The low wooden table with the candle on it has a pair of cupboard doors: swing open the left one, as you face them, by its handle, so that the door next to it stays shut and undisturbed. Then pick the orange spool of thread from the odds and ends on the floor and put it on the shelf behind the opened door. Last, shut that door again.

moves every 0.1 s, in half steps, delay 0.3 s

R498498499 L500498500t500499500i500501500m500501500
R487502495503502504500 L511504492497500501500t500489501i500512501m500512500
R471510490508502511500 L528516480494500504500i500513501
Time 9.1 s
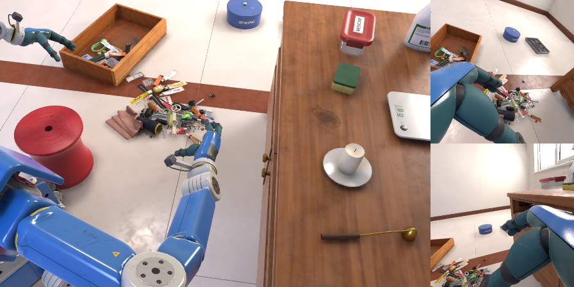C551 R495711425455556569566470568096t515488623i521606624m504606625e484659302 L383719522580553473488471405096t515512623i521394624m504394625e296726453

R448520483513504518500 L551530465489498508500t500486501i500513501m500512500
R427526477519506525500 L571544453485498512500t500487500i500512500m500512500
R417532469520510530500 L582552443483496516500t500487500i500511500m500512500
R416534467522510531500 L586554440483496516500t500488500i500510500m500512500
R420536459522510531500 L585552438486496515500t500488500i500511500m500512500
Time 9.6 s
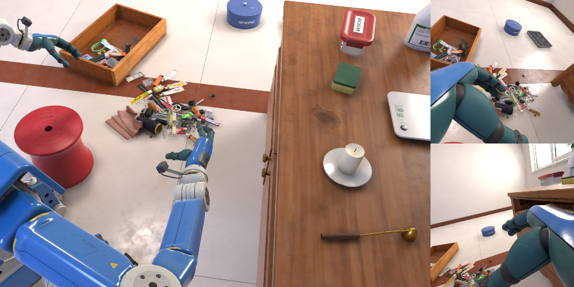C551 R487713422452548573570472565096t515488623i521606624m504606625e482664298 L391724517578555471490465407076t515499624i521409626m504407625e299727453

R424536451522512531500 L585550433487496516500t500496500i500503500m500501500
R435536438522514531500 L581548429490494515500t501483497i500512498m500505499
R446538426522514531500 L578544425492494516500t500498500i500503500m500504500
R456540410520514530500 L576542420496494516500t500497500i500504500m500503500
R465540400520516528500 L574540416499494515500t501486497i500510498m500508499
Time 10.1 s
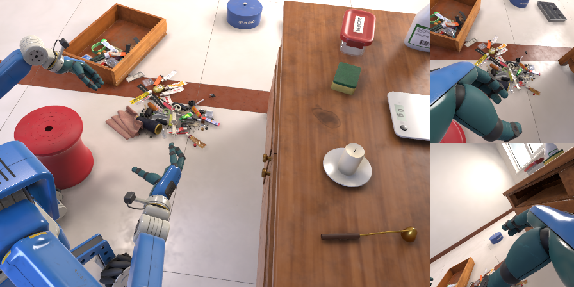C551 R469721414450522584582480554096t515488623i521606624m504606625e470683287 L410737502572560466498453412045t515483624i521423626m504422625e312732453

R475538393518518527500 L572536411503492513500t500502500i500499500m500501500
R485536392516518526500 L566532408508492511500
R490536392515516523500 L564528405512492508500t499510502
R491538390513516522500 L560524398515490505500e544506475
R491530406512514520500 L550518411516492504500i500499500e535500493
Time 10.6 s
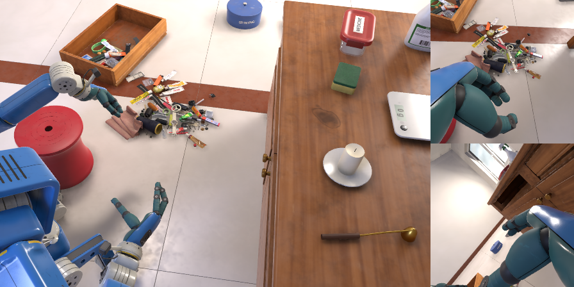C551 R459731388463493593593497537096t515488623i521606624m504606625e459684277 L431749480565569469511451413028t516472623i521432625m504428625e328736447

R492522431510512516500 L535512435512494504500e527496505
R495512462 L521506463506496501500e518496505
R499504484503502504500
L499500497500500500500
L498498499
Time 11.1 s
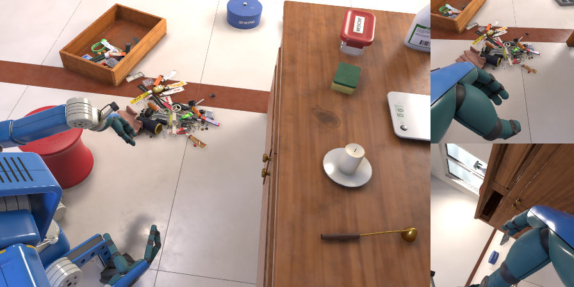C551 R458738366477478595596510525096t515488623i521606624m504606625e451682271 L444755459563575482519462409039t515480625i521427625m504426625e339738442

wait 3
R499496502 L499496502
R499494502
L497496501
R498496499
hold
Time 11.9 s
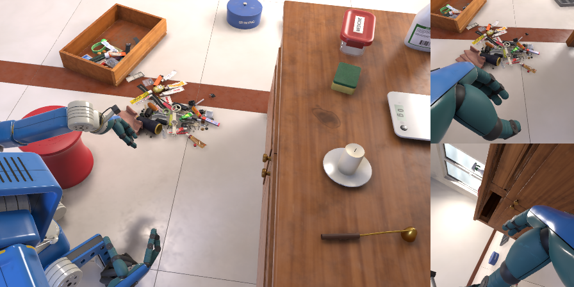C551 R458739365478477595596510525096t515488623i521606624m504606625e450683270 L444755458563575482519463409039t515480625i521427625m504426625e340738442

hold
B501500498
B505497489
B512491473
B519486457
B525482444
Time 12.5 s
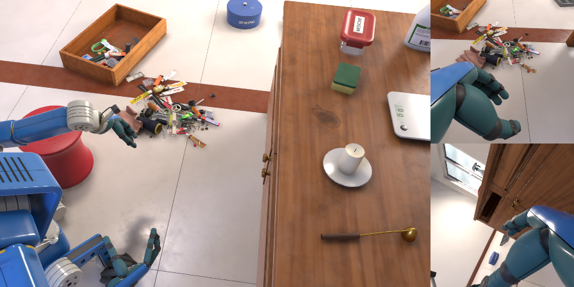C551 R458738365478477595596510525096t515488623i521606624m504606625e450682270 L444755458563575482519463409039t515480625i521427625m504426625e340738442

B528479436
B528479436
B525482442
B520486454
B513491470
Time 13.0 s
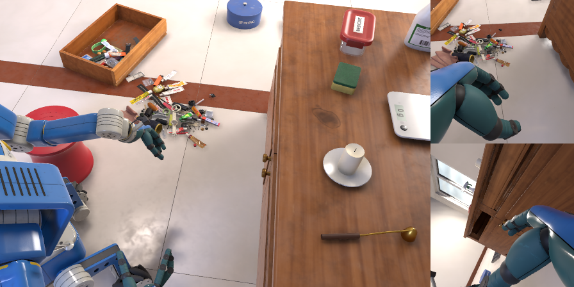C551 R469738351494477597599510509096t515488623i521606624m504606625e447682259 L472755445560575472504462407039t515480625i521426625m504426625e366738447

B507496487
B509501497
B521504500
B535507501
B547509501
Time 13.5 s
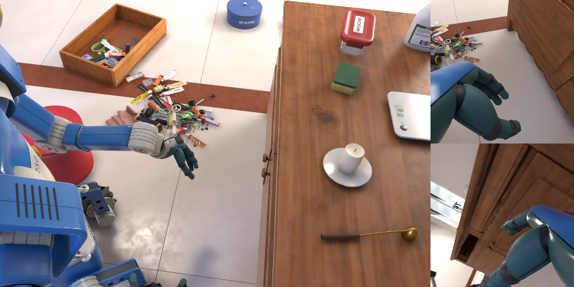C551 R478738337508477597599510494096t515488623i521606624m504606625e442682249 L494755430555576464491463408039t515480625i521426625m504426625e389738447

B554510500
B559511500
B561512500
L500498500 B557511500
B550509500
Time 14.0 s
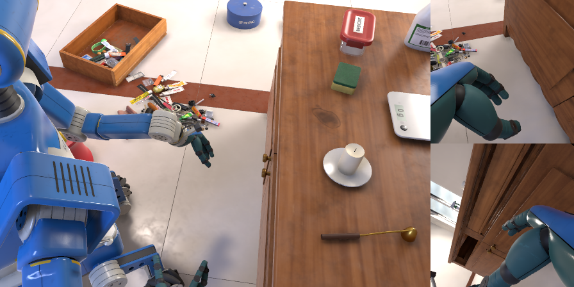C551 R492738351508477597599510494096t515488623i521606624m504606625e456682263 L508755444555575464490463408039t515480625i521426625m504426625e404738461

B540507500
B527505499
B513503500
hold
hold
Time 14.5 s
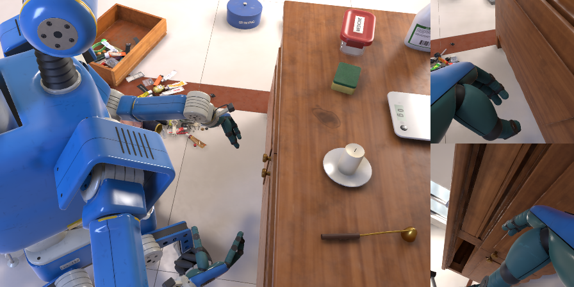C551 R514738370508477597599510494096t515488623i521606624m504606625e478682282 L530755463555575464491462408039t515480625i521426625m504426625e425738480

hold
hold
hold
hold
R498490500e500492500 L500490500e500492500
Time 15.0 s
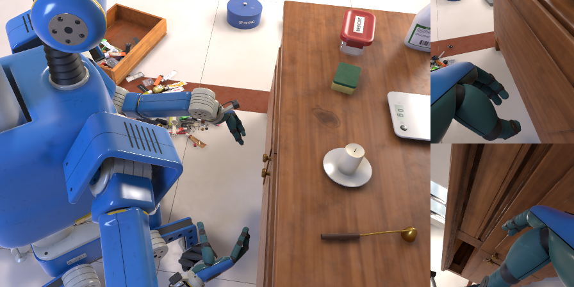C551 R516738372508477597599510494096t515488623i521606624m504606625e480682284 L532755465555575464490463408039t515480625i521426625m504426625e428738482

R498474500e500478500 L500474500e500478500
R500458500e500462500 L500456500e502462500
R500446500e502450498 L498446500e502456500
R498444500e502448498 L498444500e502456500
R498450502e502454500 L498450500e502456500
R500454502e500458500 L500454500e500456500
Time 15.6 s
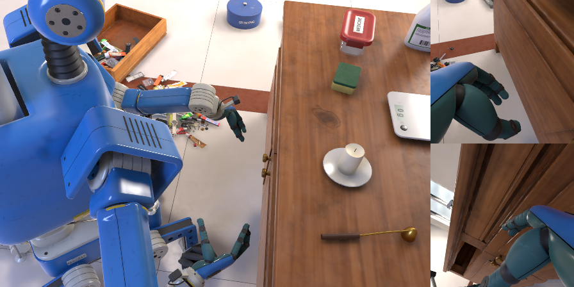C551 R516732372508477597599510494096t515488623i521606624m504606625e480678284 L532749465555575464490463408039t515480625i521426625m504426625e428734482

R500466500e498468502 L500466502e496458499
R498482500e496484501 Le496474499
R498494500
hold
hold
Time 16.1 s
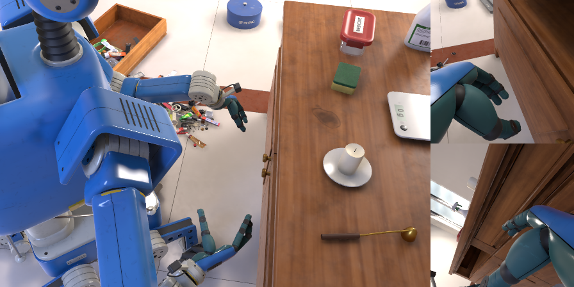C551 R516722372508477597599510494096t515488623i521606624m504606625e480666284 L532738465555575464490463408039t515480625i521426625m504426625e428722482

hold
hold
L501496496
L502494486502500498500e509494507
L507492469505500495500e519486519
L509492453507498491500e530480531
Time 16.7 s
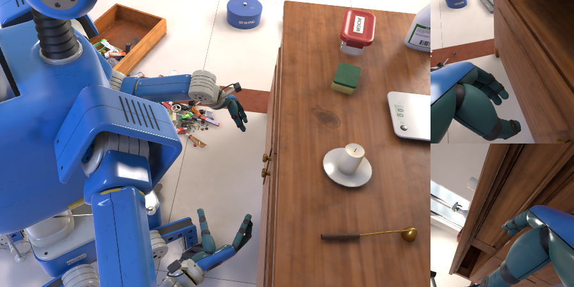C551 R516722372508477597599510494096t515488623i521606624m504606625e480666284 L532739465555575464490463408039t515480625i521426625m504426625e428721482

L507494442510496487500e539474536
L502498446512496488500e543468539
L496502459512498488500e539468536
L494506473510498489500e530472531
L494506485505498493500e519482519
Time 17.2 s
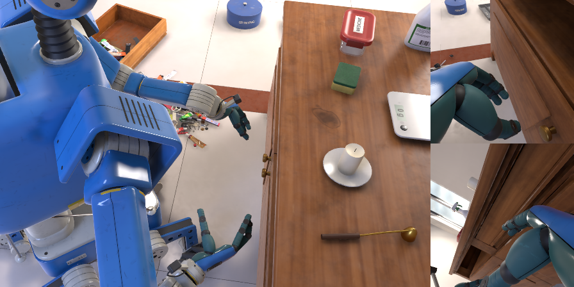C551 R516722372508477597599510494096t515488623i521606624m504606625e480666284 L534738455561574470490469405039t515480625i521426625m504426625e433718487

Le511490510
hold
L498496500
L498496500
hold
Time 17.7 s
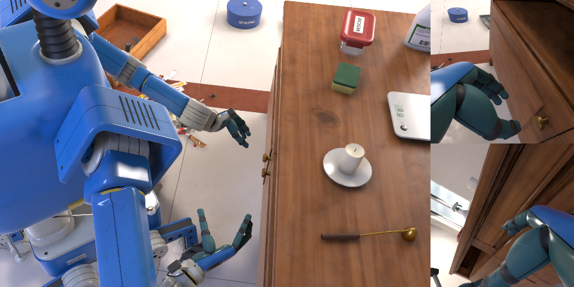C551 R516722372508477597599510494096t515488623i521606624m504606625e480666284 L534739450566571475490476404039t515480625i521426625m504426625e440712494

L507502497
L522514489
L540528480
L558540468500502498500
L561544469
L548538477e536494465
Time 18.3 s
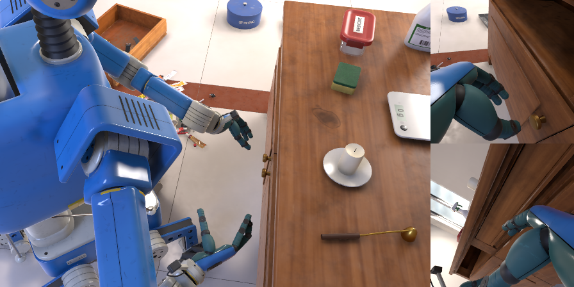C551 R516722372508477597599510494096t515488623i521606624m504606625e480666284 L536741449566571475490476404039t515480625i521426625m504426625e441712492

L530526487500500500500
L517514493
L509506497
hold
hold
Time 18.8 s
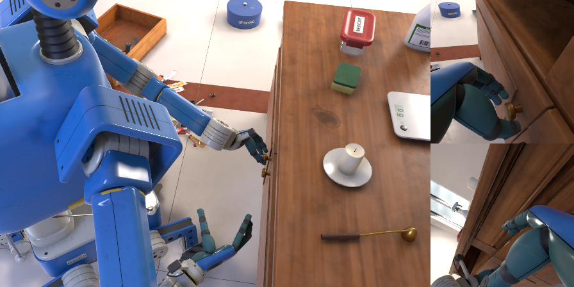C551 R516722372508477597599510494096t515488623i521606624m504606625e480666284 L548751443566571475489476404039t515480625i521426625m504426625e449711483

Lt500494500i500504500m500505500
Li500505500
Lt500494500m500505500
Lt500495500i500505500m500505500
Lt500495500i500505500m500505500
Lt500501500i500505500m500505500
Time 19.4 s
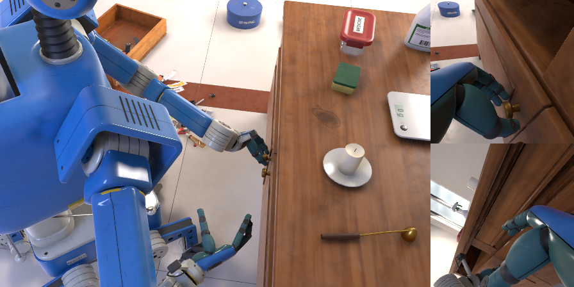C551 R516722372508477597599510494096t515488623i521606624m504606625e480666284 L549752443566571475489476404032t515476625i521429625m504430625e450711482

Li500505500m500505500
Li500501500m500505500
Li500499500m500505500
Lt500494499i500503499m500501499
Lt501484496i500510497m500503498
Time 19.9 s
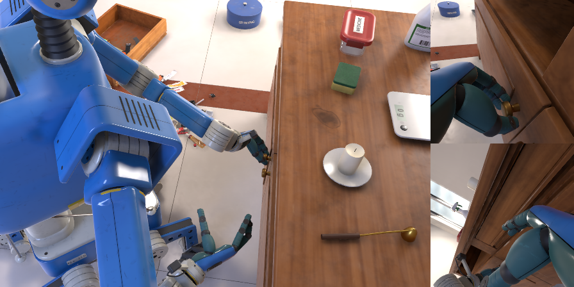C551 R516722372508477597599510494096t515488623i521606624m504606625e480666284 L549752443566571475489476404024t515475625i521436626m504436625e450711482

Lt501482495i499511496m500504497
Lt502483495i499510497m500506497
Lt502483495i499510497m500507497
hold
Lt503480494i499512496
Lt503478493i499513495m501508497
Lt504475492i499515495m501509497
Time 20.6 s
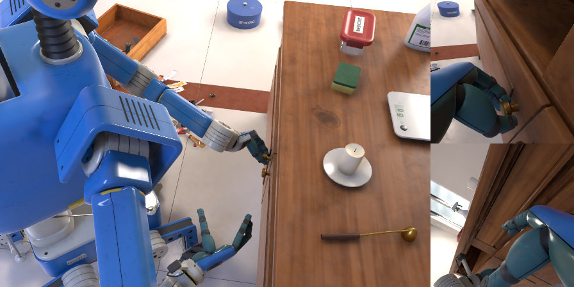C551 R516722372508477597599510494096t515488623i521606624m504606625e480666284 L549752443566571474489476404018t514472624i521439625m503438625e450711482

L493496503500500500500
L483496505500504500500
L466498509500508500500m501509496
L447498514500512500500
L428498521500516500500
L413496527500520500500
L404496534500522500500
L403498540500524500500
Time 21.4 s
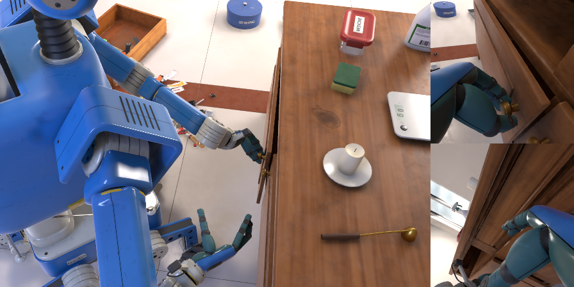C551 R516722372508477597599510494096t515488623i521606624m504606625e480666284 L543752444564571471483476404018t514472624i521439625m504438625e445713487

L404498544500524498500
L405498548500524498500
L407496550500524500500
L409496555500524500500
L412496559500524500500
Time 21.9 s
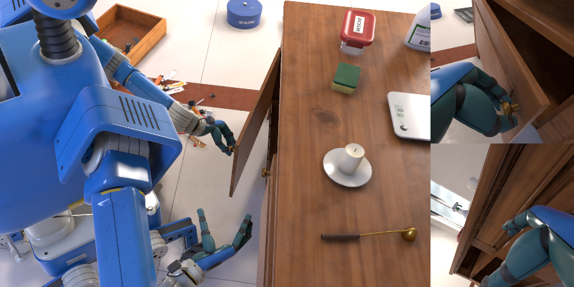C551 R516722372508477597599510494096t515488623i521606624m504606625e480666284 L520752451557571459465476409018t514472624i521440625m504439625e423711504

L413496563500524500500
L417496566500524500500
L420496569500524500500
L424496571500526500500
L428496574500524500500
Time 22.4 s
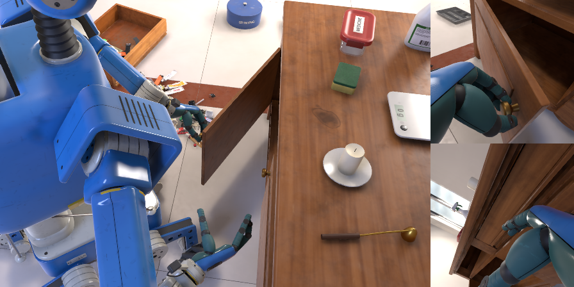C551 R516722372508477597599510494096t515488623i521606624m504606625e480666284 L497752464547571448447476419018t514472624i521440625m504439625e398696521

L429496578500524500500
L433496581500524500500
L436496583500524500500
L440496586500524500500
L444496588500524500500
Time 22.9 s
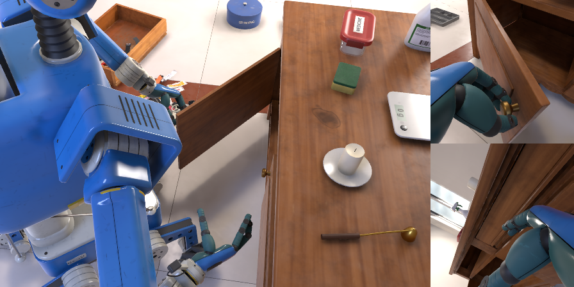C551 R516722372508477597599510494096t515488623i521606624m504606625e480666284 L480752480536571440432476431018t514472624i521440625m504438625e381671530

L447496591500524500500
L453496592500524498500
L457496595500524500500
L461496597500524500500
L465496598500524500500
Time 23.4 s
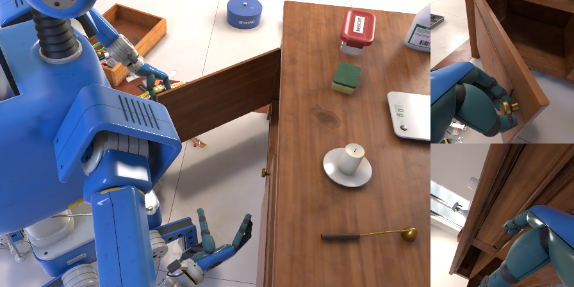C551 R516722372508477597599510494096t515488623i521606624m504606625e480666284 L463752503521571433417476449018t514471624i521439625m504438625e378652533

L470496599500524500500
L474496599500524500500
L479496596502522500500
L484496591502522500500
L490496579502518500500
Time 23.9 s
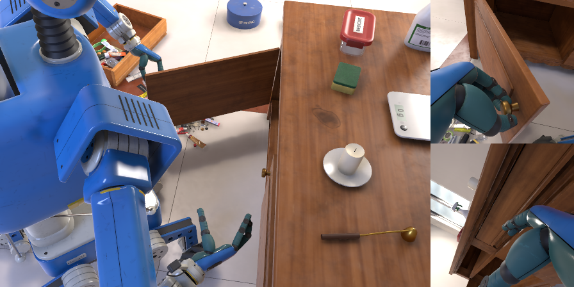C551 R516722372508477597599510494096t515488623i521606624m504606625e480666284 L452752528506570429408476468017t515471624i521440625m504438625e382648534

L493496558500514500500
L497496534500508500500
Lt505479493i499513495m500509497
L499496504t505478492
Lt505480493i499512495m501508497
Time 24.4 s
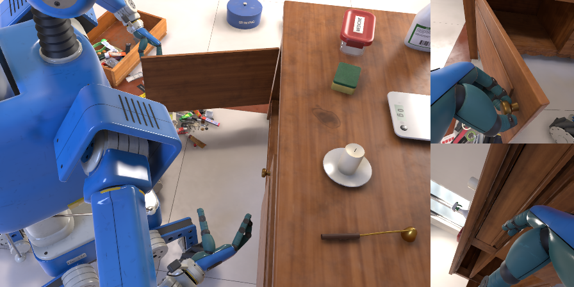C551 R516722372508477597599510494096t515488623i521606624m504606625e480666284 L448752548494571430404476483017t515471624i521440625m504438625e391656536

Lt504484495i499509496m501507497
Lt503486496i499508497m501506498
Lt499498500i500501500m500503499
Lt496505501i501496502m499499500
Lt496507501i501494501m499497500
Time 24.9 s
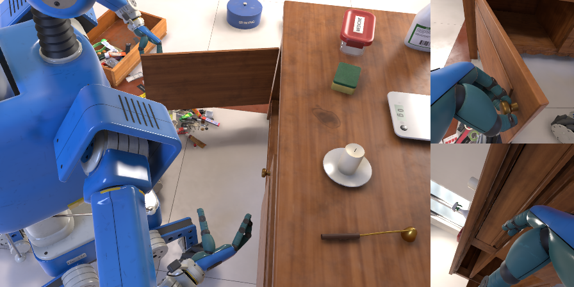C551 R516722372508477597599510494096t515488623i521606624m504606625e480666284 L448752551493571430404476486012t517467623i521442624m504437625e392657537

L498496500t496508501i500492501m500495500
Lt498513500i500485500m501489499
Lt500508500
Li500486501m501494500
Li500486501m500499500
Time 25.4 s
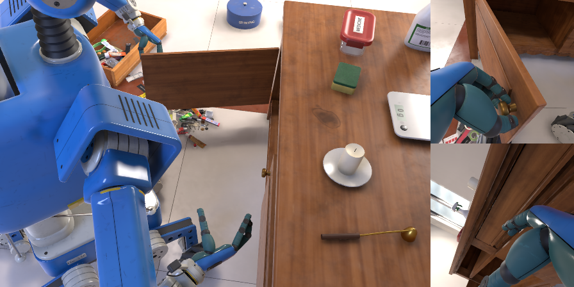C551 R516722372508477597599510494096t515488623i521606624m504606625e480666284 L447752551493571430404476486024t515474624i521437625m503433626e392657537

Li500485502m500501500
Li500484502
L506498501i501482502
Li501481502
L508498501i501481501
L508498503i500480501
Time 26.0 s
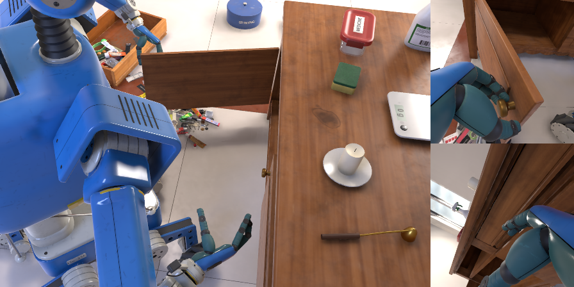C551 R516722372508477597599510494096t515488623i521606624m504606625e480666284 L446751551492571430404476486036t515481624i521433624m504426625e392657537

Li500479501
L510496504i500478501
L511490508i500478501
L512482516i500477501
L511472530502496498500i501477501
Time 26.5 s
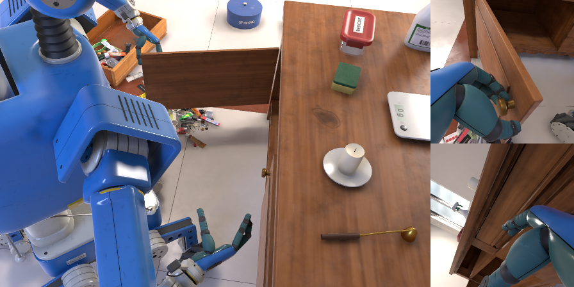C551 R516722372508477597599510494096t515488623i521606624m504606625e480666284 L446751551492571430404476486037t515481624i521431624m504426625e392657537

L512464542505494495500i502477501
L499484542514486490500i502477501
L485516532520478487500i503477500m501505499
L456550520522472489500i500507500m500501500
L457556518522472487500i500517500
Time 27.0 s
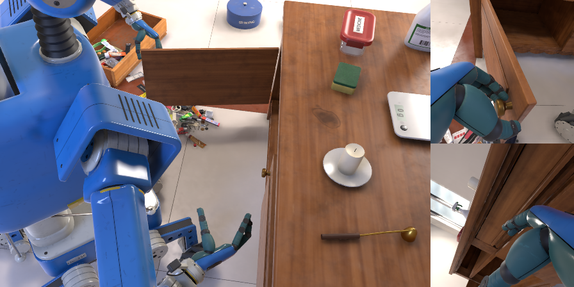C551 R516721372508477597599510494096t515488623i521606624m504606625e480666284 L446748558495572431404477483045t515481624i520418626m504424626e392656537

L456558520524472488500i499517500
L458554522524472490500t500497500i500500499m500502500
L459552530524472490500i500506499
L462550539524472490500t500499500i500504500m500501500
L463546555524472490500t500492498i499511499m500502499
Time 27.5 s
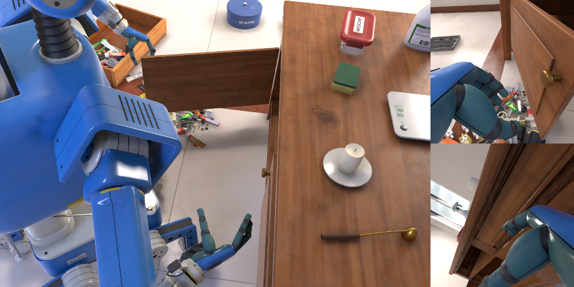C551 R516722372508477597599510494096t515488623i521606624m504606625e480666284 L438761564516584448409492459041t515481624i521423626m504426625e383659534

L467540568522472489500t500501500i500501500m501500500
L476530561518478491500t500492498i500504499m500504499
L485520546513484494500t500503501i500500501m500500501
L494506525509492497500t500496500i500504500m500501500
L498500510t500504501i500499500m500498500
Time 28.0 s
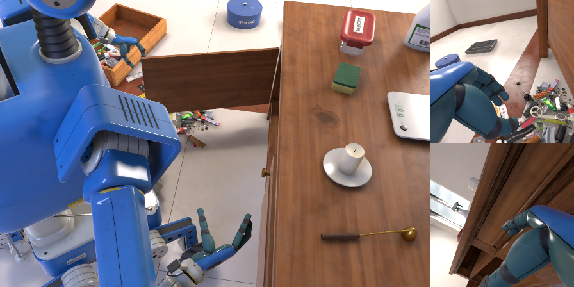C551 R516722372508477597599510494096t515488623i521606624m504606625e480666284 L429773578534589471422510438032t515476624i521428625m504429625e378671529

Li500499500m500499500
hold
hold
hold
hold
L502496498
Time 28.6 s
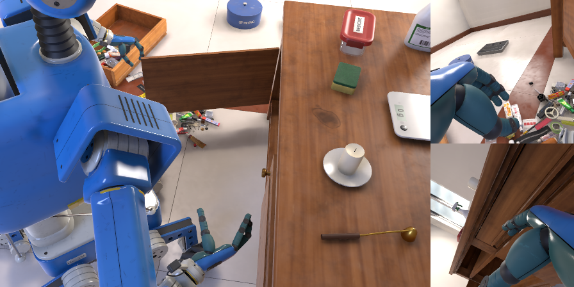C551 R516722372508477597599510494096t515488623i521606624m504606625e480666284 L428776583537590477426514435034t515477624i521428625m504429625e379677527

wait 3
R500500500 L500500500
R500510500e500510500 L500508500e500510500
R500522500e500524500 L500520500e500522502
R500534498e500536500 L500532500e498534502
R500544498e500546500 L500544500e502546500
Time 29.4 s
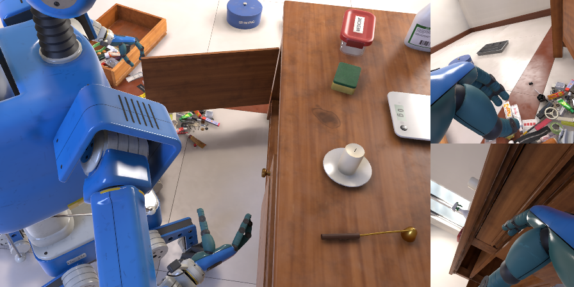C551 R516722372508477597599510494096t515488623i521606624m504606625e480666284 L428776583537590477426514435034t515477624i521428625m504429625e379677527

R500556500e498556502 L500554498e507558497
R500554500e497556504 L500552498e507556497
R500548500e498548502 L500546500e504550499
R498542500e500544500 L500542502e500544500
R498542500e500544500 L500542500e498544500
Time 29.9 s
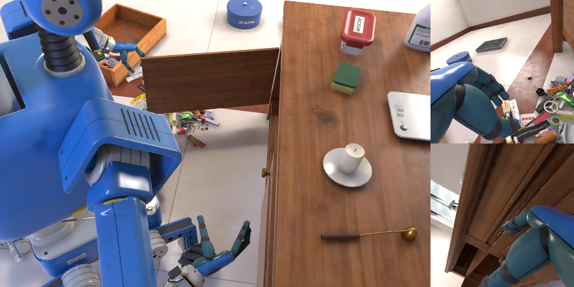C551 R516732372508477597599510494096t515488623i521606624m504606625e480676284 L428786583537590476425514435034t515477624i521428625m504429625e380687527

R500542498e502542500 L498540500e498542500
R500542498e500542500 L498540500e500542500
R500540500e500542500 L500538500e500542500
R500540500e500542500 L500538500e498542500
R500538500e500542500 L500538500e498540500
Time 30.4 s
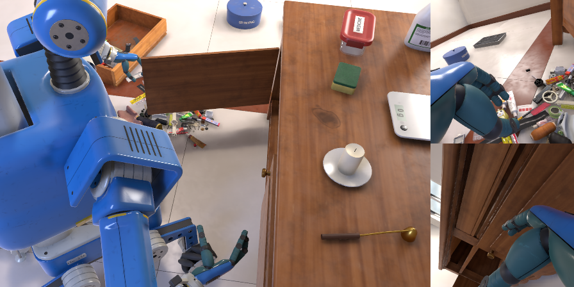C551 R516744372508477597599510494096t515488623i521606624m504606625e480688285 L428798583537590477426514435034t515477624i521428625m504429625e380699527

R500540500e500542500 L500540500e500542500
R500540500e500542500 L500540500e500542500
R500538500e502540498 L500536500e496538501
R500530498e504532499 L500528500e491528503
R500516498 L500514500e493516503
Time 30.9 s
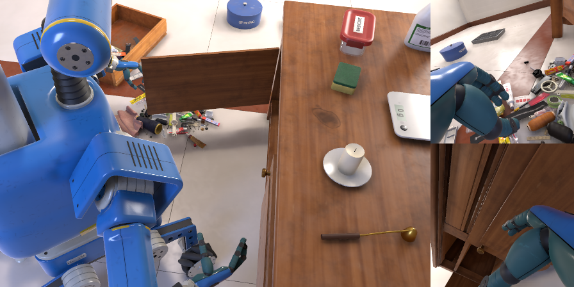C551 R516755372508477597599510494096t515488623i521606624m504606625e480699284 L428809583537590477426514435034t515477624i521428625m504429625e380710527

hold
hold
hold
hold
hold
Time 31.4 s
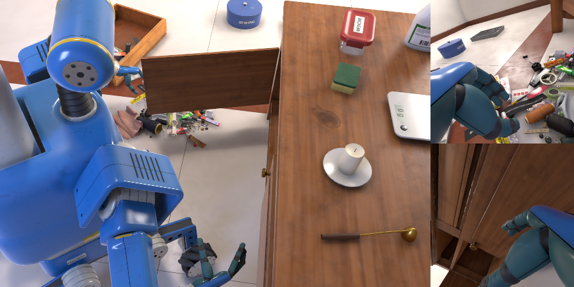C551 R516761372508477597599510494096t515488623i521606624m504606625e480705284 L428815583537590477426514435034t515477624i521428625m504429625e379716527

L507508495
L513518492500498500500
L522530487502498500500
L526538486
L531544483502498500500
L531542485502498502500
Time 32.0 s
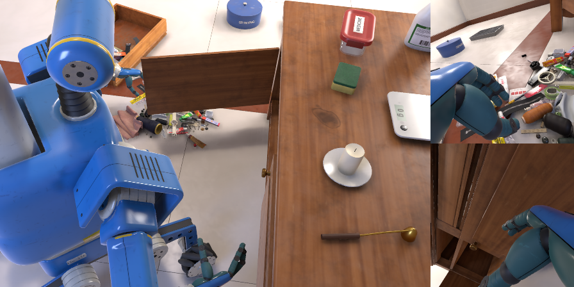C551 R516761372508477597599510494096t515488623i521606624m504606625e480705284 L430818582537590477426514434034t515477624i521428625m504429625e380718527

L524532488
L515520492
L507510495500498500500
hold
L500498500
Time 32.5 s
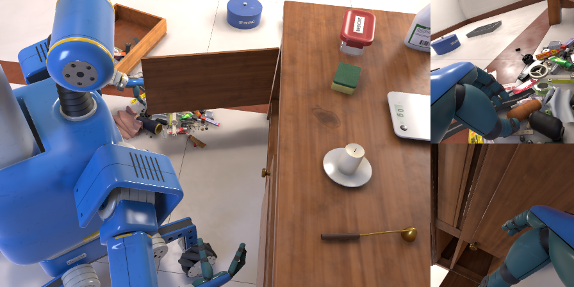C551 R516761372508477597599510494096t515488623i521606624m504606625e480705284 L437828578537590478426514434034t515477624i521428625m504429625e385726524

hold
hold
L500500500
L502504498
L504506499
L504506499
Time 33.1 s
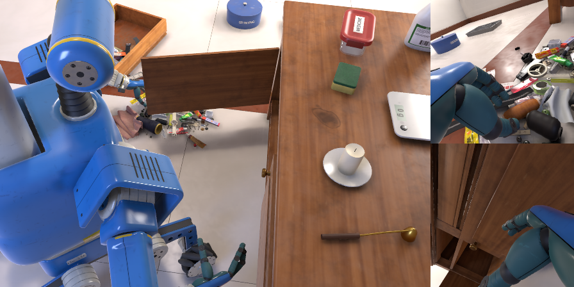C551 R516761372508477597599510494096t515488623i521606624m504606625e480705284 L438829578537590478427514433034t515477624i521428625m504429625e386728524

L505506497
L505508497502500500500
L504508499
L504506499
L502504498
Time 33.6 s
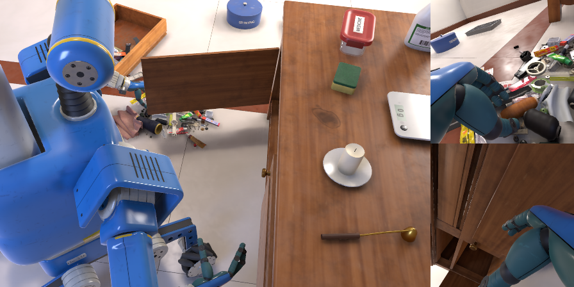C551 R516761372508477597599510494096t515488623i521606624m504606625e480705284 L438831578537590478427514433034t515477624i521428625m504429625e388730523

hold
hold
L500498500
Lt499501501
Lt499502501
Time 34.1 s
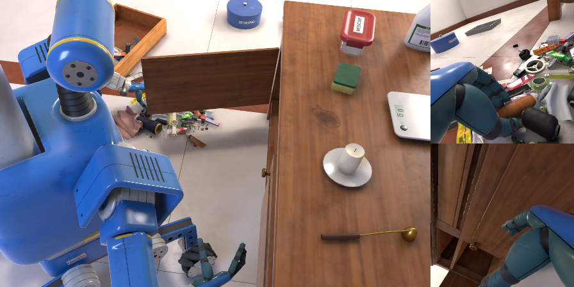C551 R516761372508477597599510494096t515488623i521606624m504606625e480705284 L439832577537591479427514433033t516477624i521428625m504429625e390732522

hold
hold
hold
Lt499495500i500505500m500505500
L502500498t499494500
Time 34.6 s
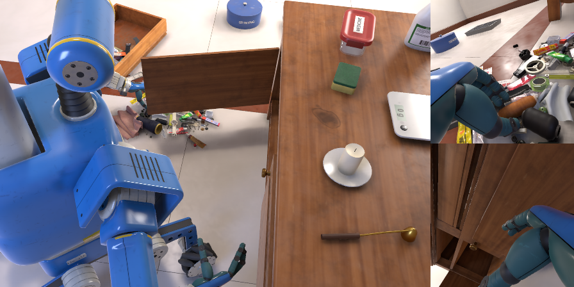C551 R516761372508477597599510494096t515488623i521606624m504606625e480705284 L439832578537591479427514433034t516477625i521428625m504429625e389731522

Li500505500m500505500
Lt500494500i500505500m500505500
Lt500495500i500505500m500505500
L500496500t500498500i500506500m500505500
Lt500500499i500506500m500499500
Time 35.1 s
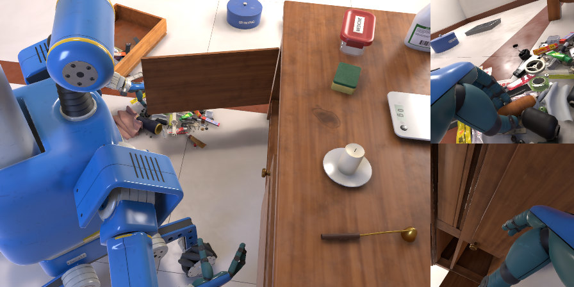C551 R516761372508477597599510494096t515488623i521606624m504606625e480705284 L439832577537591479427514433023t515472625i521434625m504434625e389731522

Lt500496499i500502499m500501499
Lt501491498i500503499m500502499
Lt501488497i500504498m500504499
hold
hold
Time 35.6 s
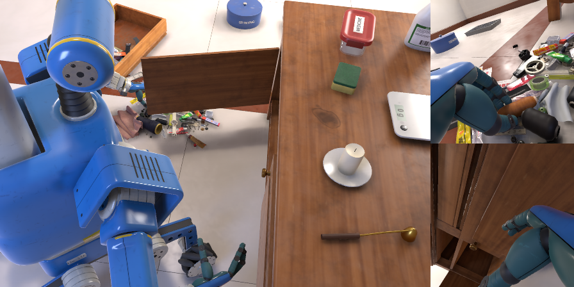C551 R516761372508477597599510494096t515488623i521606624m504606625e480705284 L439832577537591479427514433019t515471625i521438626m504436625e389731522

Li499506498m500504498
Lt501489497i499507498m500505498
hold
Lt501487497i500508498
hold
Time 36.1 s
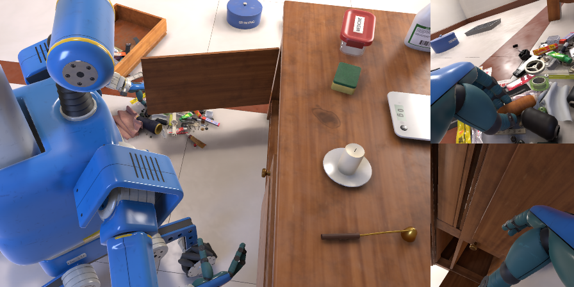C551 R516761372508477597599510494096t515488623i521606624m504606625e480705284 L439832577537591479427514433017t515469624i521438625m504436625e389731522

L497494504
L493488509
L485476516
L483462518
L484440514
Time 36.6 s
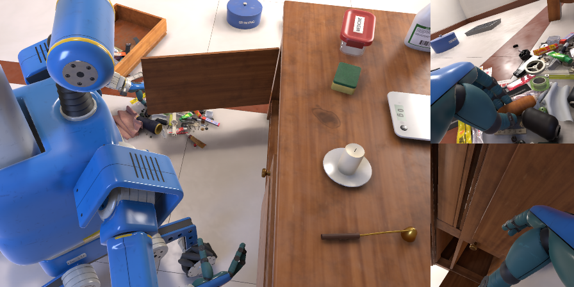C551 R516761372508477597599510494096t515488623i521606624m504606625e480705284 L439832578537591479427514433017t515469625i521438626m504436625e389731522

L488418502500502502500
L483420469499508508500
L474438433498516512500
L468460408498520516500
L465470397497522518500
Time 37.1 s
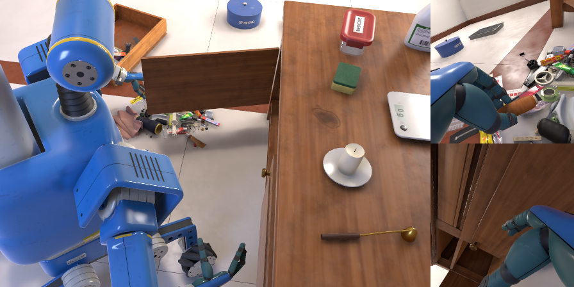C551 R516761372508477597599510494096t515488623i521606624m504606625e480705284 L435818580536591479426514434017t515469625i521438626m504436625e381720526

L468478392497524520500
L473480390499524520500
L485482386501526518500
L498482384505526519500
L518484385510526516500
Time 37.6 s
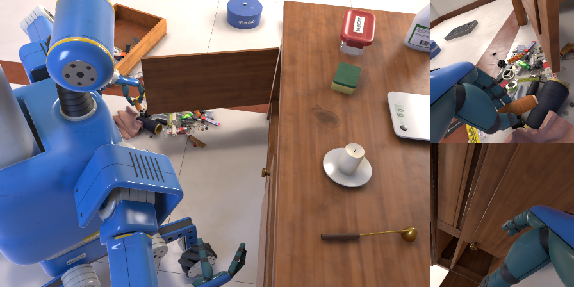C551 R516761372508477597599510494096t515488623i521606624m504606625e480705284 L427810556516595473414500448017t515469625i521439626m504436625e368697527

L536486388512526512500
L558486398513522508500
L576484415512516504500
L590482431508510499500
L598482442505504497500
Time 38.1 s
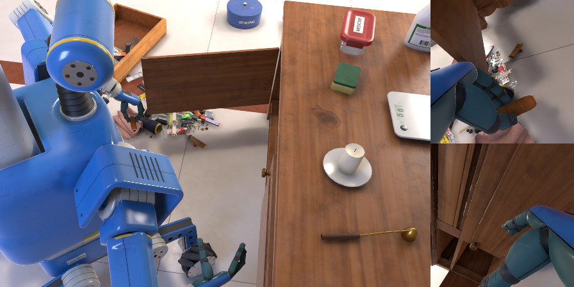C551 R516761372508477597599510494096t515488623i521606624m504606625e480705284 L430807527497598479406491468017t515469625i521439626m504436625e363689525

L605482452501498494500
L605480460499494492500
L608478466500492490500
L608480470498490488500e545572499
L610480473496488487500e551572498
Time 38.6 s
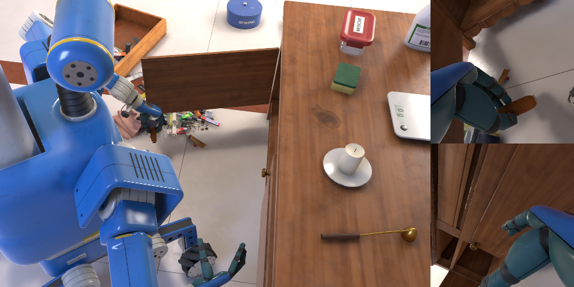C551 R516761372508477597599510494096t515488623i521606624m504606625e480705284 L454803512498599485404494471017t515469625i521439626m504436625e366701525

L607480476496488487500
L609478478496488487500
L611478479496488487500
L611480479496488489500
L611482479496488489500
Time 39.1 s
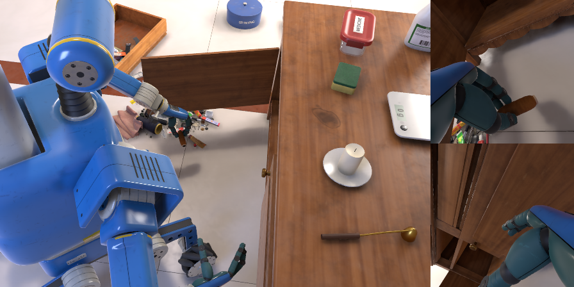C551 R516761372508477597599510494096t515488623i521606624m504606625e480705284 L482798505509598483407502463017t515469625i521439626m504436625e378720525

L611482477496488487500
L609482476496488487500
L609484475496488489500
L611486477495488491500e596536468
L611488475497490491500e598528467
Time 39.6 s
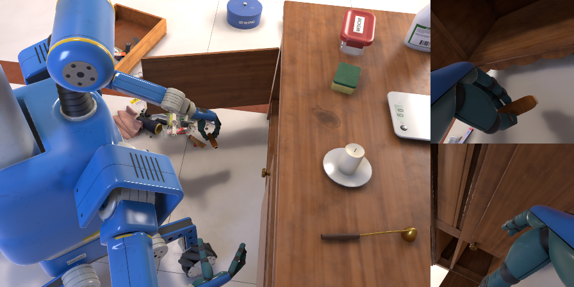C551 R516761372508477597599510494096t515488623i521606624m504606625e480705284 L511794499521596480412509453017t515469625i521439626m504436625e397737520

L610490473497490491500e597520462
L610494471495492493500
L608496470495494493500
L608498470497494493500
L608498470497494495500
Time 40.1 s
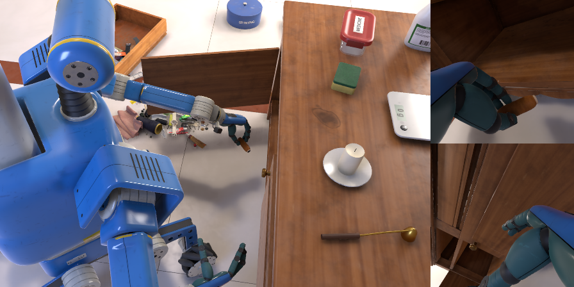C551 R516761372508477597599510494096t515488623i521606624m504606625e480705284 L539792493529593479418513444017t515469625i521439626m504436625e421745511

L610500471497494495500
L608502470497494495500
L593510476
L575518483498498498500
L552522492
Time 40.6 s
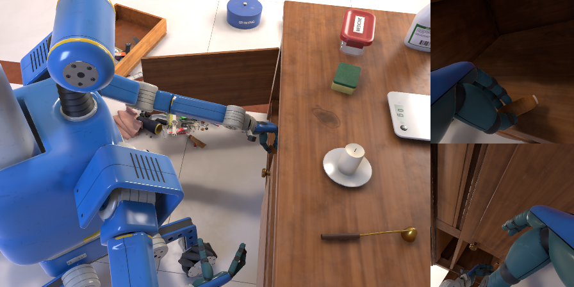C551 R516761372508477597599510494096t515488623i521606624m504606625e480705284 L568792485534591477421514440017t515469625i521439626m504436625e447744498

L531516495
L512508502
L504502503
hold
hold
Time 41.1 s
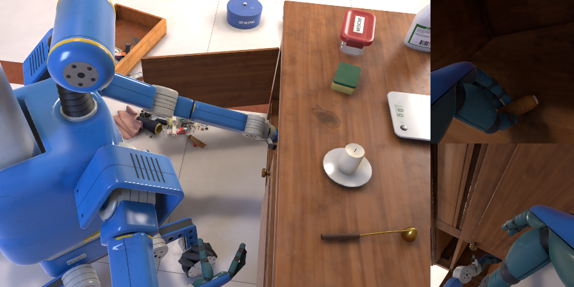C551 R516761372508477597599510494096t515488623i521606624m504606625e480705284 L583797481535591476422513439017t515469625i521439626m504436625e465737485

hold
hold
L498496502
L496496501t500487496i499508497m501506498
hold
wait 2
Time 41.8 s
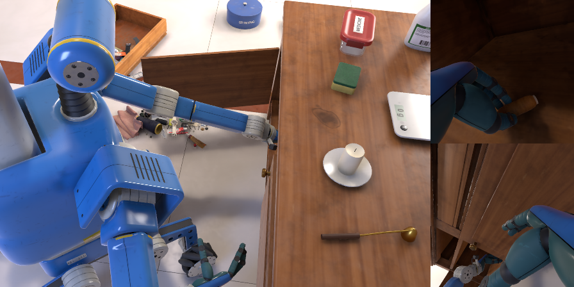C551 R516761372508477597599510494096t515488623i521606624m504606625e480705284 L583797481535591476422514439017t515469625i521439626m504436625e466737484

L500498500
L500502500
L500504500
L500506500
L500506500500498500500
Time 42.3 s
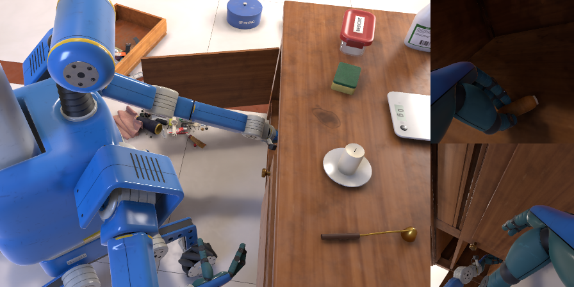C551 R516761372508477597599510494096t515488623i521606624m504606625e480705284 L583797481535591476422514439016t514469625i521439625m504437625e466737485

L500506500
L502506498
L502506500
L498496500
Lt502487496i500506498m500505498
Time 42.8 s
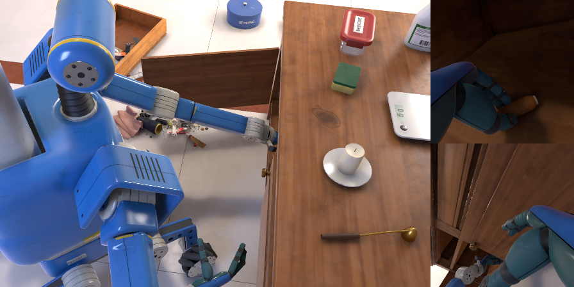C551 R516761372508477597599510494096t515488623i521606624m504606625e480705284 L583800481535591476423514438017t514469625i521439625m504437625e466737483

hold
L500498500
hold
hold
Lt501489497i499506498m500504498
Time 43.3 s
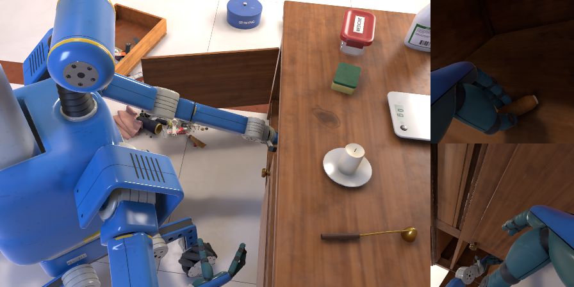C551 R516761372508477597599510494096t515488623i521606624m504606625e480705284 L583800481535591476423514438017t515469625i521439625m504437625e467737483

Lt500496499i500502499m500502499
Lt500501500i500499500m500499500
Lt500503500i500497500m500497500
Lt500505500i500495500m500495500
Lt500507500i500493500m500493500
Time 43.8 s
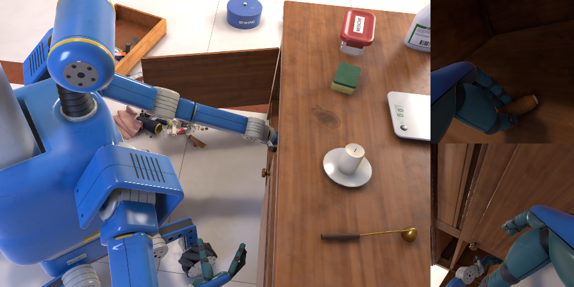C551 R516761372508477597599510494096t515488623i521606624m504606625e480705284 L583800481535591476423514438018t515470625i521438625m504436625e467737483

Lt500505499m500496500
Lt500502499
hold
L495486503t500499500
L489474506t500504500i500496500m500496500
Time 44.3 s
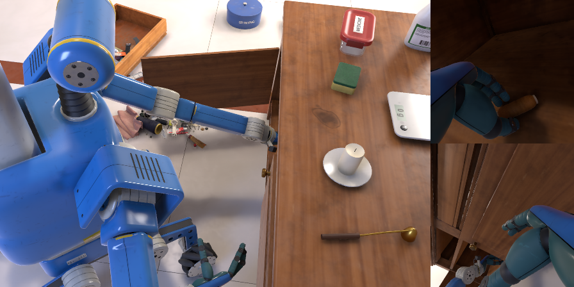C551 R516761372508477597599510494096t515488623i521606624m504606625e480705284 L583800481535591476423514438032t515477624i521431625m504430625e467737483

L475462514
L460454520502502500500
L433464526502506502500
L408480530501508506500
L393492536501510508500
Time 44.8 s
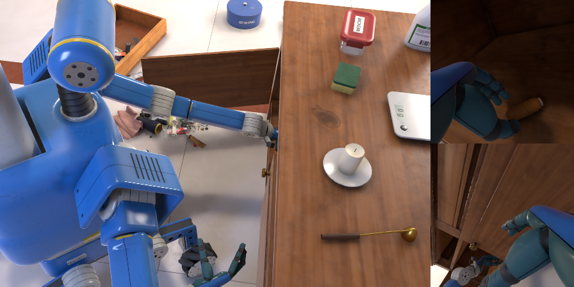C551 R516761372508477597599510494096t515488623i521606624m504606625e480705284 L580795483535591477423514438038t515480624i521427625m504426625e463739487

L391494536501510508500e402510570
L389496535499508506500e401504566
L388496531499508504500
L388498529497508504500
L389498525496506501500
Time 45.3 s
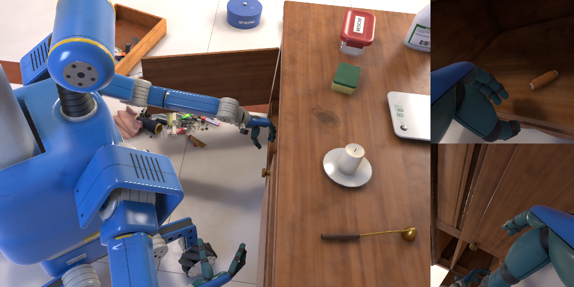C551 R516761372508477597599510494096t515488623i521606624m504606625e480705284 L555790491529593476418511444039t515480624i521426625m504426625e441745503

L387502523496504499500
L383502520494504499500
L386502519494504497500
L386504519494504497500e385462521
L386504517494504497500e388454515
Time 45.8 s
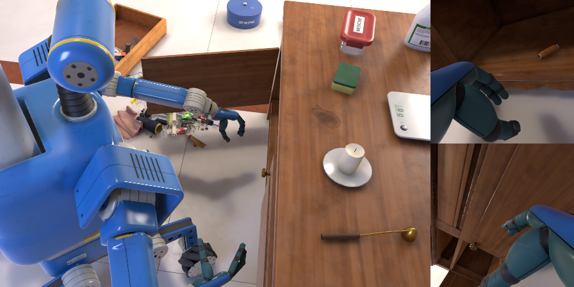C551 R516761372508477597599510494096t515488623i521606624m504606625e480705284 L529791497527593473415510447039t515480624i521426625m504426625e414744514

L386504517493502495500e391448509
L386504515493502495500
L385506512493502495500
L384506514493502495500
L386506517493502495500
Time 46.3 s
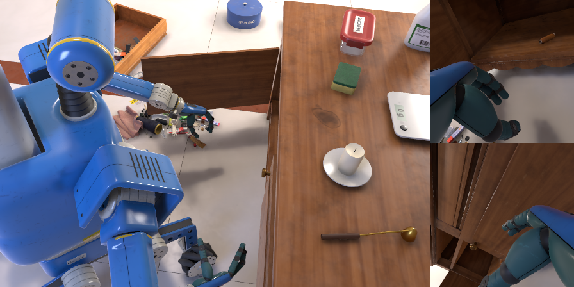C551 R516761372508477597599510494096t515488623i521606624m504606625e480705284 L497792502529590468414510449039t515480624i521426625m504426625e384735518

L389504523493502495500
L388506527491502495500
L390506533490504496500
L393504538490506498500
L395504548490506498500
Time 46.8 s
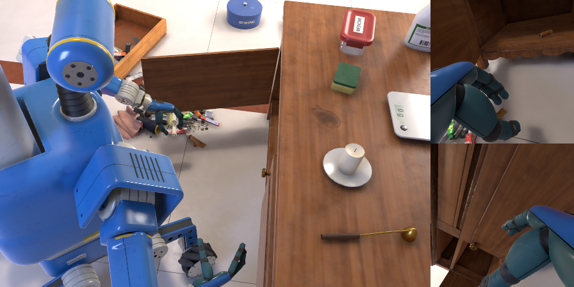C551 R516761372508477597599510494096t515488623i521606624m504606625e480705284 L468793506533586462414511450039t515480624i521426625m504426625e361717517

L398502555490506500500
L405502564490508500500
L412500573490510502500
L422498583489512504500
L431496591489514506500
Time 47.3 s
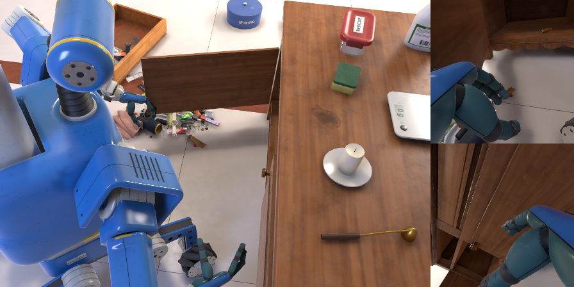C551 R516761372508477597599510494096t515488623i521606624m504606625e480705284 L441794517532582453412508454039t515480624i521426625m504426625e357694520

L442496598489514508500
L452494602488516510500
L472484605488518512500
L496476605485520516500
L538466583487518518500
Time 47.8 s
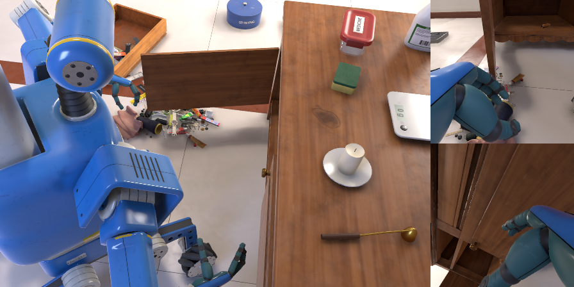C551 R516761372508477597599510494096t515488623i521606624m504606625e480705284 L423794540523578442407500463039t515480624i521426625m504426625e363688525

L577458552491516517500
L603452526494514515500
L608456511496512514500
L590464504496508512500
L562474502497506508500
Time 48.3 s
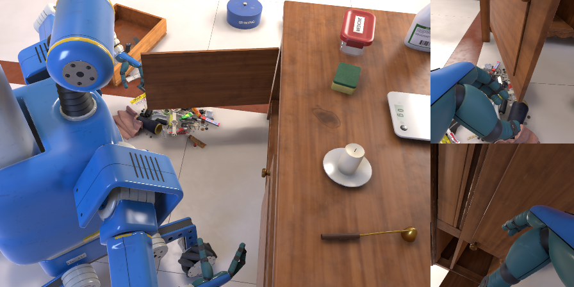C551 R516761372508477597599510494096t515488623i521606624m504606625e480705284 L429787559503573432404484479039t515480624i521426625m504426625e377698531

L532484501
hold
hold
hold
hold
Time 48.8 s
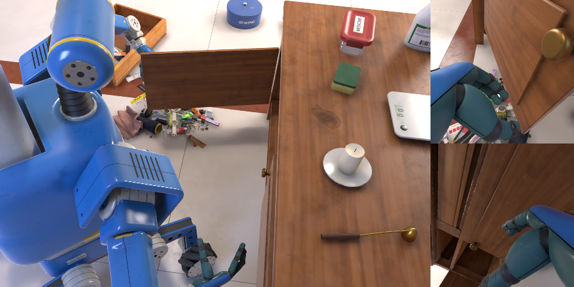C551 R516761372508477597599510494096t515488623i521606624m504606625e480705284 L446780560493571430404476485039t515480624i521426625m504426625e388698535

hold
L500498498
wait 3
R500496500 L500494500
R500488500e500490500 L500486500e498490500
R500474500e500476500 L500472500e498476500
R498462498e500462500 L500460500e498464500
R498450498e502452498 L500450498e496454499
R500450500e502452498 L500448498e496454499
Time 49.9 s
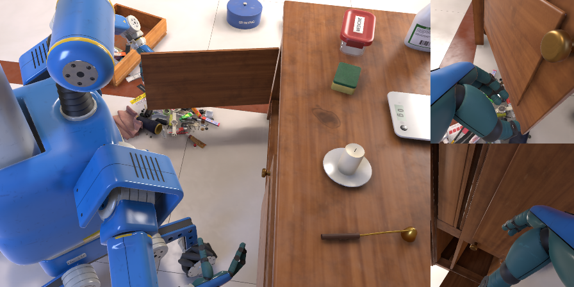C551 R516760372508477597599510494096t515488623i521606624m504606625e480705284 L446780560493571430404476485039t515480624i521426625m504426625e388698535

R500454500e500456500 L500452500e498456500
R500456500e500460500 L500456500e502460498
R500456500e500458500 L500456500e500458500
R500458500e500460500 L498456500e498458500
R500456498e500458500 L498454500e498458500
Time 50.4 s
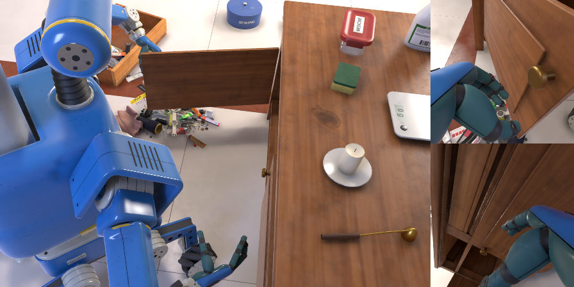C551 R516749372508477597599510494096t515488623i521606624m504606625e481694284 L446768560493571430404476485039t515480624i521426625m504426625e387687535

R498458498e500460500 L500456500e500458500
R498462500e500464500 L500460498e500462500
R500464500e500464500 L500462498e500464500
R500458500e500462500 L498460500e500464498
R500458500e500460500 L500460500e502462500
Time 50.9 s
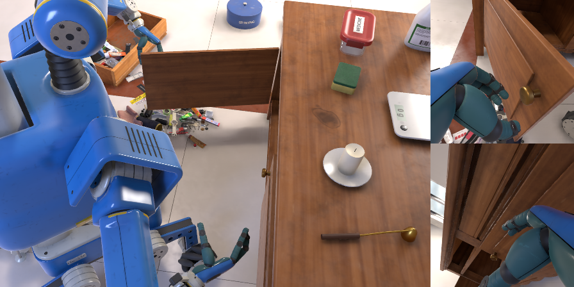C551 R516739372508477597599510494096t515488623i521606624m504606625e481683284 L446758560493571430404476485039t515480624i521426625m504426625e387676535

R500458500e500460500 L500458500e500460500
R500460498e500462500 L500458500e500460500
R498462498e500464500 L500460500e500462500
R498466500e500468500 L500464498e500466500
R500472500e498474502 L500470498e500472498
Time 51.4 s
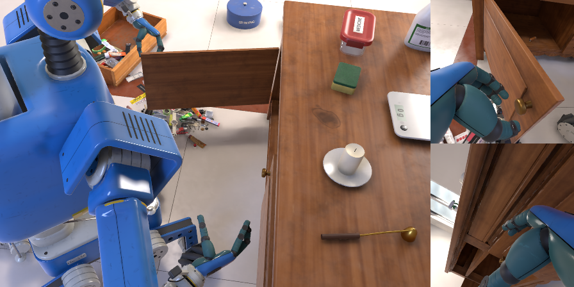C551 R516729372508477597599510494096t515488623i521606624m504606625e481673284 L446748560493571430404477485039t515480624i521426625m504426625e387667535

R500482500e495484503 L498482500e504482499
hold
hold
R500498498 L500496498
hold
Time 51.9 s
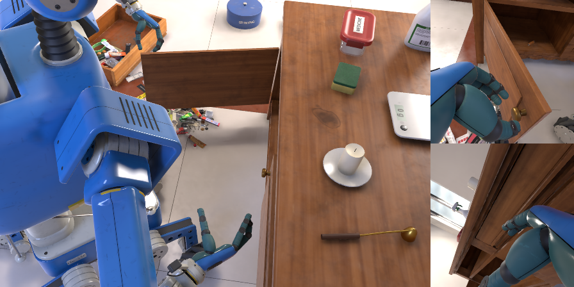C551 R516721372508477597599510494096t515488623i521606624m504606625e480666284 L446741560493571430404476485039t515480624i521426625m504426625e388659535

hold
L505516491502500500500
L511536479502500502500
L511546469
L507540471
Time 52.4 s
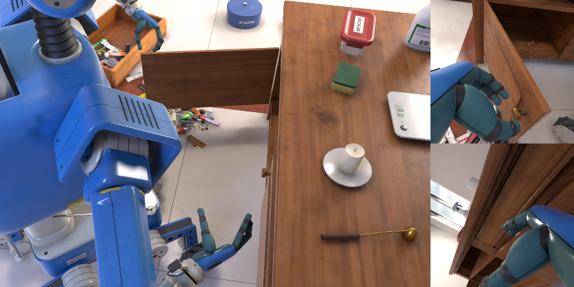C551 R516722372508477597599510494096t515488623i521606624m504606625e480666284 L446741560493571430404476485039t515480624i521426625m504426625e388659535

L502526476
L499514484
L499504492
hold
hold
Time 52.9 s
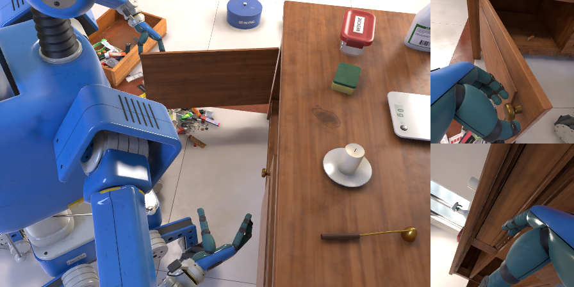C551 R516721372508477597599510494096t515488623i521606624m504606625e480666284 L448751554492571430404475485039t515480624i521426625m504426625e388663535

Lt500496500i500504500m500504500
hold
Li500504500m500504500
Lt500497500i500504500m500504500
Lt500497500i500504500m500504500
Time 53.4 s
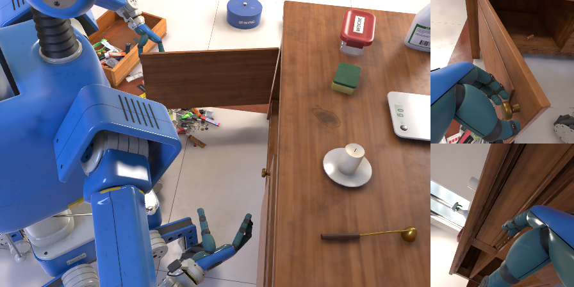C551 R516721372508477597599510494096t515488623i521606624m504606625e480666284 L448752553493571430404476485036t515479624i521428625m504428625e388663534

Li500504500m500504500
Lt500497500i500504500m500504500
Li500504500m500504500
Lt500500501i500504500m500504500
Lt500502500i500499500m500504500
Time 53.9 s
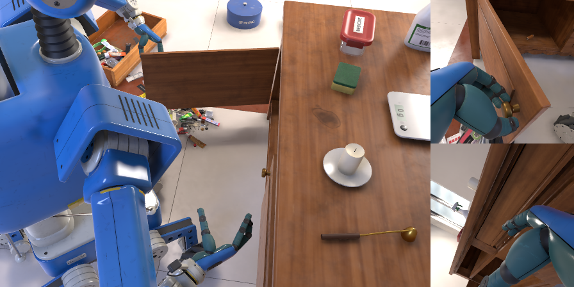C551 R516721372508477597599510494096t515488623i521606624m504606625e480666284 L448751553493571430404476485026t515475624i521434625m504434625e388663534

Lt500497500i500502500m500501500
Lt501490498i500505499m500502499
Li500506498
Lt501490498i499506498m500504498
L500496500t501489497i499507498m500505498
Lt501487497i499508498m500506498
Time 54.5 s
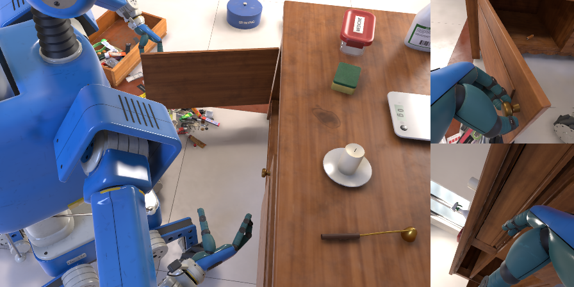C551 R516721372508477597599510494096t515488623i521606624m504606625e480666284 L448752553493571430404475485021t515473624i521438625m504437625e388663534

Lt501486496
Li500508497
hold
hold
L502494500
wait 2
L501494492t502483495i499509497m501506497
L503496478500496500500t503481494i499511496m501507497
L505496454500488500500t503480494
L509496431500482500500
L514496411500478498500
L520496400500476498500
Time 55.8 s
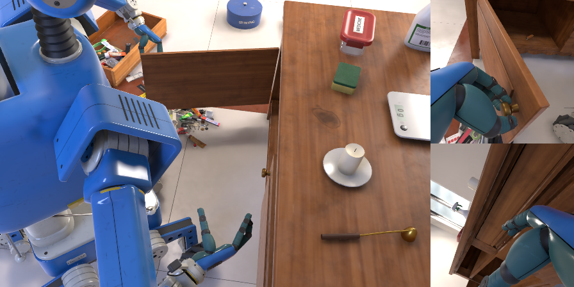C551 R516721372508477597599510494096t515488623i521606624m504606625e480666284 L448751551493571430404475485019t514472624i521440625m504438625e387662534

L524496396500474500500
L528496395500474500500
L534496398500474500500
L538496399500474500500
L544496402500474500500
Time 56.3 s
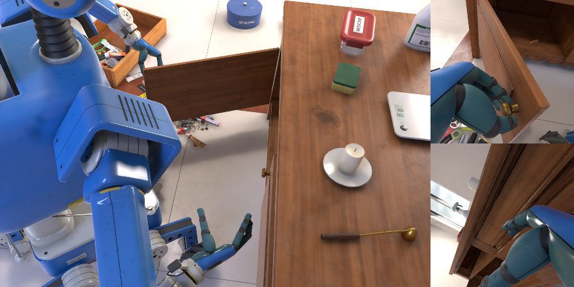C551 R516721372508477597599510494096t515488623i521606624m504606625e480666284 L452751530506571430409475467018t514472624i521440625m504438625e377653532

L548496402500474498500
L551496407500474498500t504479494
L557496408500474498500
L561496410500474500500
L564496415502474500500
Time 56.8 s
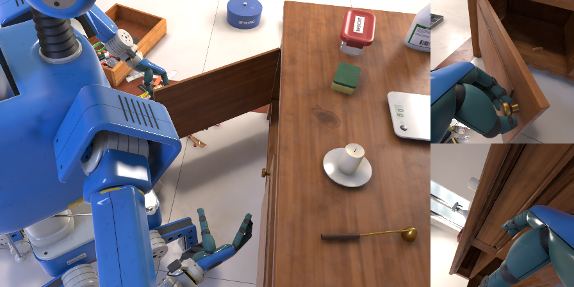C551 R516721372508477597599510494096t515488623i521606624m504606625e480666284 L462751504521571433419475447018t514472624i521440625m504438625e376652532

L568496417502474500500
L571496420500474500500
L574496425500476500500
L578496427500476500500
L581496432502474498500
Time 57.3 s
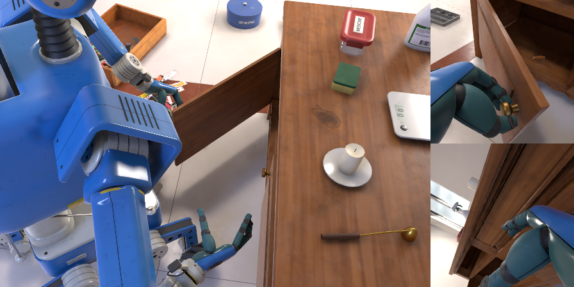C551 R516721372508477597599510494096t515488623i521606624m504606625e480666284 L478751482536571440433475430018t514472624i521440625m504438625e388667533

L583496434502474498500
L586496439500474500500
L590496443500474500500
L591496447500472500500
R498498500 L593496452500472498500
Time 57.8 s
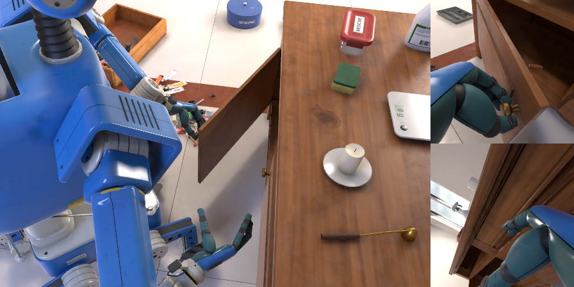C551 R516722372508477597599510494096t515488623i521606624m504606625e480666284 L499751463548571449449476417018t514472624i521440625m504438625e406693524

L596496456500474498500t505479494
L599496461502474500500
L594496466502476500500
L587496473500478500500
L572494477498482498500t500485495m500510497
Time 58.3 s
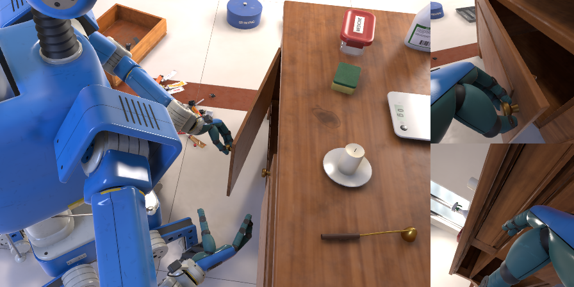C551 R516722372508477597599510494096t515488623i521606624m504606625e480666284 L523751450559571462470475408018t514472624i521440625m504438625e429710504

L555496484500486498500t499486495i499507498
L538496490500490498500m501511496
L530496492500492500500t498487495
L521496493500494500500
L515496494
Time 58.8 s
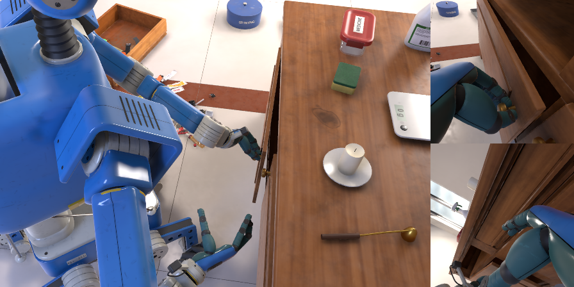C551 R516722372508477597599510494096t515488623i521606624m504606625e480666284 L544751444565571473487476404009t519465623i521445623m503438625e446712485

L507496495500498498500
Lt496486495i500506498
hold
hold
Lt498493498i500503499m500506498
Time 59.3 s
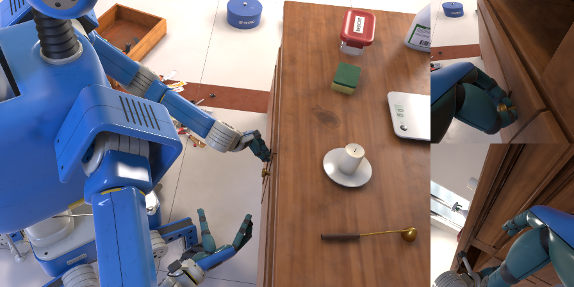C551 R516722372508477597599510494096t515488623i521606624m504606625e480666284 L550751443566572477492476403009t519465623i520445624m504438625e452711480

Lt500501500i499500500m500501500
Lt500502500i500498500m500498500
Lt500504500i500496500m500496500
Lt499511500i500487500m500490499
Lt497515501i500483501m501489499
L498498502t497510501i500483501m501492499
Li501487501m500498500
Li501489501m500501500
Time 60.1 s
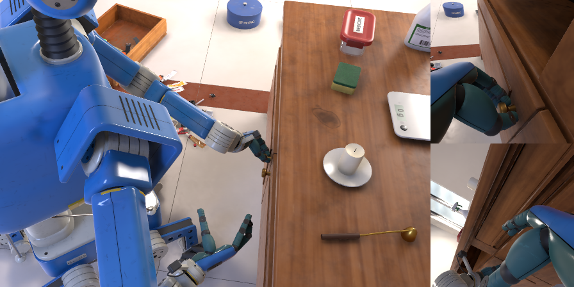C551 R516722372508477597599510494096t515488623i521606624m504606625e480666284 L550751442566571477492476403019t518470623i521439624m504432626e452711480

L501498504500500500500i502489501
L497492508i502489501
L488482510i502488502
L470466513t499511500i501483500m500490500
L445450518i500493500e470504540
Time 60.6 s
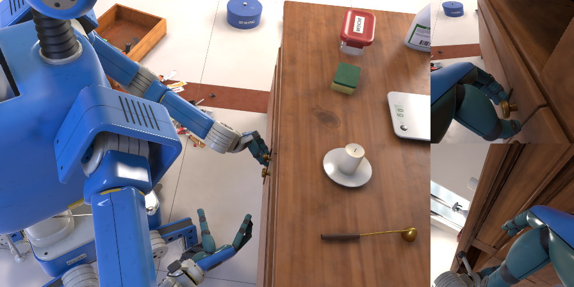C551 R516722372508477597599510494096t515488623i521606624m504606625e480666284 L550751442566572477492476403038t516480624i520429624m504426625e451711480

L426436523t500509500i499499500e460504548
L415430525i499504500e454504549
L422436522e459502540
L439452517
L464470511
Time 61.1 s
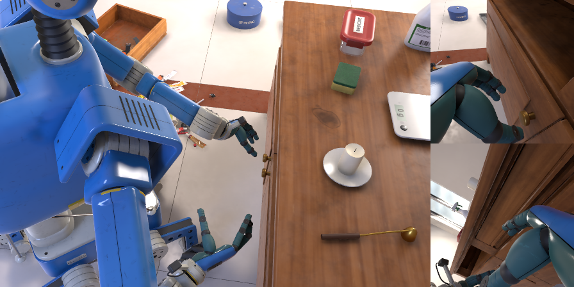C551 R516722372508477597599510494096t515488623i521606624m504606625e480666284 L540742446566571477492476403060t515490624i522412625m504417625e445712487

L483486505
hold
hold
hold
hold
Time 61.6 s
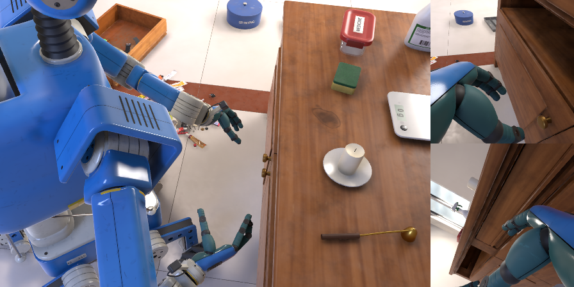C551 R516722372508477597599510494096t515488623i521606624m504606625e480666284 L527732450566571477492476403060t515491624i521415625m504416625e438713494

hold
hold
hold
hold
hold
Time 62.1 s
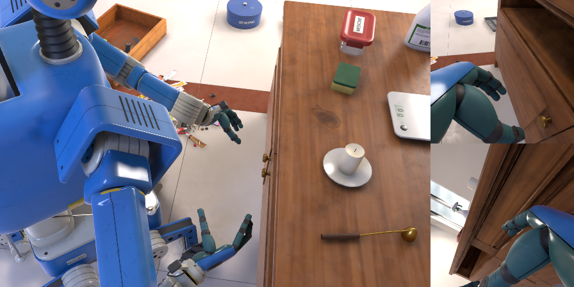C551 R516722372508477597599510494096t515488623i521606624m504606625e480666284 L527732450566571477492476403060t515491624i521415625m504416625e438713494

hold
hold
hold
hold
hold
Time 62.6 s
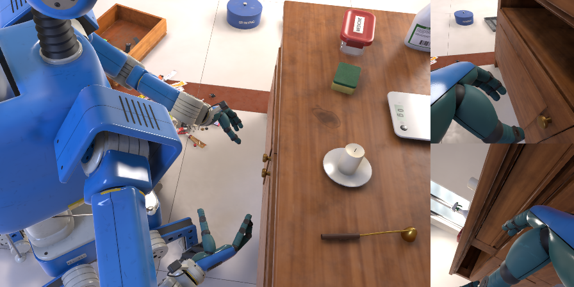C551 R516722372508477597599510494096t515488623i521606624m504606625e480666284 L527732450566571477492476403060t515491624i521415625m504416625e438713494

done
